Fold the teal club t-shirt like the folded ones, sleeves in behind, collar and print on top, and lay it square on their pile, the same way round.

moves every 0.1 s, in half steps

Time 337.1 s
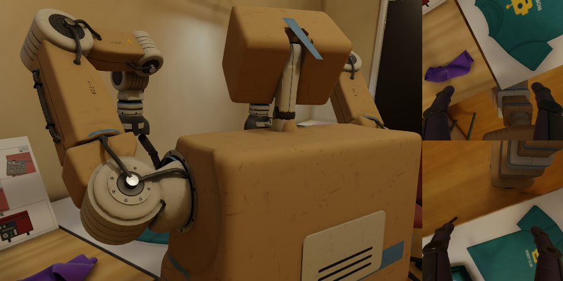C512 R537565480500600500416500446126t500426646i500574647e591493477 L455563437500600500584500555126t500575646i500426647e438492385

R500498498 L500498498
B501497502
R502498498 B503489508
B505478517
B508466526
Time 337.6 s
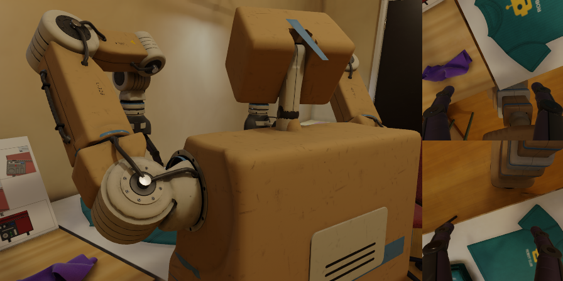C512 R538565485500600500418500443126t500426646i500574647e592493482 L457563439500600500582500557126t500575646i500426647e442492386

B511456533
B514448538
L502498498 B516441545
B517438548
B518434550
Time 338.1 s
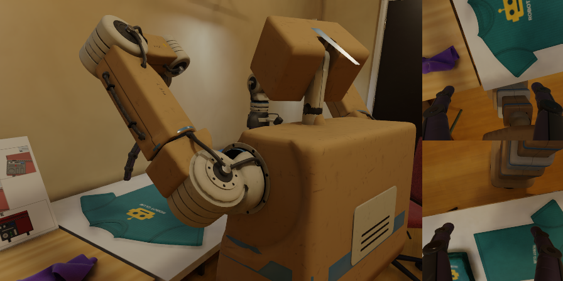C512 R541565507500600500428500431126t500426646i500574647e594493510 L468563449500600500572500569126t500575646i500426647e460492394

B518434549
B518434549
B517438546
B514446540
B512453535
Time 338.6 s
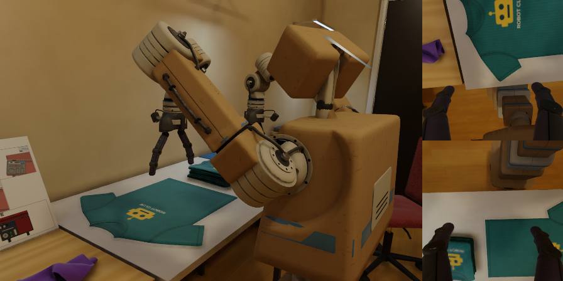C512 R541565531500600500440500420126t500426646i500574647e593493543 L478563462500600500560500580126t500575646i500426647e479492406

B509463528
B506474519
B504485511
hold
hold
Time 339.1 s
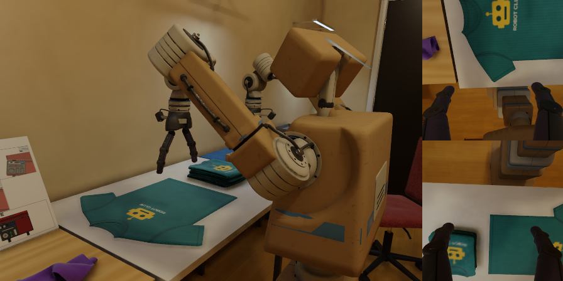C512 R540565538500600500444500417126t500426646i500574647e591493555 L481563466500600500556500583126t500575646i500426647e486492411

hold
hold
hold
hold
hold
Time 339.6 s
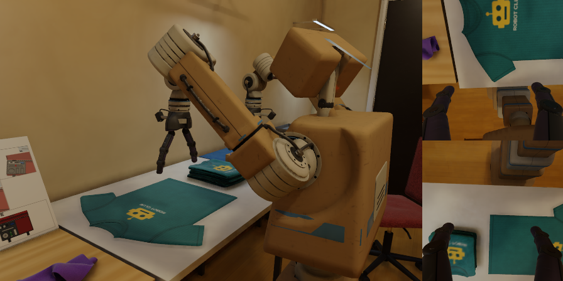C512 R540565538500600500444500417126t500426646i500574647e591493556 L481563466500600500556500583126t500575646i500426647e486492412

R498502498500494500500t500505500i500494500 L498504496500494500500t500495500i500506500
R494508503500488500500t500512500i500488500e496498496 L494510497500488500500t500488500i500512500e498502502
R491514505500484500500e495494491 L492514499500484500500t500488500i500512500
R491514505500482500500t500510499i500490499e497492488 L492516499500482500500t500490500i500511500e500500500
R489516505500478502500t500507500i500489500e495492489 L488518497500478500500t500493500i500511500e502498500
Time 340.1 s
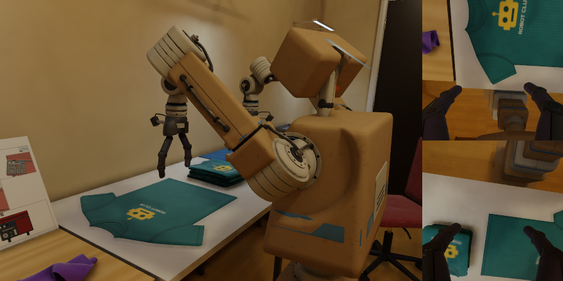C512 R538568539501600500454500411104t500439646i500560647e590492554 L478567466501600499545500589104t500561646i500440647e485493411

R487518506500476502500t500506500i500489500e491494489 L485520496500474500500t500495500i500511500e500498500
R487522508500474502500t500505500i500488500e485502494 L486522498502472502500t500495500i500511500e496504500
R485524508500470500500t500506500i500489500 L484524498502472502500t500494500i500511500e494506501
R483524508500468500500t500507500i500488500 L484526498500470500500t500493500i500511500e493508505
R481526510500468502500t500508500i500488500 L482528498500468500500t500492500i500511500e489514505
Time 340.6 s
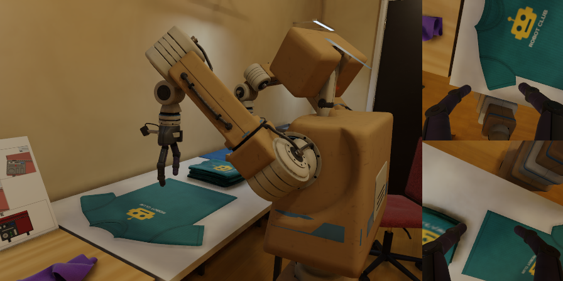C512 R533575541501600500479500402077t500449646i500543647e587493553 L474573465500600499521501598078t500551646i500457647e485493411

R481528512502466502500t500508500i500495500 L482532498502466500500t500492500i500505500
R481530510500464500500t500508500i500495500 L480532498502464500500t500492500i500505500
R479530510500464502500t500508500 L479532496500462500500t500492500i500503500
R479532512500462502500t500508500 L480532498500462502500t500492500i500503500
R481530512502462502500t500502500i500493499 L480532498500464502500t500499499i500507499
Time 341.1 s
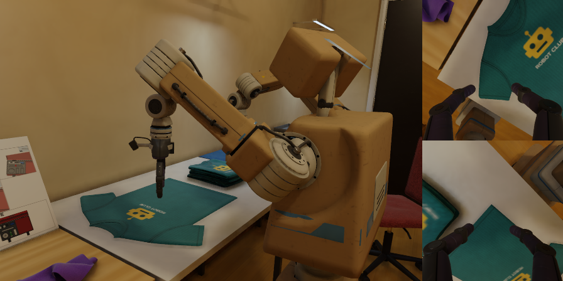C512 R528584545500600500512500401059t500461646i500536647e581497553 L468583466500600500488500599059t500539646i500463647e480499412

R479532512502462500500t500511498i500480495 L480534498500462502500t500489498i500521495
R479532512500462500500t500505499i500494499 L478534499500462500500t500495499i500507499
R479530510500462502500t500501500i500506501e472530505 L478532499500464500500t500498501i500495501
R481530512500464502500 L480532498500464500500t500503501
R481530512500464502500 L482532498500464502500
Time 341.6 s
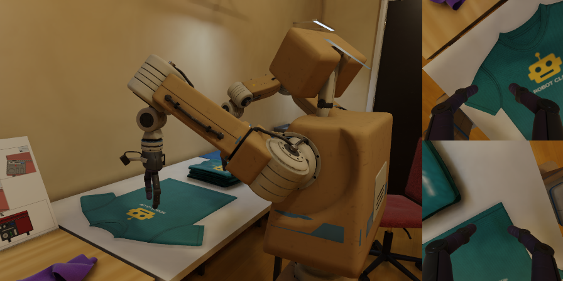C512 R522593549500600500545500411054t500464646i500534647e575502554 L462592466501600500455501589053t500536646i500466647e475506414

R479530510500464502500i500503500e472532503 L482532498500464502500
R481528510502468502500e474532503 L482530498502466502500
R483526510500468500500e474532501 L482528498502468500500
R485524510500470500500e476532501 L484526498500470500500
R485522508500472502500e478532503 L486524498500472500500
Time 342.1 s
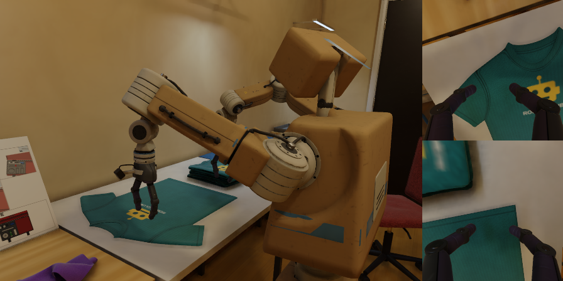C512 R516600552500600500569499427056t500464646i500536646e569510554 L457600466501600500431501573055t500536646i500465647e472513415

R487520508502474502500 L488522499500474502500
R489518507502476502500 L488518499500476502500
R491516505500480500500 L490516497500480500500
R493512505500484500500e486524500 L492514497500484500500
R494510503500486500500 L494512499500486502500
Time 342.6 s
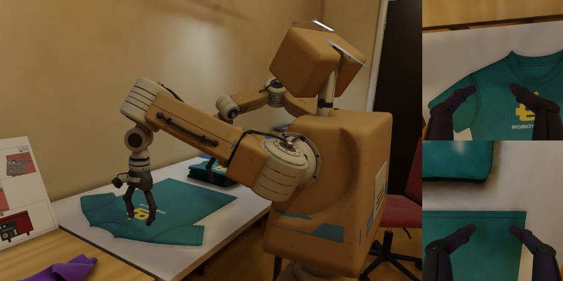C512 R513605554500600500581500442056t500464646i500536646e566514554 L453605465500600500419500558055t500536646i500465647e470518416

R498506502
hold
L502496498500500500500
hold
hold
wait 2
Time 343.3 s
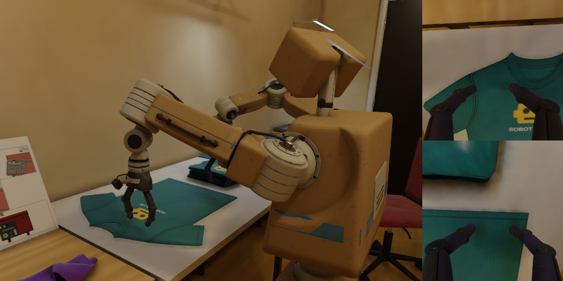C512 R513606554500600500583500444056t500464646i500536646e565516554 L453606466500600500417500556055t500536646i500465647e470518416

R504496498 L504496498
R504494498 L506496497
hold
hold
hold
R504504498 L502502498
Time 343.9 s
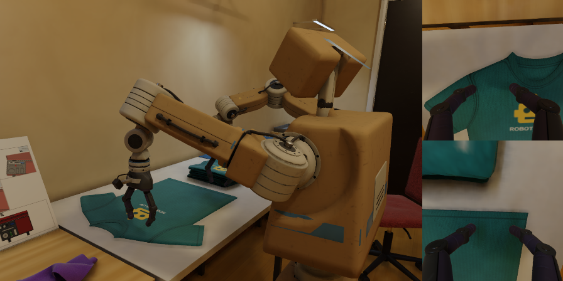C512 R513605554500600500583500444056t500464646i500536646e565515554 L453606465500600500417500556055t500536646i500465647e470518416

R504508498 L502506498
R504514498 L502512496
R502516498 L502516496
R502520498 L502520496
R502520498500498502500 L502520496
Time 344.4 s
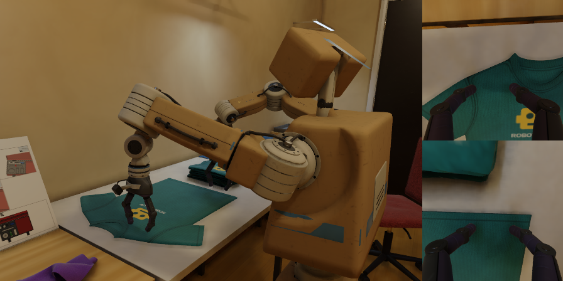C512 R513610554500600500583500444056t500464646i500536646e564518555 L453610465500600500417500556055t500536646i500465647e469521416

R504522498 L502520496
R504518498 L502518496502498500500
R504516498 L500514496
R502510498 L500510498
R502504500 L502504498
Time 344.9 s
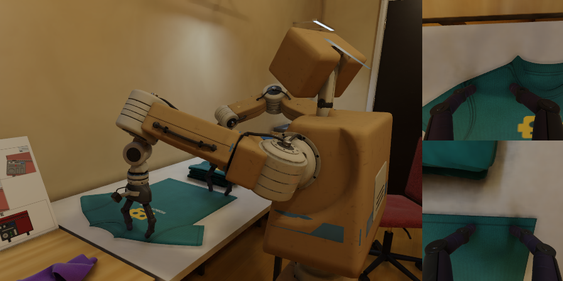C512 R513615553500600500583500444056t500464646i500536646e564521556 L453615465500600501417500556055t500536646i500465647e468524416

hold
hold
hold
R502498498 L502500498
R502500498 L502502498
R502502498 L502502498
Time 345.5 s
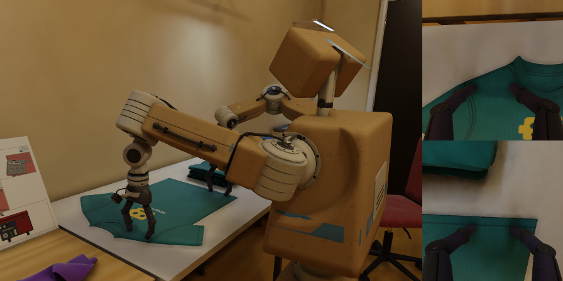C512 R513615553500600500583500444056t500464646i500536646e564521556 L453615464500600501417500556055t500536646i500465647e468524416

R502504498 L502502500
R504504498 L502504500
L502504498
R502504500
Ri500501501
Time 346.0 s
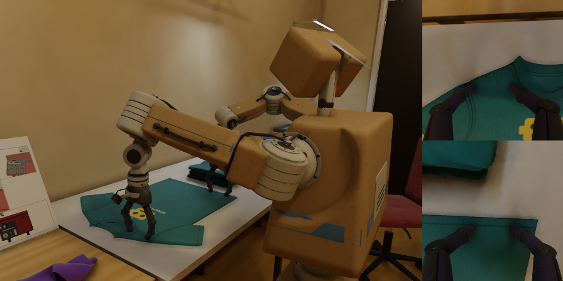C512 R513616553500600500583500444056t500463646i500536646e564522556 L453616464500600501417500556055t500536646i500464646e468525416

Li500499500
hold
R502502498
Ri500501501 Lt500501500i500499501
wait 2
Rt500500501
Rt500505501i500495501 Lt500495500i500505500
Rt500505500
Rt500505500i500495500
Rt500506500i500495500 L504502498t500495500i500505500
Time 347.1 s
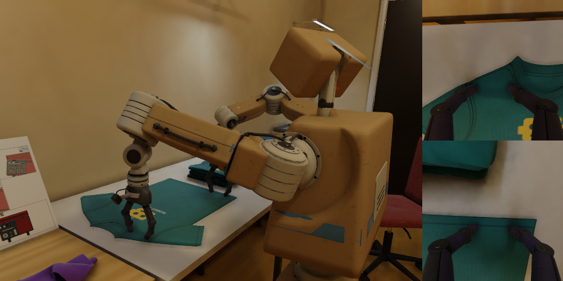C512 R513616553500600500583500444049t500467646i500533647e564522556 L453616464500600501417500556050t500533646i500467646e468525416

Rt500506500i500495500 Lt500495500
Rt500506500i500495500 Li500504500
R504502500t500506500i500495500 Lt500495500i500504500
Rt500506500i500495500 Lt500495500i500504501
Rt500506500i500495500 Lt500495500i500504501
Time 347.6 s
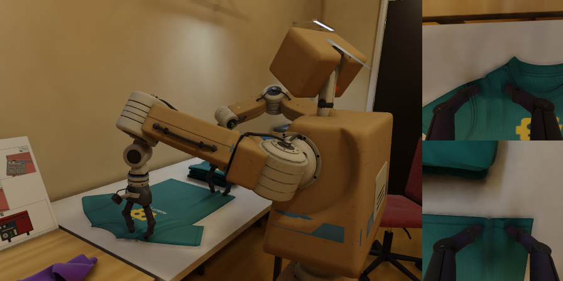C512 R513616553499600500583500444036t500475646i500528646e564522556 L453616464500600501417500556040t500527646i500471646e468524416

Rt500506500i500495500 Lt500495500i500504500
Rt500506500i500495500 Lt500495500i500505500
Rt500506499i500495500 L502502500t500495500i500505500
R504504498t500506499i500495500 Lt500495500
Rt500506500i500495500 L502502498t500495500i500504500
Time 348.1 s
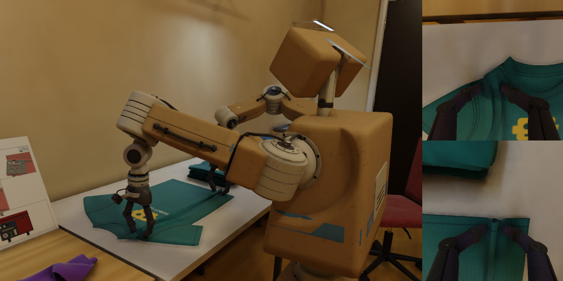C512 R513616553499600500583501444022t500483646i500522646e564522556 L453616465500600501417500555028t500521646i500476646e468524416

Lt500495500i500504500
Rt500504500i500496500 Lt500495500i500504500
Rt500505500i500496500 Lt500495500i500504500
Rt500505500i500496500 Lt500496500i500504500
Rt500504500i500496500 L504504498t500496500i500504500
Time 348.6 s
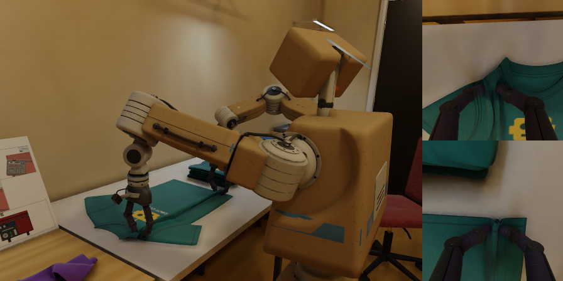C512 R513616553499600500583501444011t500490646i500517646e564522556 L453616465500600501417499556017t500514646i500480646e468524416

Rt500504500i500496500 Lt500496500i500499500
Rt500505500i500496500 L504502498t500496500
Ri500496500 Lt500496501
Rt500501500i500500501 Lt500496501i500498501
Rt500511494i500483493 Lt500496501
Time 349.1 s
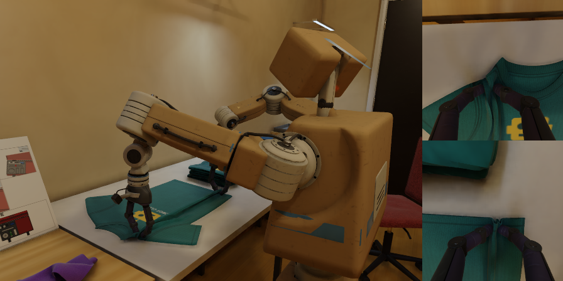C512 R513616553499600500583501444006t500493646i500515647e564522556 L453616465500600501417499555013t500508646i500479646e468524416

Rt500522487i500467482 Lt500495500
R504502500t500529480i500458471 Lt500494500
Rt500528481 Lt500494500
R504502500i500460473 Lt500495497i500509497
Lt500484490i500527488
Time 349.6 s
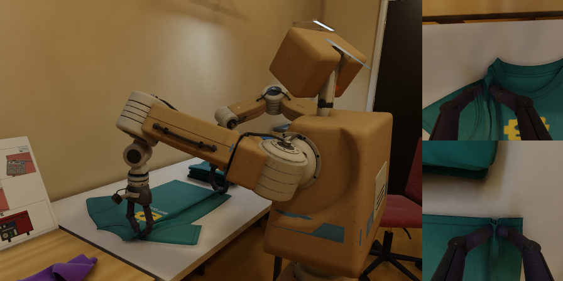C512 R513616553499600500583500444001t500495645i500513645e564522556 L453616465500600501417499556004t500502645i500481646e468524416

Lt500475482i500541477
R504504500 Lt500473481i500542475
L502502498
Rt500527482
hold
hold
hold
hold
L502504498
hold
L502502498
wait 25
R504500500 L502500498
R502490500e496504500 L502490498e498502504
R502476500e498494502 L502474498e498492502
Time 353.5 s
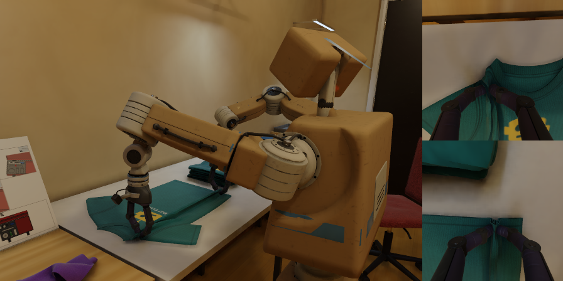C512 R513615553500600500583500444001t500495645i500513645e564522556 L453615465500600500417500556001t500501645i500484645e468525416

R504458498e498482502 L504456498e500480502
R506444497e500472500 L504444498e502470502
R504446498e498470496 L504446498e503470506
R502450500e495470494 L502450498e503468506
R502452500e495470494 L502452498e505466507
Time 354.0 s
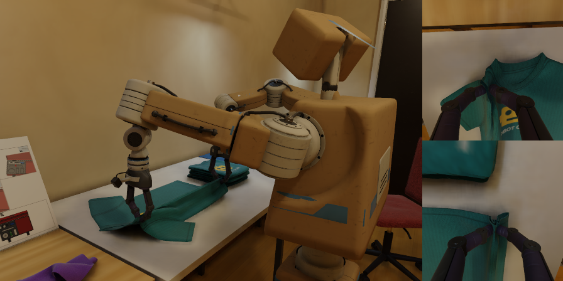C512 R513603554499600500583500444001t500495645i500513645e565514557 L453603465500600501417500555001t500501645i500484645e468517415

R502460498e495474494 L504460498e503472508
R504460498e496474496 L504460498e503474508
R504454498e496470496 L502454498e503468508
R504454500e496470496 L502454498e503468508
R504462498e493474495 L504462498e503474510
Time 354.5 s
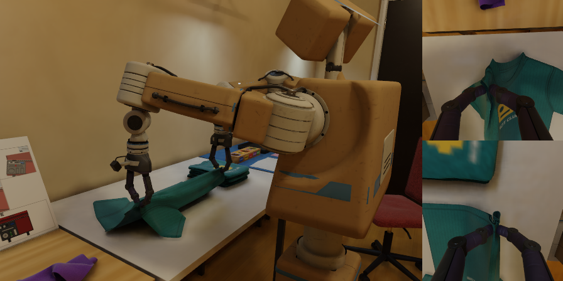C512 R513592553500600500583500444001t500495645i500513645e565506557 L453592465500600501417500556001t500501645i500484645e468508415

R504476498e493488495 L504476498e503486510
R502490498e494502497 Le503500508
hold
hold
hold
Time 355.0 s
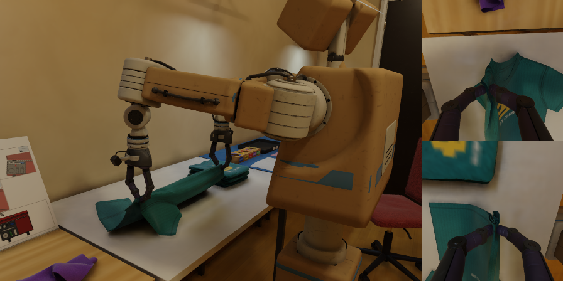C512 R513589553500600500583500444001t500495645i500513645e565505557 L453589465500600500417500556001t500501645i500484645e468506415

hold
hold
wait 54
R506488497 L506490495
R509480495502500502500 L509480493e502482498
R513472492e508474503 L513474490502502502500e503474494
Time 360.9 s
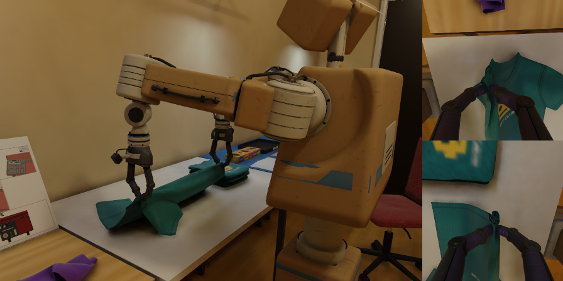C512 R514587553499600501583501444001t500495645i500512645e566503558 L454587464500600501417499556001t500501645i500484645e468505414

R515470490502500502500e510464501 L513470490502502504500e503470490
R517466490502500502500e512462501 L515466488e503468488
R517464490502500504500e514462500 L515464488502500502500e505464487
R517462490e516460498 L517462488502500504500e504464485
R519458488502500504500e518458496 L519458488502500504500e506460485
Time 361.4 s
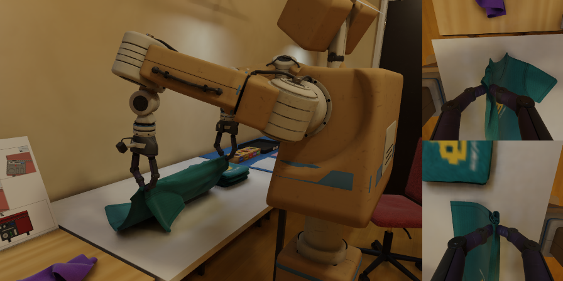C512 R517578551496600503583505445000t500495645i500512645e570493559 L457578462496600503417495556001t500501645i500484645e468495409

R521456488502500504500e520460496 L518456486502500504500e508456485
R521454488502500504500e520464498 L518454484502500504500e512454484
R521452488502500504500e520468498 L518452486502500504500e514454484
R521450488502500504500e522464495 L520450486502500504500e518454484
R522448485502500504500e525458491 L522448483502500504500e520454482
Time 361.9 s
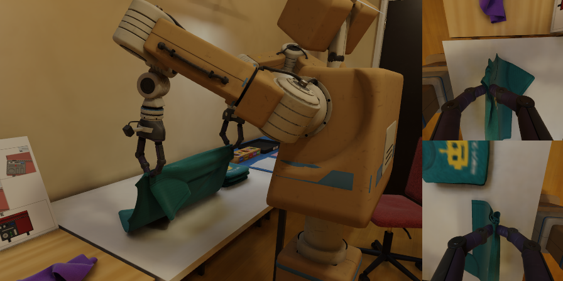C512 R522566548492600505583510445000t500495645i500512645e577482559 L462567458493600506418491556001t500501645i500484645e472483403

R522448485502500504500e523462491 L522448483502500504500e518460482
R520446486502500504500e523466493 L520448486502500504500e520460484
R520448486502500504500e525464489 L520448486502500504500e524458483
R523448487502502504500e528460485 L520448486503500506500
R523448487502502504500e528464485 L520446484
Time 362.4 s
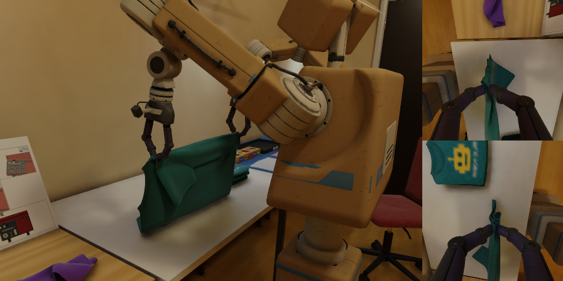C512 R527553544488599508582515444000t500495645i500512645e585472556 L466553455488599509418485555001t500501645i500484645e477472396

R520448486502500504500 L520448486502500504500
R518450486504500504500 L519450488502500504500e524468481
R519452488504500504500e524470485 L517452488503500506500e530464482
R519454490502500504500e528468481 L517454486503502506500e526470483
R519456488502500504500e528472483 L519456488502500504500e520478484
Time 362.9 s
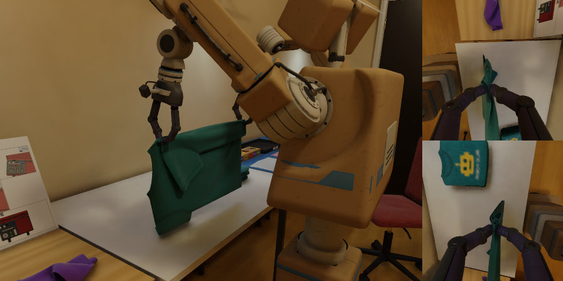C512 R532541541484598511581519445000t500495645i500512645e593464552 L471541452484598511419480555001t500501645i500484645e484464390

R517458488502500504500e522478485 L517458488502500504500e518482486
R515460490502500504500 L515462490502500504500
R513462490502500504500 L513464490
R513466492502500504500 L513466490500500504500
R513470492 L511468493502500504500
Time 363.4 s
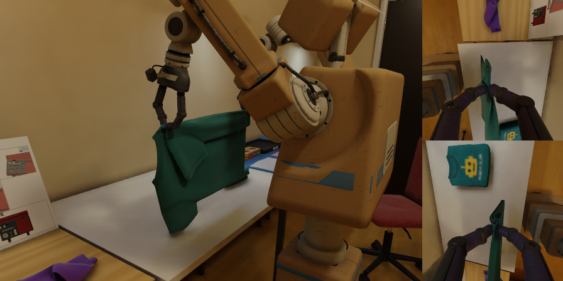C512 R535532539480597513580524445000t500495645i500512645e600459549 L474532449481597513420477555001t500502645i500484645e488460386

R511472493502500502500 L511470493
R509474493502500502500 L509474493500500502500
R509478493502500502500 L509478493500500502500
R507482495 L509482495
R506488497500500502500 L506488495500500502500
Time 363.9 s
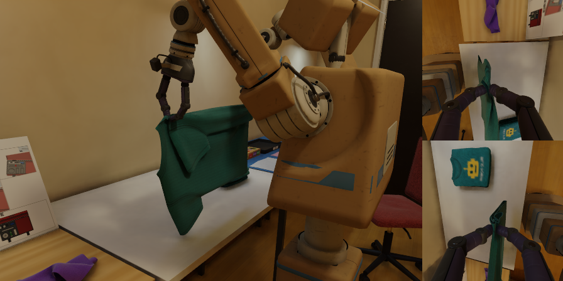C512 R537527538479597515580526446000t500495645i500512645e603457547 L476527448479597514420475554001t500502645i500484645e491457383

L502494498
hold
hold
hold
hold
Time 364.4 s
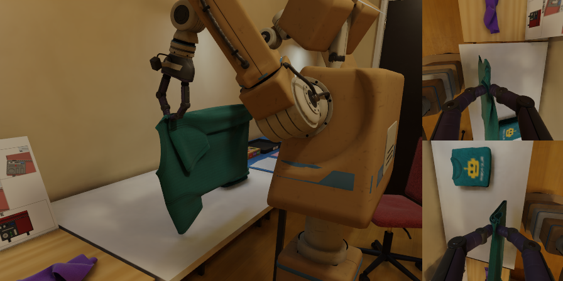C512 R537526538479597514580526446000t500495645i500512645e603457548 L476526448479597514420475554001t500502645i500484645e491457384

hold
hold
hold
hold
hold
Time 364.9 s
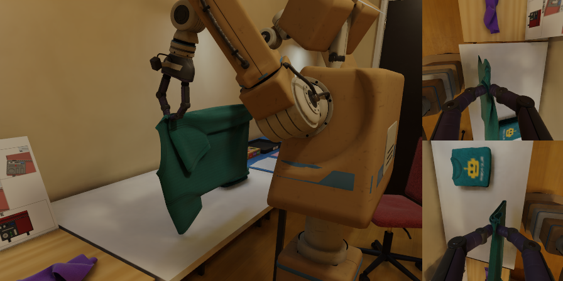C512 R537526538479597514580526446000t500495645i500512645e603457548 L476527448479597514420475554001t500502645i500484645e491457384

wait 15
R498502502 L498502502
R493506507 L493506505
R487508510 L487508508
R483510510 L483510510
R483512510 L483512512
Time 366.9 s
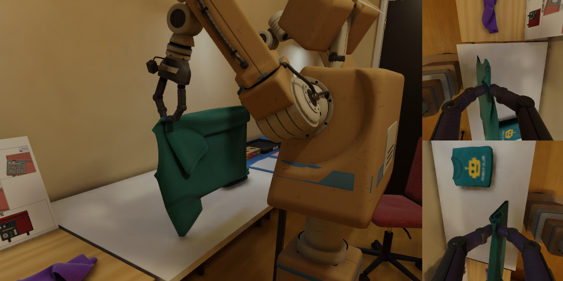C512 R534529540479597514580526446000t500495645i500512645e600458548 L473529450479597514420475554001t500502645i500484645e490458386

R483514512 L481514512
R480514514 L480514514
R478518517 L478518515
R476520517 L476520517
R476520517 L476522517
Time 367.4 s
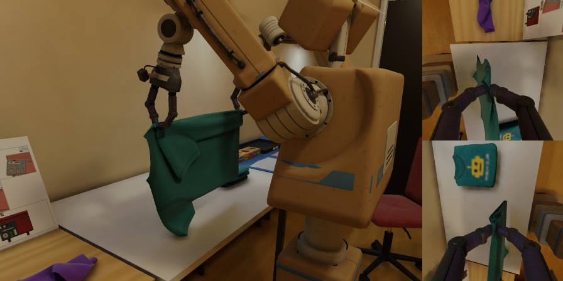C512 R528534544479597514580525446000t500495645i500512645e595460550 L467534454479597514420475554001t500502645i500484645e487461390

R474522519 L474522519502500502500
R472524519 L474522519
R472524519 L472524517e491512523
R470526520 L470526520
R470528520e470514497 L470528520
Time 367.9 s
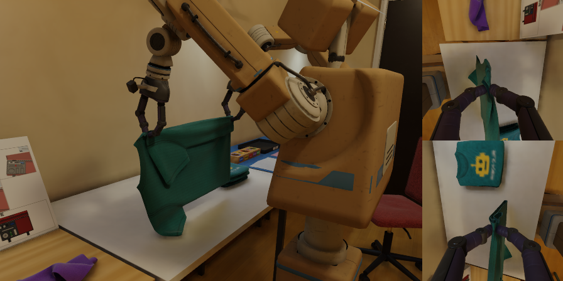C512 R520540549479597514580525446000t500495645i500512645e588465551 L459541460479597514420475554001t500502645i500484645e484464396

R470528522 L470528522
R470528522502500502500 L470528520
R470530520 L470530520
R470532522 L470532520
R470530520 L472530519
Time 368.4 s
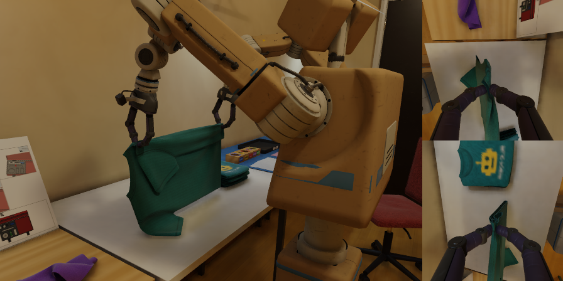C512 R511549555479597515580526446000t500495645i500512645e580470550 L450549466479597514420475554001t500502645i500484645e480470403

R472530519 L472530519
R472532519 L472530519
R474530519 L472530519
R474530519 L474530519
R474530517e468540502 L474530517
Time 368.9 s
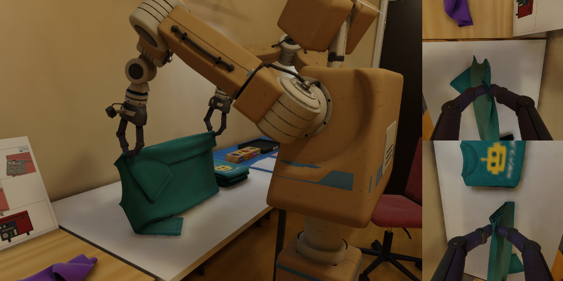C512 R503558561479597515580526446000t500495645i500512645e572476550 L443558471479597514420475554001t500502645i500484645e478477411

R476530517 L476530515e487538526
R478528515 L478528515
R480526514 L480526514
R481526512 L479526512
R483524512e473538495 L481524512
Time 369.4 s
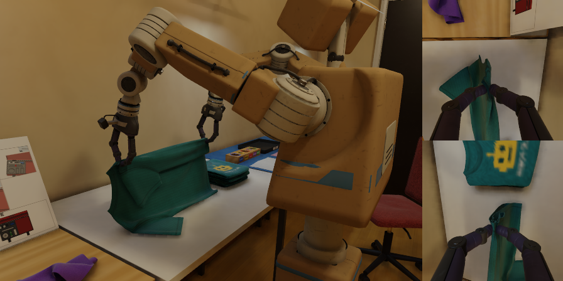C512 R497566565479597515580526446000t500495645i500512645e566484550 L436566475479597514420475554001t500502645i500484645e476484417

R483522512e475540495 L483522512e495538523
R485522512 L485522510
R487518510 L487520508
R491518507 L491516507
R493514505 L493512507
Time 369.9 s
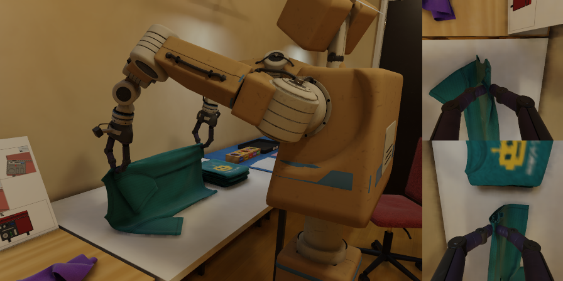C512 R492572568479597515580526446000t500495645i500512645e561491548 L431572478479597514420474554001t500502645i500484645e475491422

R494510505 L493510505
R496504502 L496506502
hold
R504498498
hold
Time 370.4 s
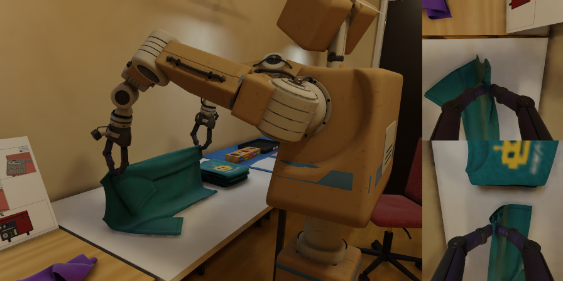C512 R491574569479597515580526446000t500495645i500512645e560493547 L430574480479597514420474554001t500502645i500484645e475493424

hold
hold
hold
hold
hold
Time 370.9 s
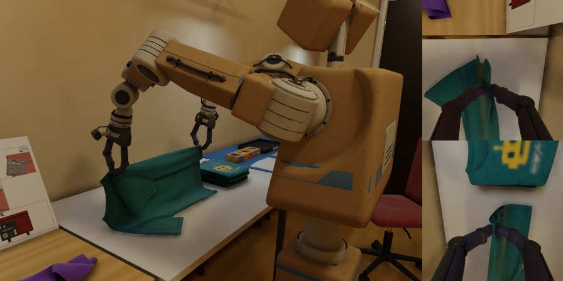C512 R491574569479597515580526446000t500495645i500512645e560493548 L430574480479597515420474554001t500502645i500484645e475493424

hold
hold
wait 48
R508500497 L507500493
R511502493 L511502491
R515504490 L515504488502500502500
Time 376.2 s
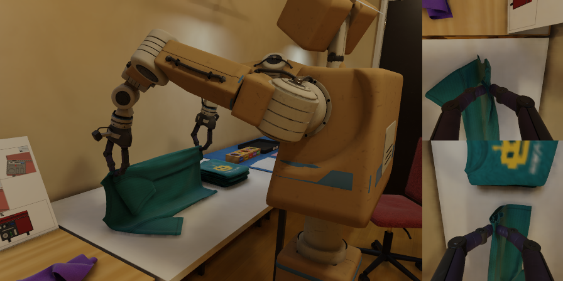C512 R491575569479597515580526446000t500495645i500512645e560493548 L431575479479597514420474554001t500502645i500484645e475493423

R517506490 L517504488
R519506490 L517506488
R519508490500500502500 L519508488
R521510488 L520510486
R522510485 L520510484500500502500
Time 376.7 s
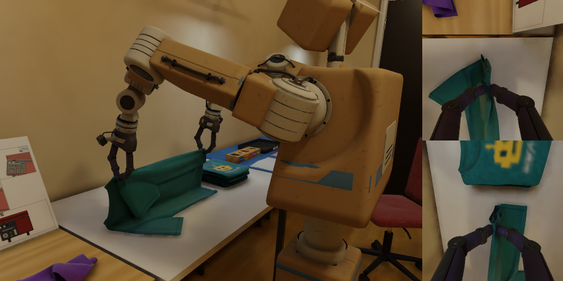C512 R495577566478596515580527446000t500495645i500512645e564492552 L435577476478596515420473554001t500502645i500484645e472492417

R522510485 L522510483
R522512485502500502500 L524512483
R524514483 L526514483502500500500
R526514483 L526516483
R526516483500500502500 L526516481500500502500
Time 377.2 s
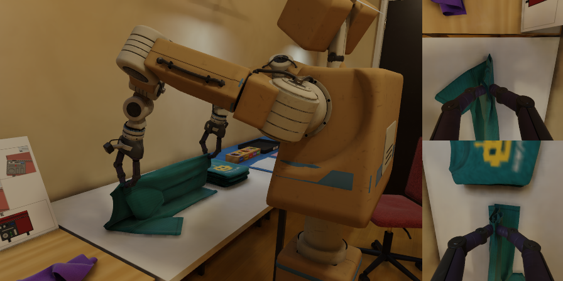C512 R501581562477596516579528446000t500495645i500512645e568493556 L441581472477596516420472554001t500502645i500484645e470493412

R526518483 L526516481500500502500
R528520483 L528518481
R528520483500500500500 L528520481
R528522483 L528522481502500502500
R526522483500500502500 L528522481
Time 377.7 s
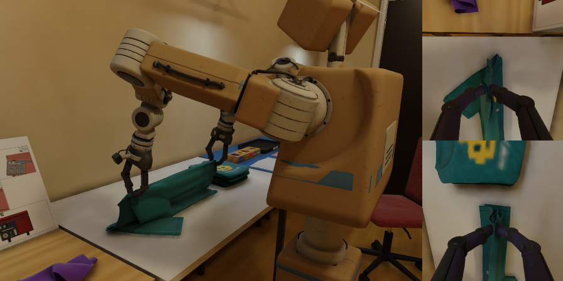C512 R507587558476596517579529446000t500495645i500512645e571495560 L447587468475595517421470553001t500502645i500484645e468495407

R526520483 L528522481
R528522483502500502500 L526522481500502502500
R528524483 L526522481
R526524483 L526522481
R524522483500500502500 L526524483
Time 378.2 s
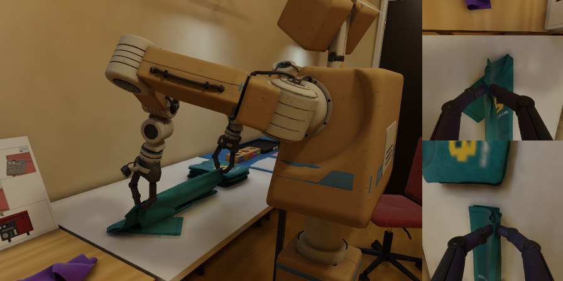C512 R514594554474595518579531447000t500495645i500512645e573498562 L454594463474595518422469554001t500502645i500484645e466498405

R524522485 L524524483502500502500
R524524485 L524522483
R522524485 L524522483e498512502
R520522486502500502500 L522522485500500502500e498512504
R521520488 L520522486e499514506
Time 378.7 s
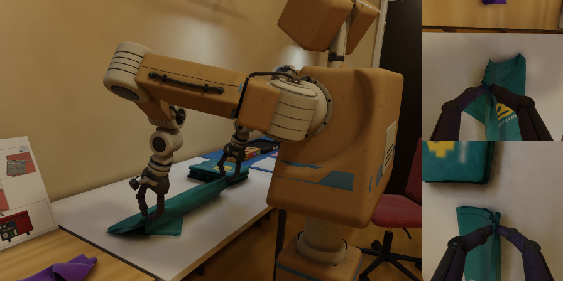C512 R519600550473595518578532447000t500495645i500512645e573502564 L460600459473594519422467553001t500502645i500484645e466502404

R519518488 L520520486
R519520488500500502500 L519518488
R517518488 L519518488502500502500
R517516490 L517516488
R515514490 L515514490
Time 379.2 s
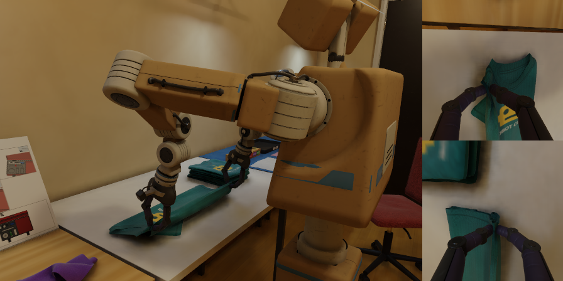C512 R523606547472594519578533447000t500495645i500512645e573506564 L464606456472594520422466553001t500502645i500484645e465506405

R513512490 L511514491
R511512493 L511512493
R509510495 L509510493e496520498
R506504495 L507504495
hold
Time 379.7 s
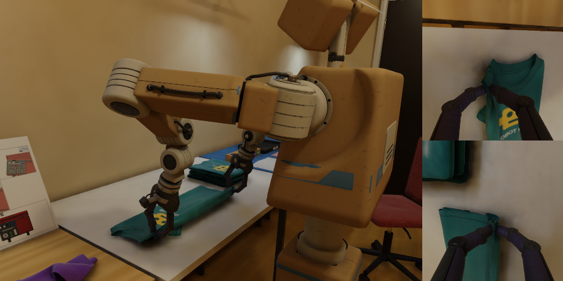C512 R525609546472594519578533447000t500495645i500512645e573509564 L466609455472594519422466553001t500502645i500484645e465509404

R502498500502500502500
hold
L502498500500500502500
R502496498
hold
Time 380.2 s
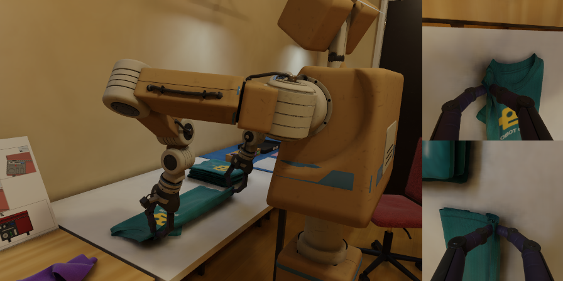C512 R525609546472594519578534447000t500495645i500512645e573509564 L466609455472594520422465553001t500502645i500484645e465509405

L502496498
hold
R504498498 L504498496
R506502497 L507502495
R507504495 L509504493
R509506495 L511504493
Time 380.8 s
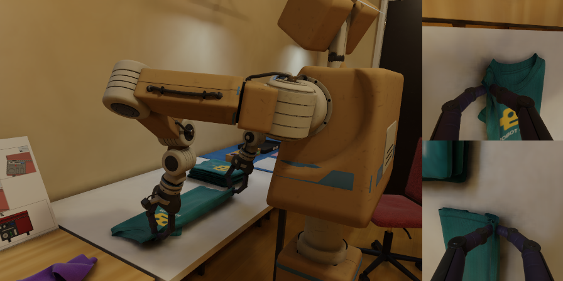C512 R526610545472594519578535447000t500495645i500512645e573509564 L467610454472594520422466553001t500502645i500484645e465510405

R511506493 L511506491
R511508493 L513506490
R511508493 L515508490
R511508493 L515508490500498500500
R509506493498500500500 L513506490
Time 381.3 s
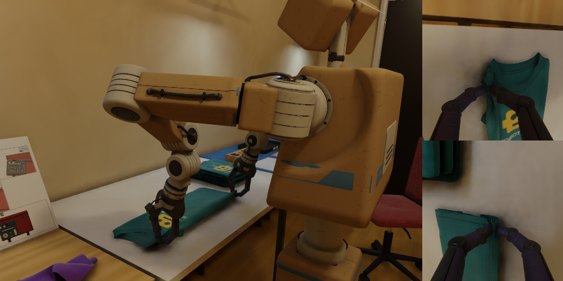C512 R528613544472594519578534447000t500495645i500512645e572511564 L470612452472594520422465552001t500502645i500484645e465512405

R509506493 L511506491
R509504493 L509504493
R507504495e504514504 L509502495
Re504512502
L504500498
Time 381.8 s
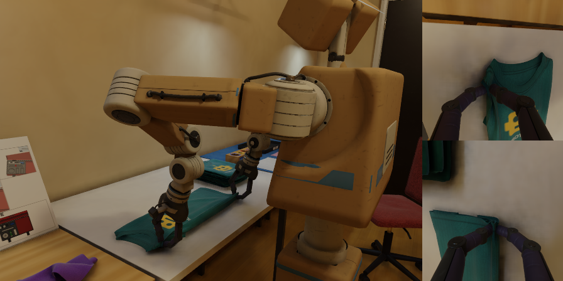C512 R530614543472594519578534447000t500495645i500512645e573514565 L472614451472594519422466552001t500502645i500484645e465513405

hold
R502496498
hold
Li500539476
Rt500518489i500470483 L502496498t500483488i500530484
R504498498t500495498i500494496 L504496498t500506498i500508497
R506496497500500498500t500477501i500514501 L504496498498500498500t500525501i500489502
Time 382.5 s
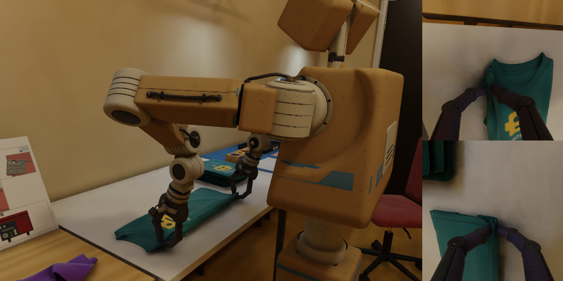C512 R530614543472594519578534447001t500494644i500512645e573514565 L472614451472594519422466552002t500504645i500485644e465513405

R506496497t500474502i500519502 L506496497t500528501i500484502
R504496496t500475502i500523503 L506496497t500527501i500480503
R504496496t500490500i500511501 L506496497t500511500i500490501
R506496495t500499500 L506496497t500501500i500497500
R506498497500500498500 L506496495500502498500
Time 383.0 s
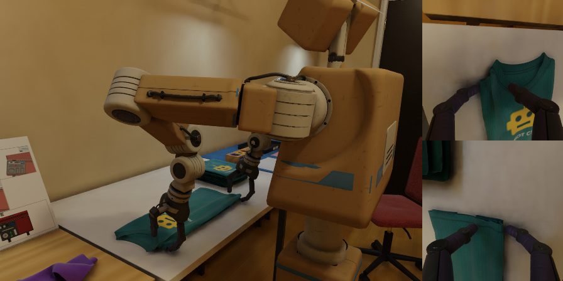C512 R531614542472594518578533447046t500467646i500530646e573513565 L473614450472594518422467552047t500533646i500470647e465513406

R506498497
R504496498 L504496498
R506496497i500502501 L506496497498500500500
R506496495500500498500i500501501 L506494497498500498500
R506496495i500499500 L506494497
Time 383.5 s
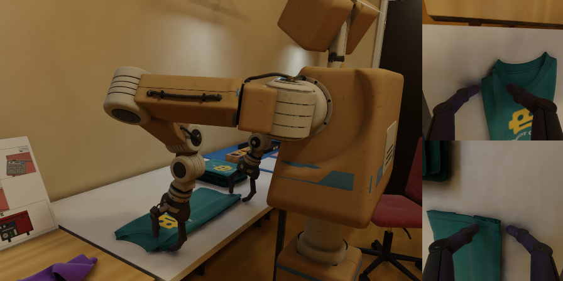C512 R532614541474595518579532447045t500469646i500531647e573513565 L474613449474595518422468553045t500531646i500470646e465513405

R504496496 L506496495
R504496498i500499500
R504496498 L504498498
L504496498
hold
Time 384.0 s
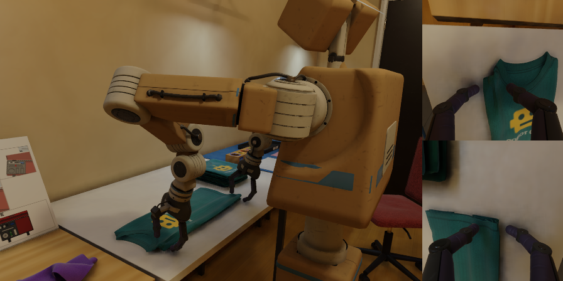C512 R532613541474595518579531447044t500469646i500530647e572513564 L475613449474595518421469554045t500531646i500470646e465512405

hold
hold
R502490498500496498500t500496500i500504500 L502492500500496498500t500504500i500496500
R502482498502490496500 L502484500502490496500
R500478498502486496500 L504478502504486496500t500503500
R500476498504484496500t500499500 L504476504504484496500
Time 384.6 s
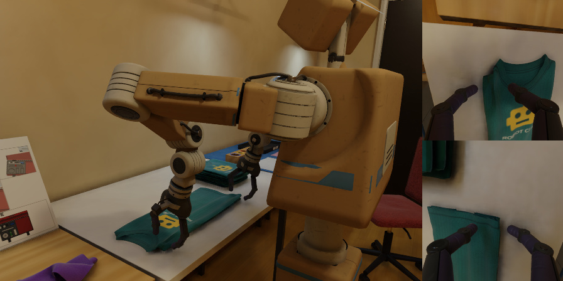C512 R532611541475595517582530452051t500466646i500533647e573511564 L475611449475595517418470548051t500534646i500467646e465511405

R496472498503482494500 L507472507503482494500
R494470497503482494500 L509470509503480494500
R491470495505480493500 L512470513503478494500
R489470493505476491500 L514470515505476493500
R485470494505474491500 L518470520505474491500
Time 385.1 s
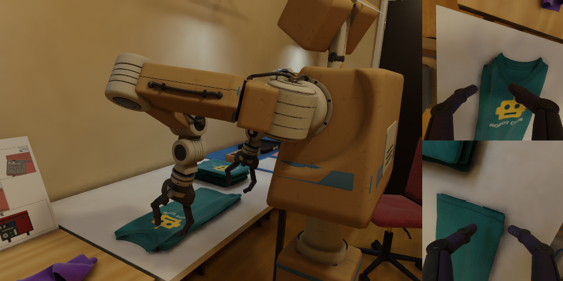C512 R530604540478596516591526469051t500466646i500534647e571504563 L477604452478596516409474531052t500534646i500466646e465506406

R481470494505474491500 L521472526505474491500e509478523
R477472493507472491500 L526474531505474491500
R473474491507472491500 L530476535505472491500
R469478492505472491500 L533478540507472489500
R467480490505472491500 L537480544507472489500
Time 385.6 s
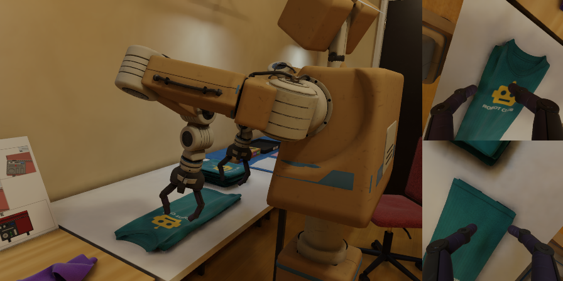C512 R524598538482597516598519494051t500466646i500534647e567499558 L484598461482597516402481506052t500534646i500466646e469502414

R462482488505472491500 L542482550507472491500
R460484488507472491500 L544486553505472491500
R458488487507472491500 L547490557505472491500
R456492487505472491500 L549492559507472491500
R454496487505474491500 L549494559507474491500e532502551
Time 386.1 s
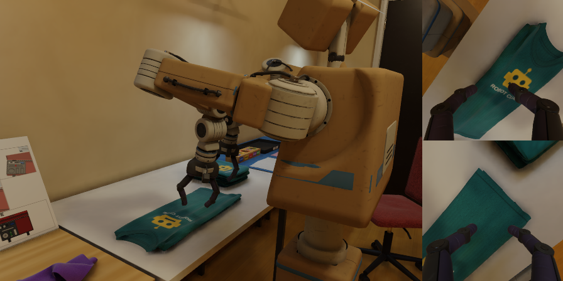C512 R513595535486598517597510520051t500466646i500534647e559497549 L495595475486598517403489480052t500534646i500466646e475502428

R454498487505476493500 L549496559505476491500
R456498487506478495500 L547498557505478493500
R458498487504478496500 L547500555505480493500
R462500488504482496500 L542502551505482493500
R465502490504484496500 L540502548506484495500
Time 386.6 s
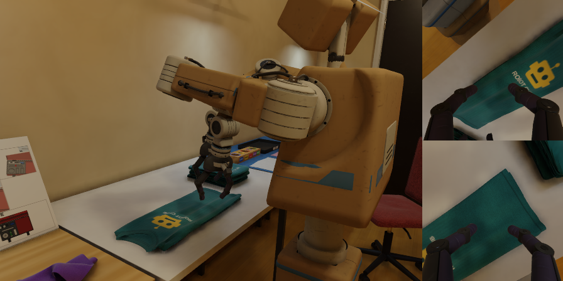C512 R501595533489598518592503539051t500466646i500534647e552499538 L507595490489598518408497460052t500534646i500466646e485504441

R469502492504486496500 L535502540506486495500
R475500493504488498500 L530500533504488496500
R485500494 L518500520
L509498505
hold
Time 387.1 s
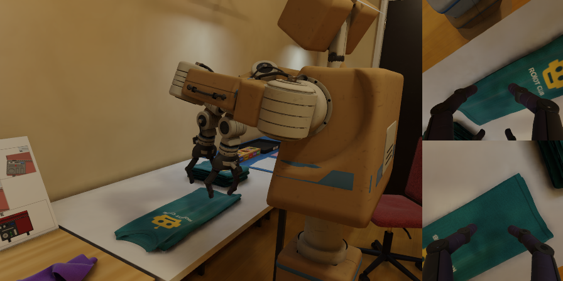C512 R495596531490598519588500547051t500466646i500534647e548501532 L513596498490598519412500453052t500534646i500466646e491507446

R502496500500500500500
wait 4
L500498498
hold
hold
hold
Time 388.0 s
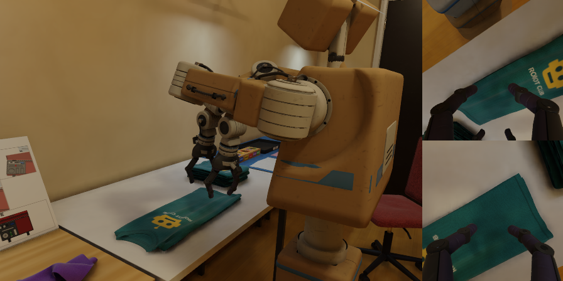C512 R495596532490598519588500547051t500466646i500534647e548501532 L513596498490598519412500453052t500534646i500466646e490507446

B500498503
B501493513
B503486527
B505480541
B507474554
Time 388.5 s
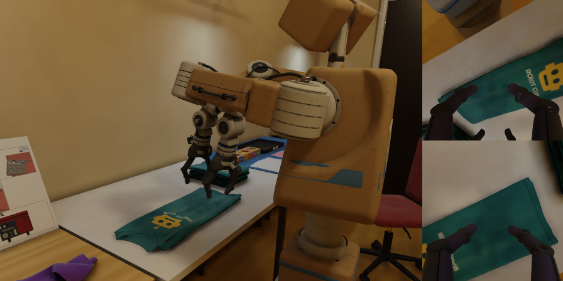C512 R490596530488598518584500555051t500466646i500534647e544501534 L511596497488598518416500445052t500534646i500466646e492507444

R504498500 B508469564
B509465572
B510464575
B510463576
B510463575
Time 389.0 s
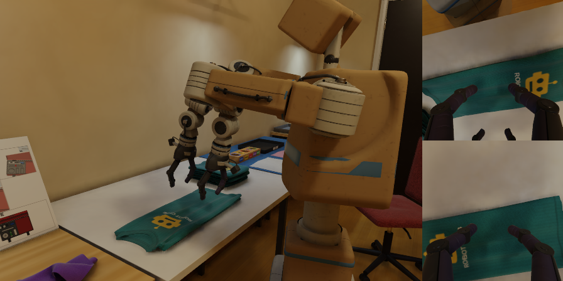C512 R476596521484598514566500575051t500466646i500534647e527501540 L504596496484598515434500425052t500534646i500466646e500507440

B509466569
B508471560
B506476549
B504482536
B502489521
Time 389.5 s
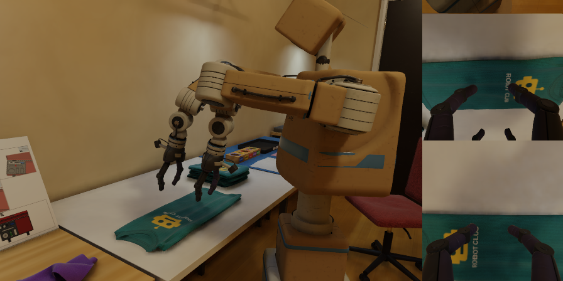C512 R467596514482598511552500586051t500466646i500534647e513501541 L500596494482598511448500414052t500534646i500466646e507507437

hold
hold
hold
hold
hold
R504502500 L502504500
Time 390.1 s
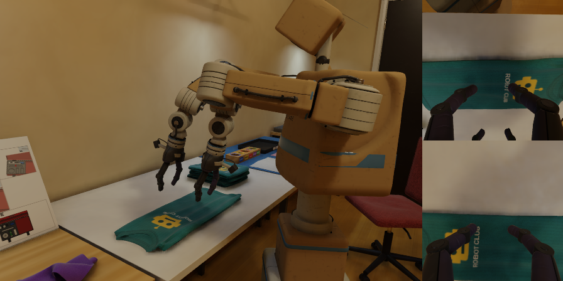C512 R467596513482598511551500586051t500466646i500534647e512501541 L500596493482598511449500414052t500534646i500466646e507507438

R504510500 L504510498
R504516500 L504516498
R504518500 L504518498
R506522499500502500500e496530498 L504522498500502502500
R506526499e496532498 L504526498
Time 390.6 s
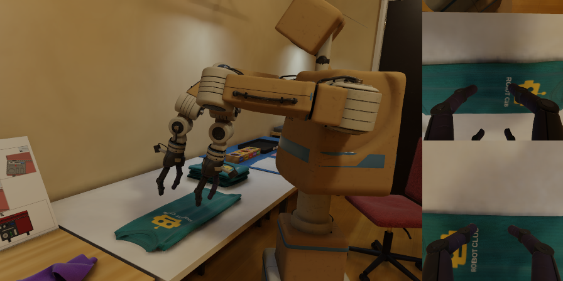C512 R468601513482598511552500586051t500466646i500534647e512505541 L500601493481598511448500414052t500534646i500466646e507510438

R506528501500502502500e496530500 L504528500
R506528499 L504528498
R506526499 L506526497500502500500
R506526499 L504526498
R506524499 L504524498
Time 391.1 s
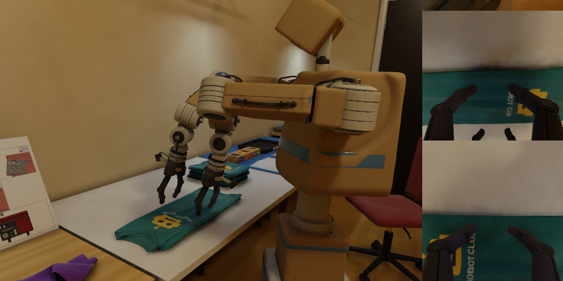C512 R469609513481598512552500585051t500466646i500534647e511511541 L501609493481598511447500415052t500534646i500466646e507515439

R506522499500502500500 L504522498
R504518502 L504516500
R504512502 L504514500
R504504500500500502500
hold
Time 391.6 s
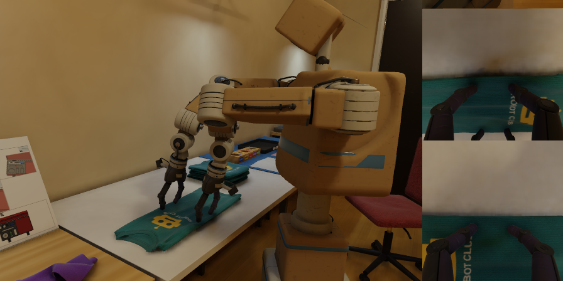C512 R469613513481597512553500585051t500466646i500534647e511515540 L501613493481598511447500415052t500534646i500466646e508519439

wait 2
R502498500
hold
R502500500 L502500500
R502502500 L502502500
R502502500
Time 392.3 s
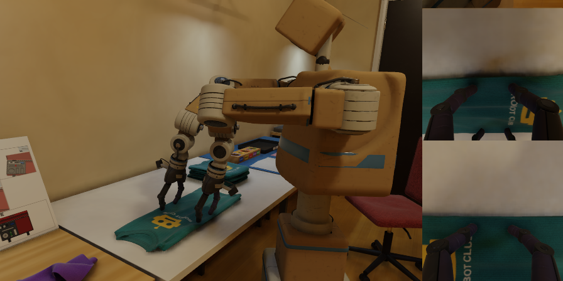C512 R469614513481597512553500585051t500466646i500534647e511515540 L501614493481598512447500415052t500534646i500466646e508519439

R502502502 L502500500
R502502502 L500502500
R502502500
R502502500 L502502498
R502502500 L502502500
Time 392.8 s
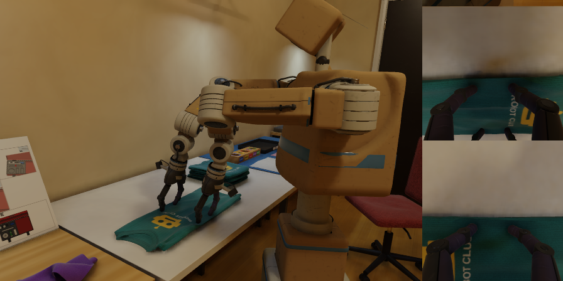C512 R469615514481597512553500585052t500466646i500534647e511516539 L501615493481598512447500415052t500534646i500466646e508520439

R502502502 L500502500
L500502500
Ri500501500
R500502500
hold
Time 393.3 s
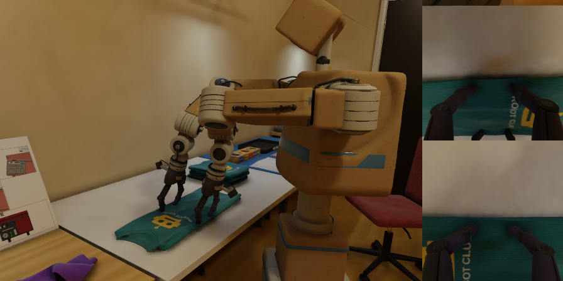C512 R469615514481597512553500585052t500466646i500534646e511516539 L501615493481598512447500415052t500534646i500466646e508520439

L500502500500500502500
R502502502t500499500
Li500499501
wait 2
Rt500505500i500496501 Lt500495500i500504500
Li500505500
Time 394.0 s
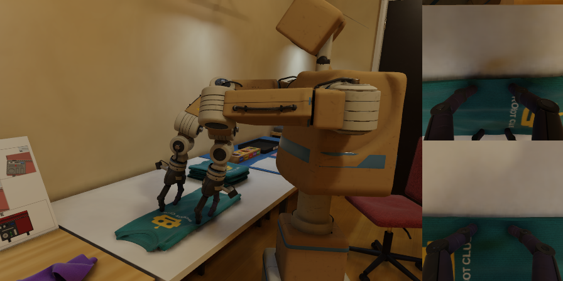C512 R469615514481597512553500585051t500466646i500534646e511516539 L501615493481597512447500415051t500534646i500467646e508520439

Ri500495500
Rt500505500i500495500 Lt500495500i500504500
Rt500505500i500495500 Lt500495500i500504500
Rt500505500 Lt500495500i500499500
Rt500505500i500496500 Lt500495500
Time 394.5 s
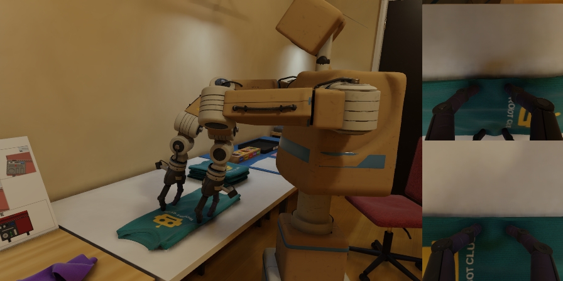C512 R468615514481597512553500585040t500473646i500530646e511516539 L501615493481597512447500415041t500527646i500470646e508520439

R502504500t500505500i500496500 Lt500495500
Rt500505500i500496500 Lt500495500
R504502500t500505500i500501500 Lt500495500i500499501
Rt500505500 Lt500495500
Rt500505500 L502502500t500495500
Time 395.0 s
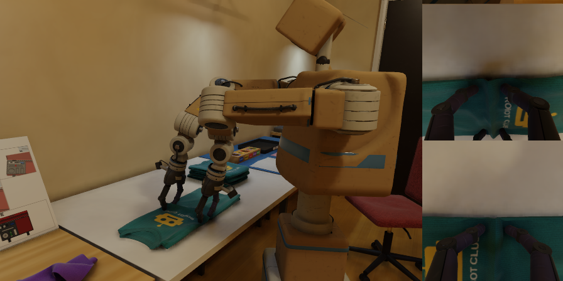C512 R468615514481597512553500585033t500480646i500529646e511516539 L500615493481597512447500415035t500521646i500469646e508520439

Rt500505500i500501501 Lt500495500
Rt500505500 Lt500495500
R504504502t500505500i500501501 Lt500495500
Rt500505500 Lt500495500
Rt500505500 Lt500495500
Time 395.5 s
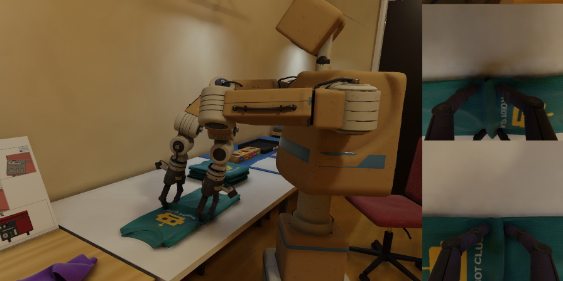C512 R468615514481597512553500585026t500487646i500529646e511516539 L500615493481597512447500415028t500514646i500469646e508520439

Rt500505500 Lt500495500
R504502502t500505500 L502500500t500495500
Rt500505500 Lt500495500
R504504502t500505500 L502502500t500495500
Rt500505500 Lt500495500
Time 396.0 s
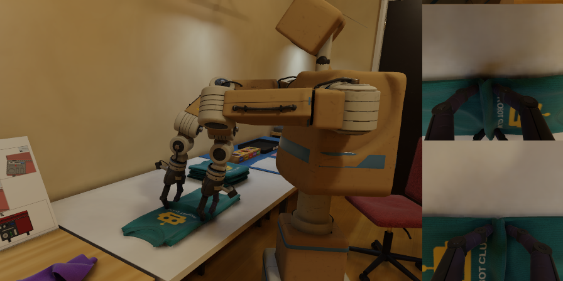C512 R468615514481597512553500585019t500494646i500529646e511516539 L500615493481597512447500415022t500507646i500468646e508520439

Rt500505500 Lt500495500
Rt500505498i500492499 Lt500499499i500501500
Rt500515491i500474492 Lt500489494i500519496
Rt500524483i500458481 Lt500479487i500536487
Rt500525482i500459478 Lt500473481i500545478
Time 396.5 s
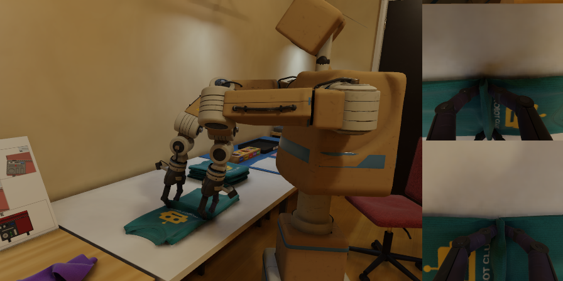C512 R468616514481597512553500585004t500502643i500522644e511517539 L500616493481597512447500415005t500498643i500477645e508520439

Ri500461479 Lt500475483
L502500498i500539480
hold
R502502500 L502502500
L502502500t500475482
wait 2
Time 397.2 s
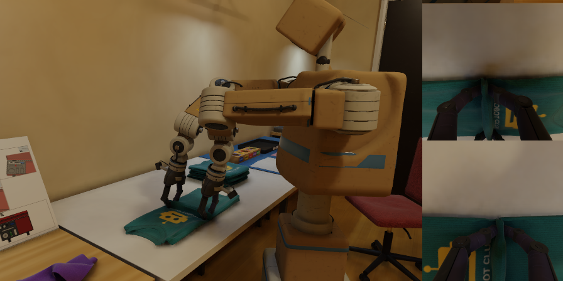C512 R468616514481597512553500585003t500502643i500521644e511517539 L500616493481597512447500415002t500498643i500479644e508521439

hold
R502504500
hold
R502502500i500461480
L502502500
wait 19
R502496500 L502496500
R502490500 L502488500
R502484502e497500506 L502482500
R504478502e497500510 L504478500
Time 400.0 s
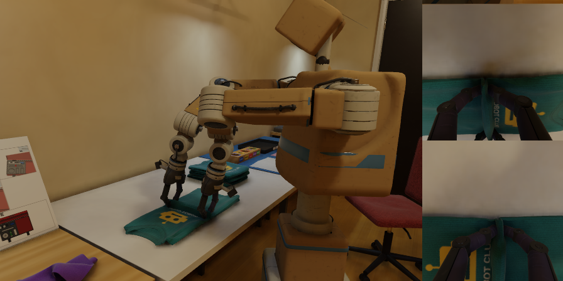C512 R468614514481597512553500585003t500502643i500521644e511516540 L500614493481597512447500415002t500498643i500479644e508519439

R504476502 L504476500
R502474500 L504476500
R502472498 L502474500
R504470500 L502470498
R504468502 L502468498
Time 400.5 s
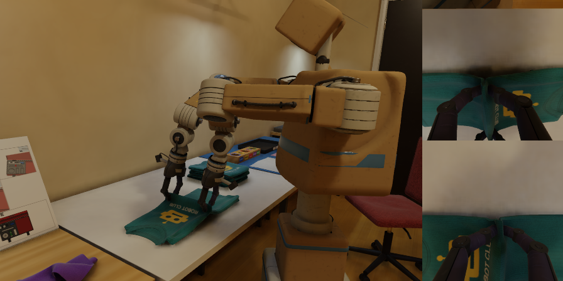C512 R468608514481597512553500585003t500502643i500521644e511513542 L500608493481597512447500415002t500498643i500479644e507515438

R502466500 L502468500
R502464500 L502464500
R502464502 L502464500
R502462500 L502462500
R502460500 L502460500
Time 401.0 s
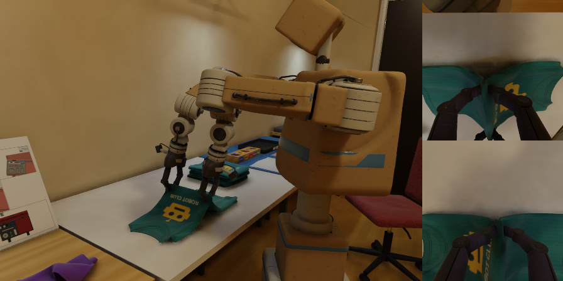C512 R468600514481597512553500585003t500502643i500521644e511507543 L500599493481597512447500415002t500498643i500479644e507510437

R502460500 L502460498
R504460500e506470495 L502460498
R504458500 L502458498e504468498
R502456500 L504458500e506460497
R502454500 L504456500e508456497
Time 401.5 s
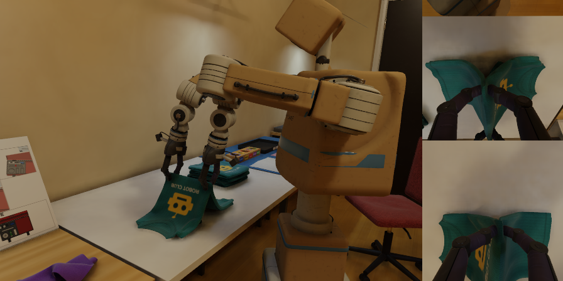C512 R468589514480597512553500585003t500502643i500521644e512499544 L500589493480597512447500415002t500498644i500479644e508501436

R504458502 L504458500e508462497
R502456502 L502456500500502498500e507466495
R502456500 L502456500e509462495
R502458500 L502456500e514458496
R502456500 L502456498e514460496
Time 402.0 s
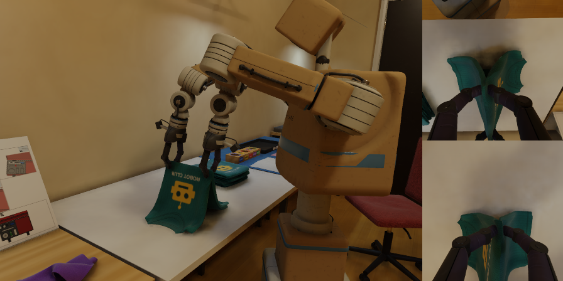C512 R468578514481597512553500585003t500502643i500521644e514492545 L500578493481597512446500416002t500498644i500479644e510491435

R504456500 L502458498e509472495
R504456500e513468490 L502458500
R502460500e515468488 L502460500
R502460500e513474490 L504460498
R502462500e511480493 L504462500e514472498
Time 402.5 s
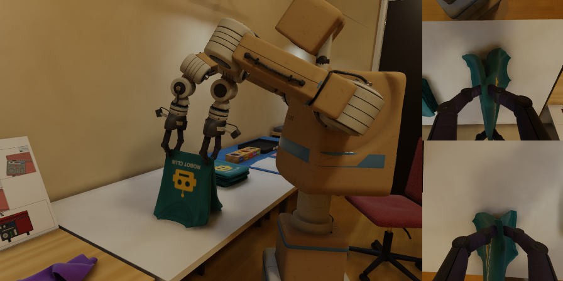C512 R468568514481597512553500585003t500502643i500521644e518484544 L501568493481597512447500416002t500498644i500479644e513484434

R502464500 L502464500e518466500
R504464500 L502466500e516472498
R504466500 L502466498
R502468500 L502466498
R502470500 L502468500
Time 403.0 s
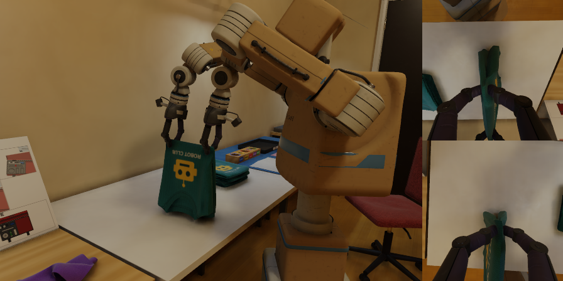C512 R468560514481597512553500585003t500502643i500521644e520479543 L500559493481597512446500416002t500498644i500479644e517476433

R502472500e511484491 L504472500
R504474502e513482490 L504474500
R504474502e511486493 L502476498
R504478500e505494493 L502480500
R502480500e503496494 L502480500
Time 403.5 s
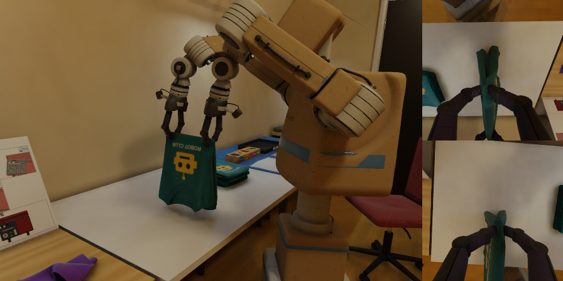C512 R468553514481597512553500585003t500502643i500521644e523475541 L501553493481597512446500416002t500497644i500479644e519473432

R502484500e503496494 L502484500
R502490500 L502490500
hold
hold
hold
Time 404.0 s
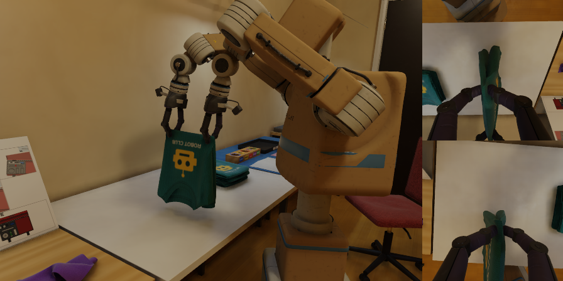C512 R468552514481597512553500585003t500502643i500521644e524474541 L500551493482598512447500416002t500497644i500479644e519472432

hold
hold
hold
hold
hold
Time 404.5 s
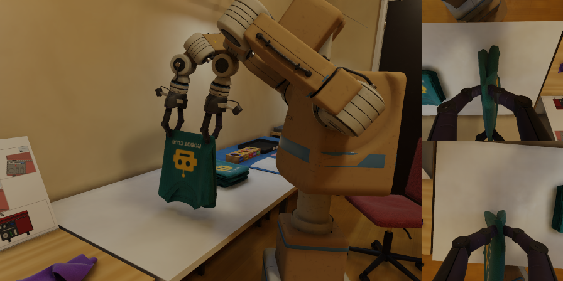C512 R468552514481597512553500585003t500502643i500521644e524474541 L500551493481598512446500416002t500497644i500479644e519472432

hold
hold
hold
hold
hold
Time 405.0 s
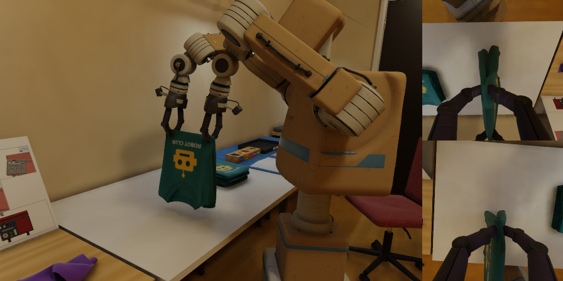C512 R468552514481597512553500585003t500502643i500521644e524474541 L500551493481598512446500416002t500497644i500479644e519472432

hold
hold
R502494502498504500500 L500494498498504502500
R501492506498508500500 L496492498496506504500
R499490508498508502500 L494490499496508504500
R499488508496510502500 L492488499496510502500
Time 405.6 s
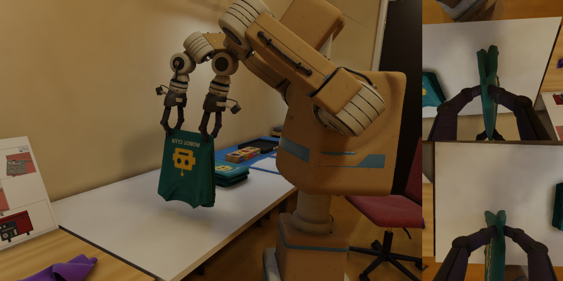C512 R468550515481597512557502582003t500502643i500521644e524474541 L499550493480597511443497418002t500497644i500479644e520471433

R499488510496510502500 L490488497496510502500
R499488510496512502500 L488488497496512502500
R499488510496512502500t500525482 L488488497496512502500i500539479
R497488510496514504500 L488488497496514504500t500474482
R497486512496514504500 L485486496494514505500
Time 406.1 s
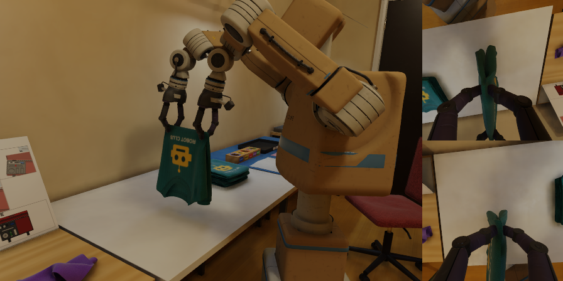C512 R466548518479597510566506575003t500502643i500521644e524473544 L495548492479597510434493425002t500497644i500479644e522470433

R499486512496516504500 L483486496494516505500
R500486514494516505500i500461479e505492507 L483486496494516505500t500474481i500539479
R497486512494516505500e507490507 L481486496496516504500i500540479
R497484512494518505500 L481486496496518504500
R497486510496520504500 L479486494497520506500
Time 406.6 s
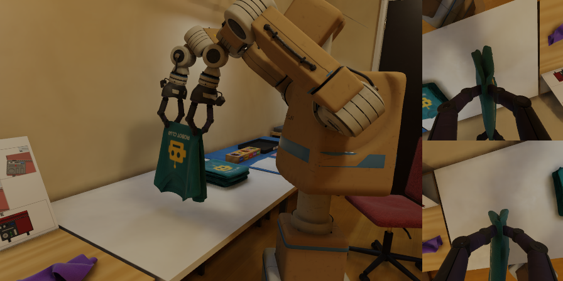C512 R465545521477597509576512563003t500502644i500521644e525471547 L489545492476597509424487436002t500497644i500479645e523468434

R499488510497520506500 L477486493495520507500
R499486508495520507500 L477486493494520505500
R499484508495520507500 L475484493495520507500i500540478
R499486508497520506500 L475486493497520506500
R499488506497520508500e506492497 L475488493497520506500
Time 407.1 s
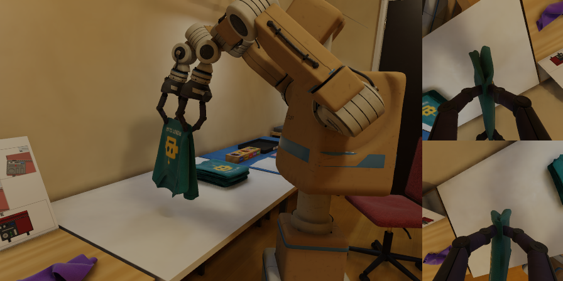C512 R464542524473596510586519548003t500502643i500521644e526470549 L482542490473596510415481452002t500498645i500479644e524467433

R498488504497520508500e508492497 L475488491497520508500
R498488504497520508500e504496496 L475488491497520508500
R500488502497520506500 L475488491497520508500
R498490502497522506500 L473488491497522508500
R498490500497522508500 L473490489497522508500
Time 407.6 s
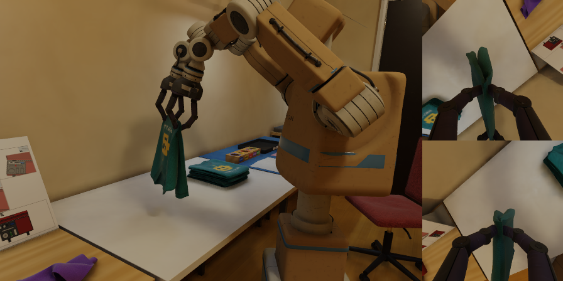C512 R462539525469594513592526531003t500502643i500521644e527468549 L475539488469594513409474470002t500498645i500479644e524466432

R502494498499520508500 L473490491499520508500
R502492498499518508500e506494485 L475490491499518508500
R502492498499518506500e506494483 L477492491499518508500
R500492498499520506500 L477492491499518508500
R500492496499520508500 L477494491499518508500
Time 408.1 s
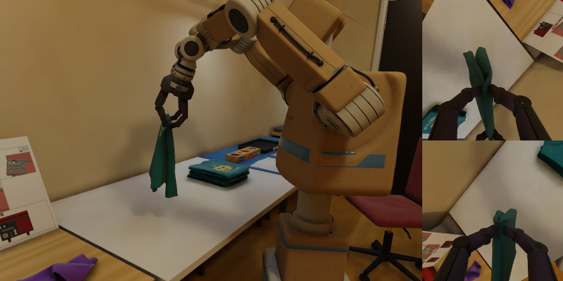C512 R461538524466592517594532514002t500502643i500521644e528467546 L467538486465592517407467486002t500498645i500479644e523466428

R499494494499518508500 L477494491499518508500
R501494494499516506500 L479494490499518506500
R501496494499516506500 L481494492501516506500
R501496494501514506500 L481496492501514506500
R501496494501514506500e501504476 L483498492501514506500
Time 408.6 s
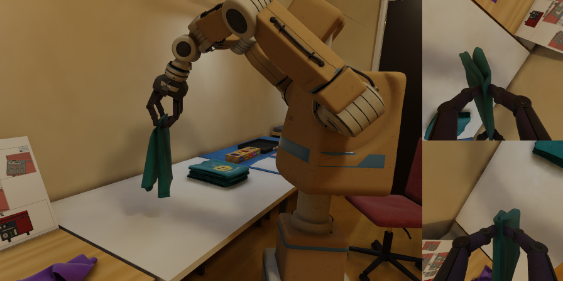C512 R461537523463590522593537501002t500502643i500521644e528468543 L461537484463590522408462499002t500498645i500479644e522467425

R501498494501514506500 L483496492501514506500
R501498494501512506500 L485496494501512506500
R501498494500510504500e501504478 L487496495501510506500
R502496496500510504500 L487496495500510504500
R502496496500510504500 L489496495500510504500
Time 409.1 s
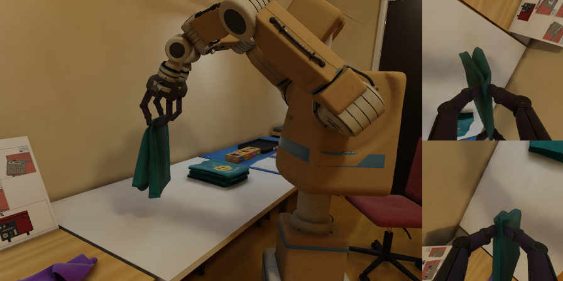C512 R460537521462589526591541492002t500502643i500521644e529468538 L457537483462589526410458509002t500498645i500479644e520468422

R502498496500508504500 L491498495500508504500
hold
hold
R504496502
hold
hold
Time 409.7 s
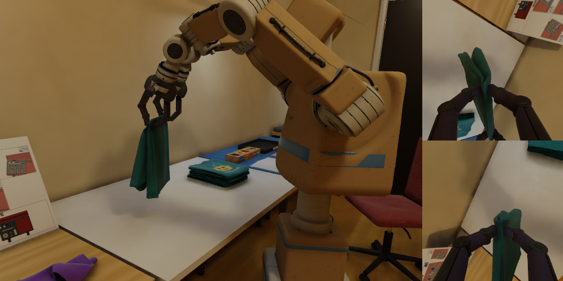C512 R460537521462588527590542490002t500502643i500521644e529468536 L456537483461588527410457511002t500498645i500479644e520468421

L502496500
hold
B500498498
B498492489
B496484474
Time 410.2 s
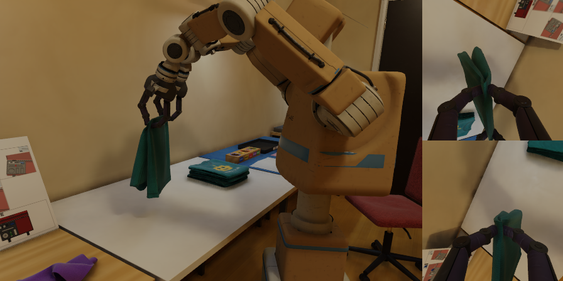C512 R461537523462588528590542489002t500502643i500521644e530468538 L455537484462588528410457512002t500498645i500479644e520468423

R505498507498502500500 B493475459
B490467447
B488460436
B487457430
B485453424
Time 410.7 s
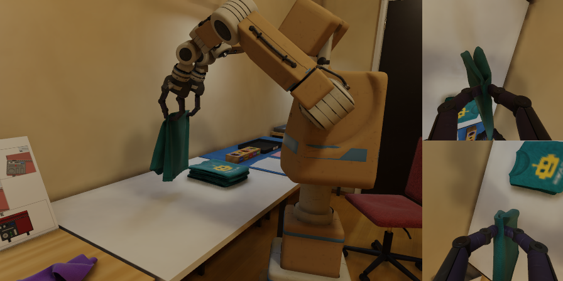C512 R478537564468588535586542470003t500502643i500521644e549468565 L466537528468588535414457529002t500498645i500479644e516468454

B485453424
B486454424
B487457430
B489462439
B491469451
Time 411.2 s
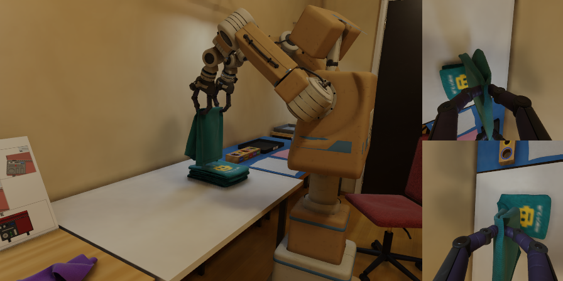C512 R513537611478589541575542449002t500502643i500521645e581468593 L491537579477588541425457550002t500498645i500479644e521468494

B493477463
B496486478
hold
hold
hold
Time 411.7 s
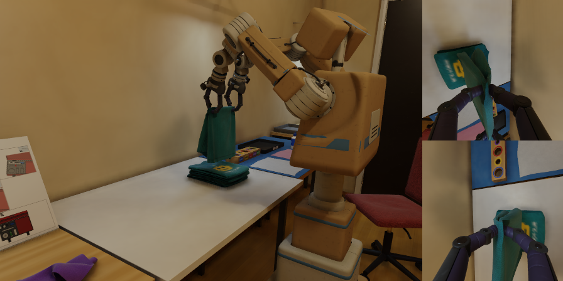C512 R524537622481588543571542444002t500502643i500521645e591469599 L500537592481588543429457555002t500498645i500479644e524468505

hold
hold
hold
L502498498
R502498498
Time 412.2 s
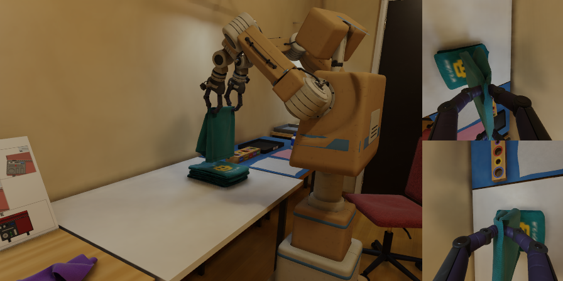C512 R524537622481588543571542444002t500502643i500521645e591468599 L500537591480588543429457555002t500498645i500479644e524468505

hold
hold
hold
hold
hold
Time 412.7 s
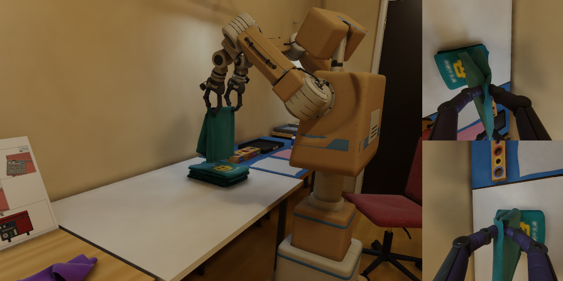C512 R524537622481588543571542444002t500502643i500521645e591469599 L500537591481588543429457555002t500498645i500479644e524468505

hold
hold
hold
hold
hold
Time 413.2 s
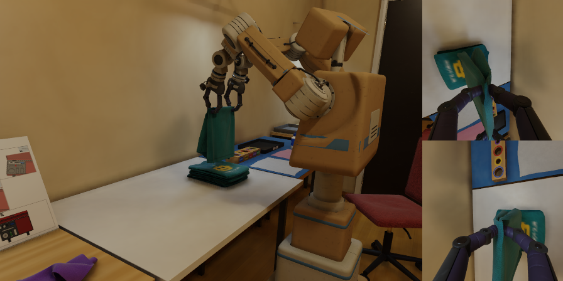C512 R524537622481588543571542444002t500502643i500521645e591469599 L500537591481588543429457555002t500498645i500479644e524468505

hold
hold
hold
R494496505502500504500 L494498505502500502500
R487496510505500506500 L487498510502500504500
R481498512505498507500 L481498512505500506500
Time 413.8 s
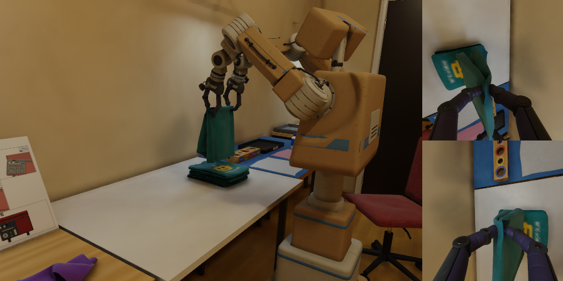C512 R522537623480587544571544445002t500502643i500521645e590469599 L499537592480587544429456555002t500498645i500479644e524469506

R478498515505498507500 L479498512505500507500
R476498517507498509500 L478498515507498509500
R476500517507498509500 L476498517507498509500i500539479
R474500517507498509500 L476500517507498509500
R474500517507498509500 L474502517507498509500
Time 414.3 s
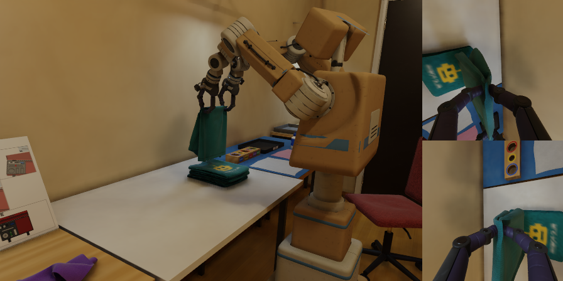C512 R515537628473583548568552448002t500502643i500521645e588472599 L492537597473583548432448552002t500498645i500479644e523471508

R472500519507498511500e483526508 L472502517507498511500
R472502519507498511500 L474502517507498511500
R472504521507498511500t500525482 L474502517507498511500
R472504519507498509500e483532506 L476504517507498509500
R474506517507498509500 L476504515507498509500
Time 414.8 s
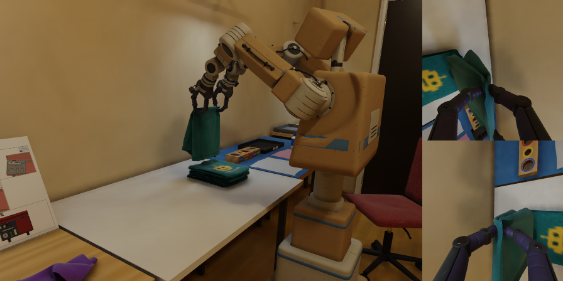C512 R507538633465578553564561453002t500502644i500521645e585478600 L484539602465578552436440547002t500498645i500480644e522475511

R476508517507498509500 L476506515507500509500
R478508517505498509500 L478508515507498507500
R480508514505498507500 L481510512507498507500
R482508514505498507500 L483508512505498507500
R483510512505498506500e486532504 L485510510503500506500
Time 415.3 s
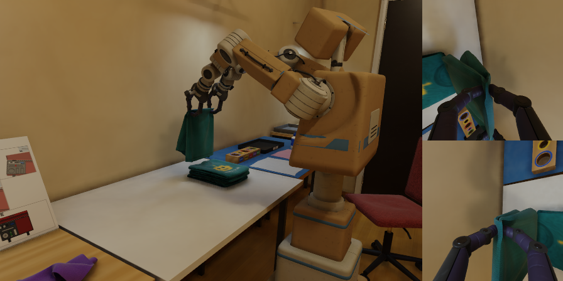C512 R500541638460572556561567457002t500502644i500521645e582483601 L477541606460573556439433543002t500498645i500480644e521479514

R485510512503498506500e485534506 L487510510505500506500
R487512510503500506500e488532503 L487510508505498506500e491530511
R489510509e492528499 L489510505
R493512505502498504500e490524503 L491510505502498502500
R494510505e493524505 L494510505
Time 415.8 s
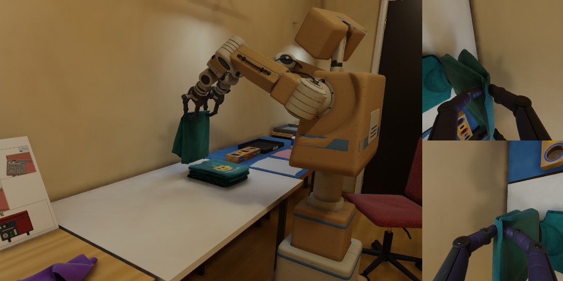C512 R495545641457570557559570459002t500502644i500521644e580489602 L474545609457570557441430541002t500498645i500480644e520484516

R496512504i500461479 L496510504500500504500
R496508504502498502500 L496510502500500504500
R498508502 L498508500
R500508502 L500506500
R502506502t500526481 L500506500
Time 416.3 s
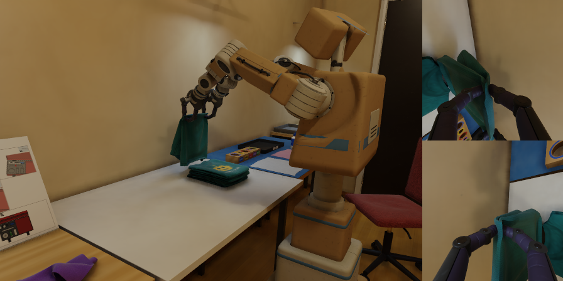C512 R493548642455569557559571461002t500502644i500521644e578492603 L472548610455569557442429540002t500498645i500480644e520487517

R504504500e494518501
Re494518501
hold
hold
hold
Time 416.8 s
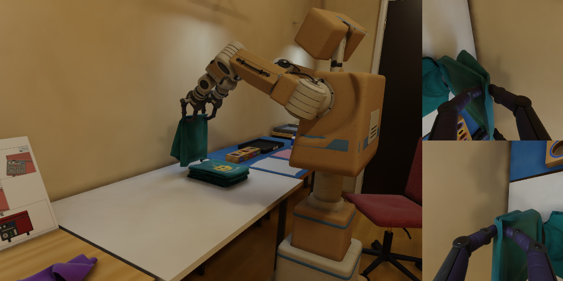C512 R493549642455569557559571461002t500502644i500521644e578494603 L472549610455569557442429540002t500498645i500480644e520488518

hold
R506496499 L504498498
R508496501
hold
R508498499 L504496498
hold
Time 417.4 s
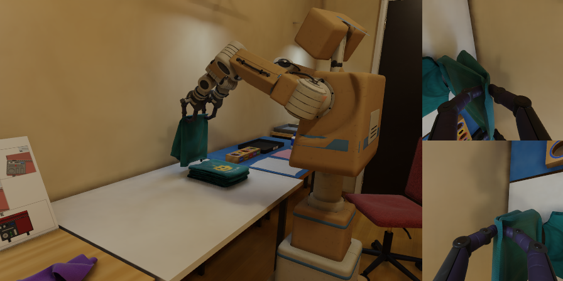C512 R494549642455569557559571461002t500502644i500521644e579493604 L472549610455569557442429540002t500498645i500480644e520488518

L504496498
hold
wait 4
R500496502500502504500 L498498500502498502500
R494496505503502506500 L492498503504498504500
R491498507505500507500 L489498505507500505500
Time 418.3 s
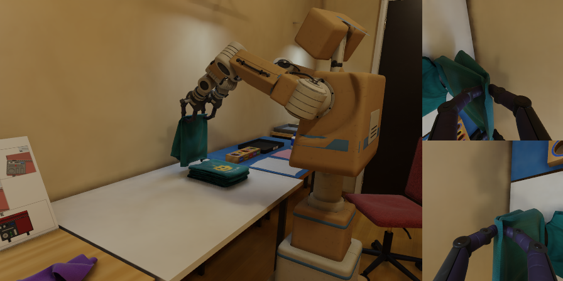C512 R492548643454567558557573461002t500502644i500521645e578494604 L471549611454567558443428538002t500498645i500480644e520488518

R489500507505500507500i500460478 L487498508507500507500
R491502507505500507500 L489500507505500509500
R491504507505500507500e492528501 L491504507505500507500e493526507
R493506507505500507500e492530503 L491506505505500506500e491528505
R497510506505500506500e494526501 L492508503505500506500e491526505
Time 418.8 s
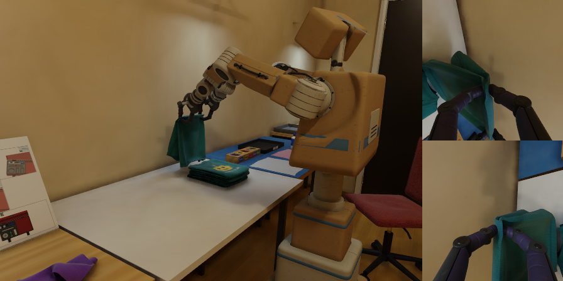C512 R488550645450562561552578464002t500502644i500521645e577498604 L467550613450562561447423535002t500498645i500480644e518492518

R498510504e496520500 L496510502503500506500e494528505
R500510502502500504500 L498510500502500504500e494524505
R502510502 L500510498e493524505
R504510500 L502508498
L502502498
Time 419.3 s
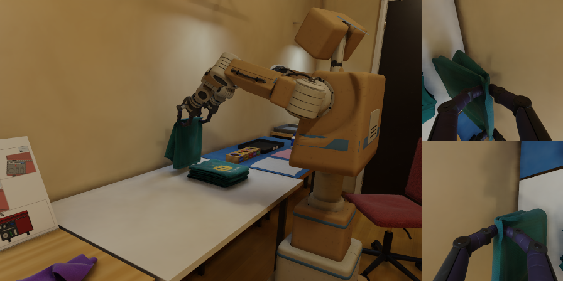C512 R487553646449560562551579465002t500502644i500521645e577501605 L466553614449560562449421534002t500498645i500480644e516496518

hold
hold
L504498498
hold
hold
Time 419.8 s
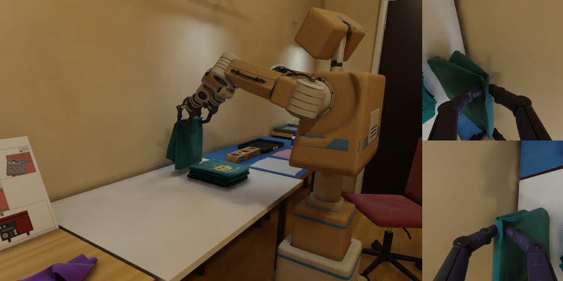C512 R487553646449560562551579465002t500502644i500521645e577501605 L466553614449560562449421534002t500498645i500480644e516497518

hold
hold
hold
hold
hold
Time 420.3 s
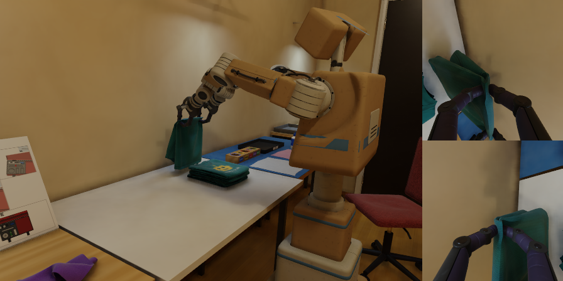C512 R487553646449560562551579465002t500502644i500521645e577501605 L466553614449560562449421534002t500498645i500480644e516497518

hold
hold
hold
hold
hold
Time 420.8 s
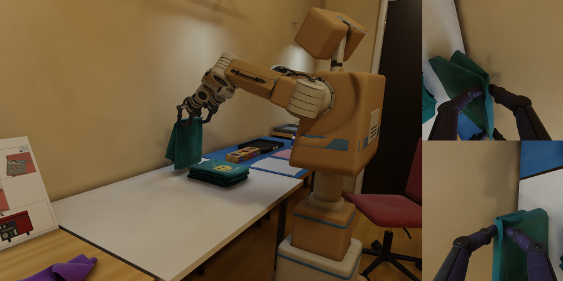C512 R487553646449560562551579465002t500502644i500521645e577501605 L466553614449560562449421534002t500498645i500480644e516497518

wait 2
R511498495498500498500 L507496493
R519498490 L513498490498500498500
R521496490498500498500 L517496488
R521498488 L519498488498500498500
R523500487498500496500 L518498486498500496500
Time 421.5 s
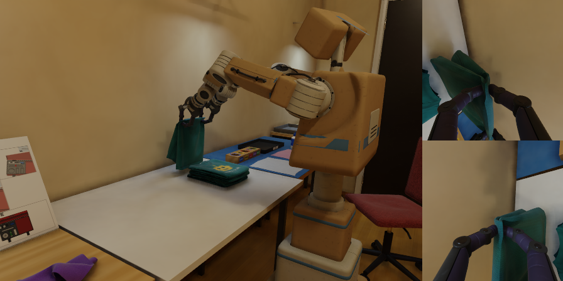C512 R490553644450561561552578464002t500502644i500521645e578499608 L469553612450561561448422535002t500498645i500480644e515495517

R523502487497500494500 L518500486
R523502487497500494500 L520502484496500496500
R524502485498500496500 L522502485495500494500
R524502485496500496500 L522502485
R524504485495500494500 L524504483497500494500
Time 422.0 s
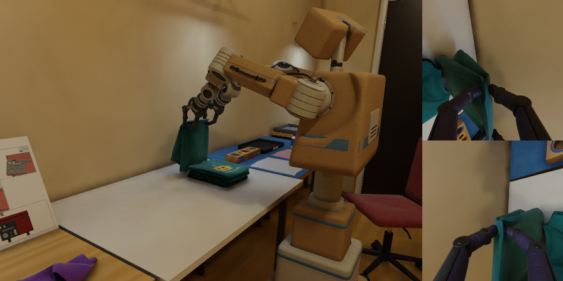C512 R495555641452565559555575463002t500502644i500521645e580496611 L474555609452565559445425537002t500498645i500480644e514493515

R524506485495500494500 L524506483495500494500
R526508485497500494500 L524506483495500494500
R528508483497500494500 L526508483495500494500
R528510483495500494500 L526510481495500494500
R526512483495500493500 L524512481495502494500
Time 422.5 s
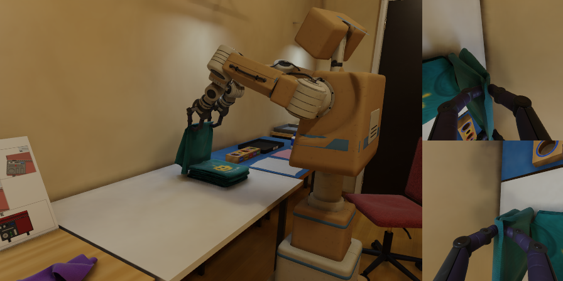C512 R501557637455569557558571460002t500502644i500521645e581495613 L480557605455569557441430540002t500498645i500480644e513491512

R526514483495500493500 L526514483497500492500
R526514483495500493500e498500498 L526516483495500493500
R528516483495502493500e502494496 L526516483495500494500
R528518483495500493500e499490492 L528516481495500494500
R528520483495500493500e501490494 L526518481495500493500
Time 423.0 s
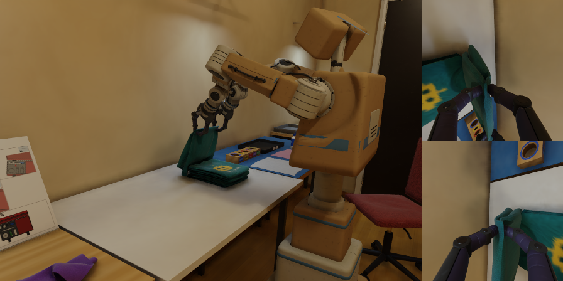C512 R508562632460574554563565458002t500502644i500521645e582493614 L486562600460574554437434542002t500498645i500480644e512491511

R528520483495500493500 L526520481495500493500
R528522481495500493500 L526522481495500493500
R528524481495500493500e498502498 L528524481495500493500
R528524483495502493500e497498492 L528524483495500493500
R528524483495502493500e500500496 L528524483495500493500
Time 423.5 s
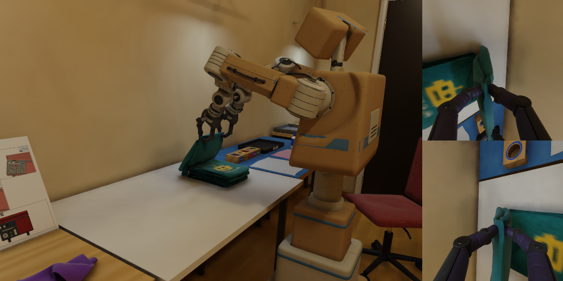C512 R514569628465578551567559455002t500503644i500521645e582492613 L493569596465578551433441545002t500498645i500480644e511493510

R528524483495500493500t500525482 L526524481495502493500
R528524483495500493500 L526526481495502493500
R528526481495500493500 L526526483495500493500
R528526481495500493500 L528526483495500493500
R528526483495500493500e498508500 L528526483495500493500
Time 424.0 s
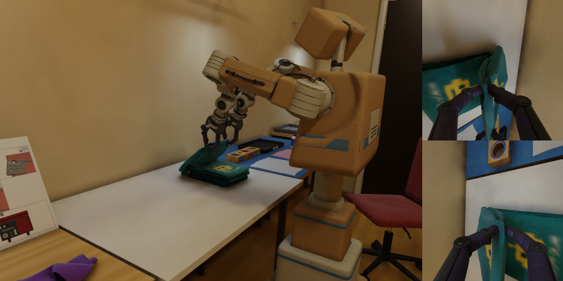C512 R521577623470583548570553453002t500503643i500522645e582494614 L499577591470583548430447547002t500498645i500480644e509496510

R526524485495500493500e497500494 L526524481495500494500
R526524483495500493500e497502494 L526524481493500495500
R526524481495500494500i500459477 L526524481495500494500
R526524483495500494500 L524524483495500493500
R524524485495500494500 L524522485495500493500e500508504
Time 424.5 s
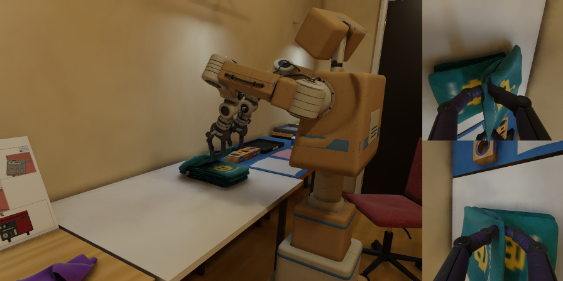C512 R528584619474586544573547451002t500503643i500522645e581495614 L506584587475586544427453550002t500498645i500480644e509499510

R524522485495500493500 L524522485495500494500
R524522485497500492500 L524520485497500494500
R524520485497500494500 L524520483497500494500
R522518485498500496500 L520518484496500496500
R520516486496500496500 L520518486496500496500
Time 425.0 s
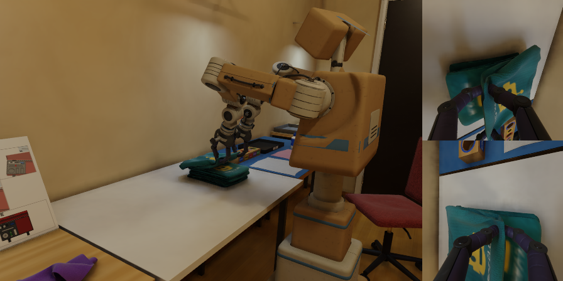C512 R533590615479588542575542449002t500503643i500522645e581498614 L511590583479588541425458551002t500498645i500480644e508501510

R520516486495500494500 L521516488497500494500
R519514488 L519514488497500494500
R519512488498500496500 L517512488
R517510490498500496500 L517512488498500496500
R511506493
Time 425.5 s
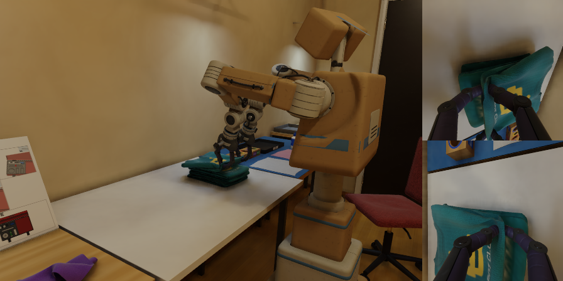C512 R538594612482590539577538448002t500503643i500522646e580500615 L516594580482590539423462552002t500498645i500479644e508503510

hold
hold
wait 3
R500498500
hold
L502498500
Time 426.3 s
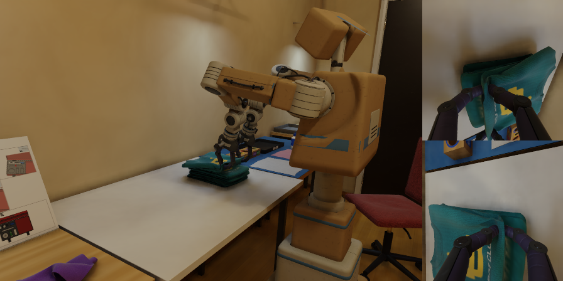C512 R538595612482590539577537448002t500504643i500522646e580500615 L516595580483590539423463552002t500498645i500479644e508504510

hold
hold
R504496498 L506498497
R506498495 L507498495500502502500
R509500493502500500500 L511498493
R511500493 L511500491
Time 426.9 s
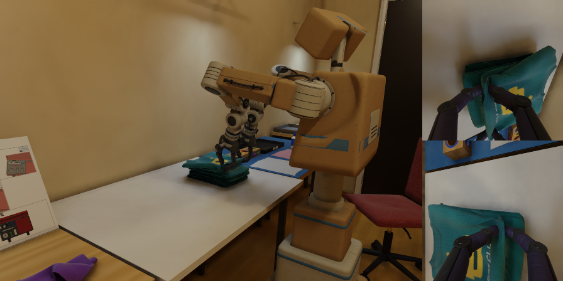C512 R539595611482590539577538448002t500504643i500522646e580501614 L517595579482590539424462552002t500498645i500479644e508504511

R513500492 L513502490
R513502492 L513502490
R513504492 L513504492
R513506492 L513504492
R513506492 L511506493
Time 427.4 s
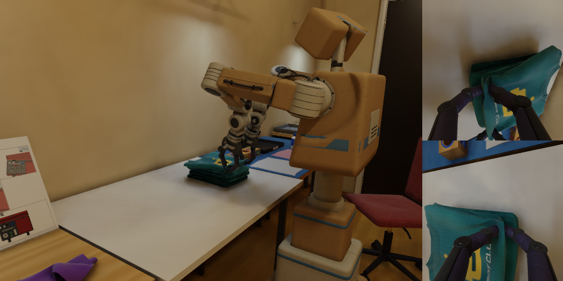C512 R541597609482590540577538448002t500504643i500522646e580501614 L520597577482590539424462552002t500498645i500479644e508505511

R511506493 L509506493
R509506493 L509506493
R509506495 L509506493
R507506495 L507506495
R508506497 L506506497
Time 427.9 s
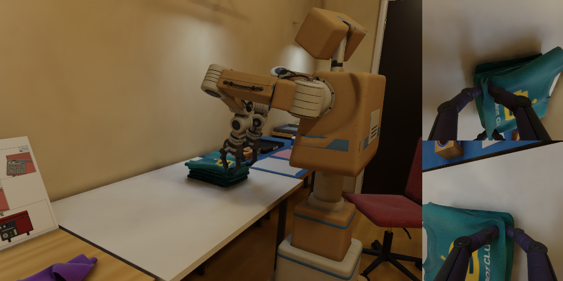C512 R543598608482590540577538448002t500504643i500522646e579503613 L521599576482590539424462552002t500498645i500479645e508506511

L504502498
Ri500458476
hold
hold
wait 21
R502498498498500498500t500521485i500460478 L502498500t500477483i500537481
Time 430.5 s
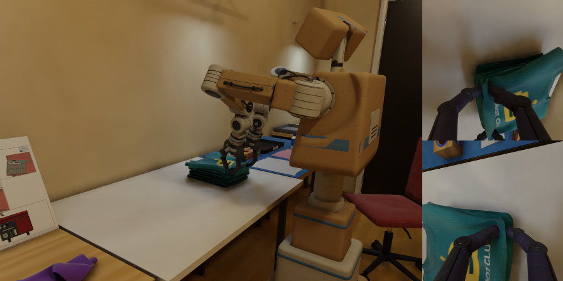C512 R543599608482590540577538448002t500504643i500522646e579503613 L522599576482590539424462552002t500498645i500479645e508506511

R504496498t500500497i500478491 L504496500498498498500t500498495i500520493
R504496498t500470504i500506500 L504494500t500525502i500493501
R506496497t500457504i500520501 L504492498t500544502i500478502
R504494498t500459502i500527501e499490494 L504492498t500543501i500472502
R504492498t500473499i500520501e499484490 L504492498t500527499i500480501
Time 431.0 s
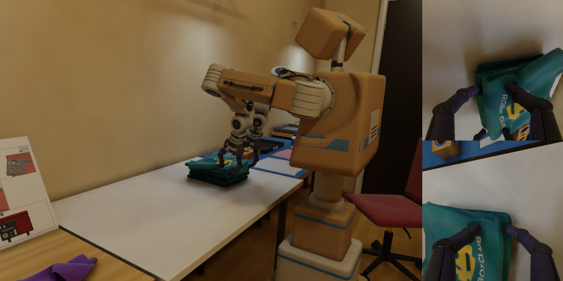C512 R544598608483591539577537448053t500466647i500535647e580502613 L522598576483591538423463552055t500536647i500464647e508506511

R506492497t500490499i500508500e501482494 L506492497t500508499i500492500
R506492497t500498500e502488498 L506494497i500499500
R506492497e500494496 L506494497
R506492497 L506492497
R507494495 L507492495
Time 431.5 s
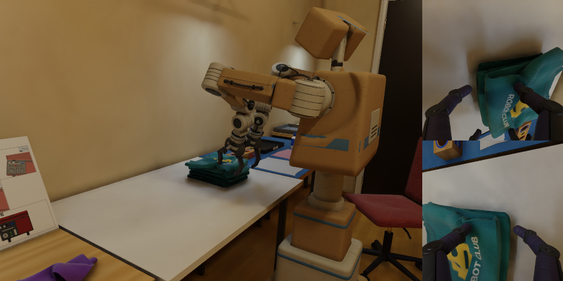C512 R545597607483591539577537448071t500456646i500543647e580499612 L523597575483591538423463552070t500544646i500457647e508505511

R507494495 L507494495
R507494495 L506494495
R506492497 L506492495
R506494497 L508492497
R508494497 L508494497
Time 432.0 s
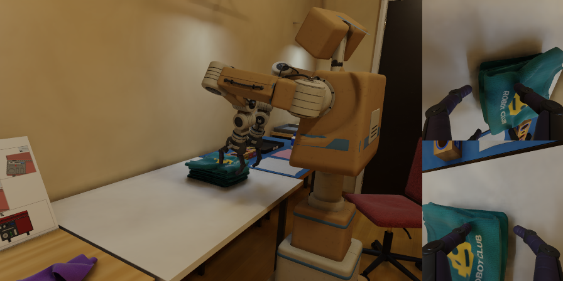C512 R546596606483591539577537448071t500456646i500543647e580498612 L524596574483591538423463552070t500544646i500457647e508504511

R510488497 L507490493
R512482499 L505482491500500502500
R514478500498500502500 L507476489498500502500
R516472500e513470509 L508474485
R520468502496498502500e516458502 L508468485498498502500
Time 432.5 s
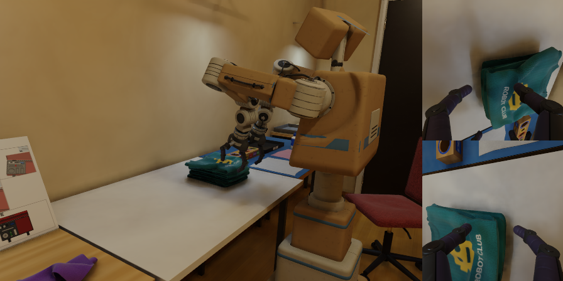C512 R549592606482591538577537448071t500456646i500543647e582493613 L526592572482591538423463552070t500544646i500457647e509500511

R522464501e519458508 L508464483496498502500
R524462501496498500500e522466516 L510462481
R524460501 L510460481496498502500e509462495
R524460501496500502500 L510460481496498502500
R524460501 L512460481496498502500
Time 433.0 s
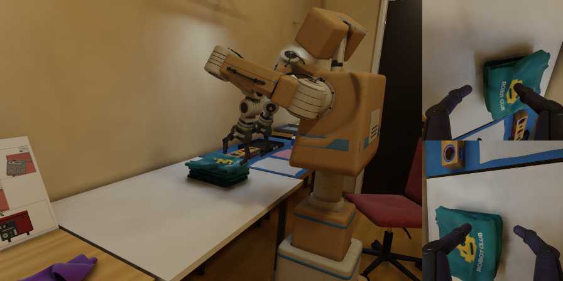C512 R554582607480591535577537448071t500456646i500543647e588483617 L527582568479591535423462552070t500544646i500457647e511491509

R522462501498498502500 L512462479
R522462501498498500500 L508462481496498502500
R520466500498498500500e527466507 L506466483
R518470500498500500500e528460497 L508470485496500500500
R516474500498500500500e524468499 L507474487
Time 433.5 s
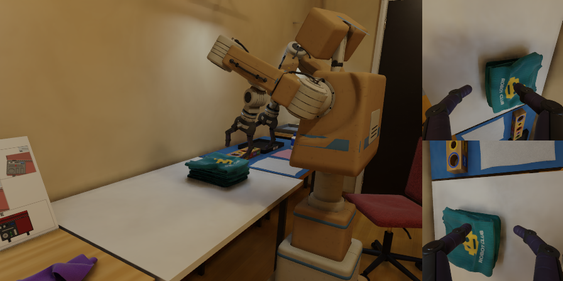C512 R559574607478592533577537448071t500456646i500543647e595474618 L529573563478592533423463552070t500544646i500457647e513484507

R512480499 L507480489498498502500
R508488499
hold
hold
hold
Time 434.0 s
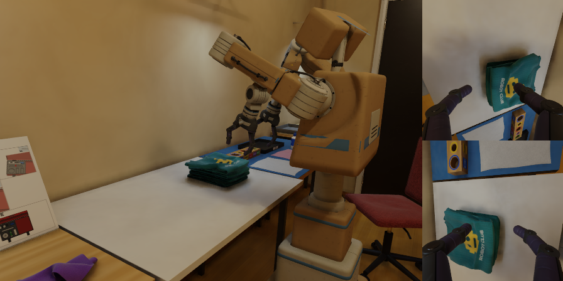C512 R561571607478592532577537448071t500456646i500543647e597472619 L530571562477592532423463552070t500544646i500457647e514482507

L502496498
hold
R504496498t500488500i500512500 L502496498t500512500i500488500
R504492500498500500500t500476500i500524500 L501494494498500500500t500524500i500476500
R506488499496498502500t500472500i500529500 L501490490t500527501i500471500
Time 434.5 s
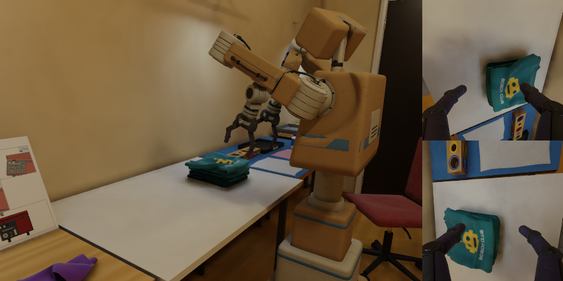C512 R561570607478592531577536447102t500440647i500559648e597471619 L530571561477592531423463552102t500560647i500442647e514481506

R508488499 L503486488498500500500t500518500
R510486499498498500500i500510499 L503486488496500500500
R510484499496500500500t500497499 L500484486496498500500t500505499
R512484499496500500500 L500484484496498500500t500503499
R512482499496498500500t500499500 L500482482494498501500
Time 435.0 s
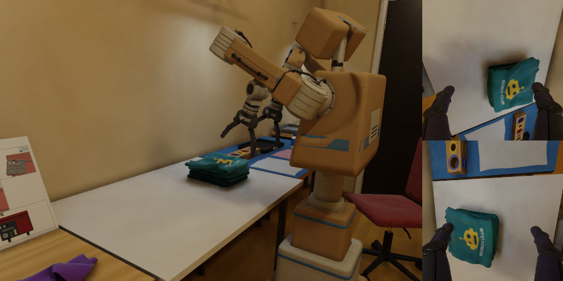C512 R563567607476593528577536447126t500425646i500574647e602469622 L530567558476593528423464552126t500575646i500426647e514478504

R512480499494498501500 L500482482t500499500
R514480498494498501500 L502480482494498501500e509478489
R514480498494498501500 L502480482494498501500e513470486
R514480498496498500500 L502480480494498501500e514470484
R512480499496498500500 L500480480494498501500e508478485
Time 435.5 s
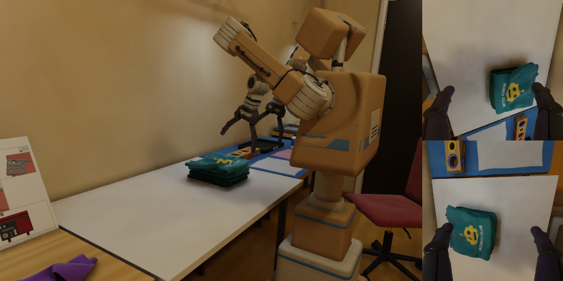C512 R566563607475594523578534447126t500425646i500574647e609467627 L530563553475594523422466553126t500574646i500426647e517472501

R512482499494498501500 L500480480494500501500e504484485
R512482499 L500482482496500500500
R512484499496500500500 L502484484496498500500
R510484497496498500500 L500484484496498500500
R510484499496498500500 L500484486496498500500
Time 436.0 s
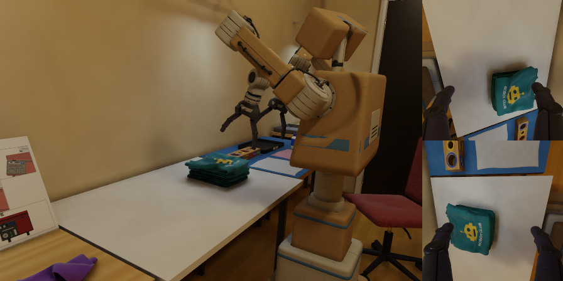C512 R569559607474595519579532447126t500425646i500574647e615465630 L529559549475595520422468553126t500574646i500426647e518468497

R508486499 L501488488496500500500
R508488499498500500500 L501488490496500500500
R506492497498500500500 L501492492
hold
hold
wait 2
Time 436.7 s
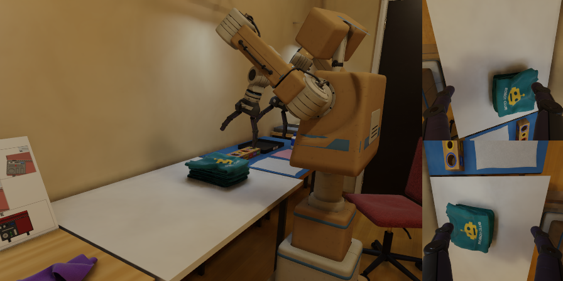C512 R570557607474595517579531447126t500425646i500574647e618465632 L529557547475595517421469554126t500574646i500426647e519467496

hold
R502498496
hold
hold
hold
hold
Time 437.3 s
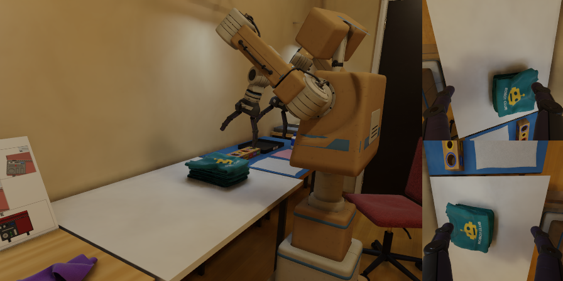C512 R570557607474595517579531447126t500425646i500574647e618465631 L529557547475595517421469554126t500574646i500426647e519467496

hold
hold
hold
hold
hold
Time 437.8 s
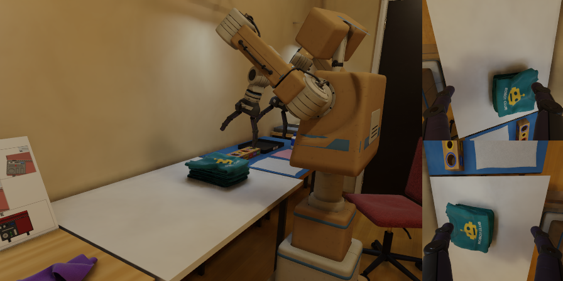C512 R570557607474595517579531447126t500425646i500574647e618465631 L529557547475595517421469554126t500574646i500426647e519467496

done
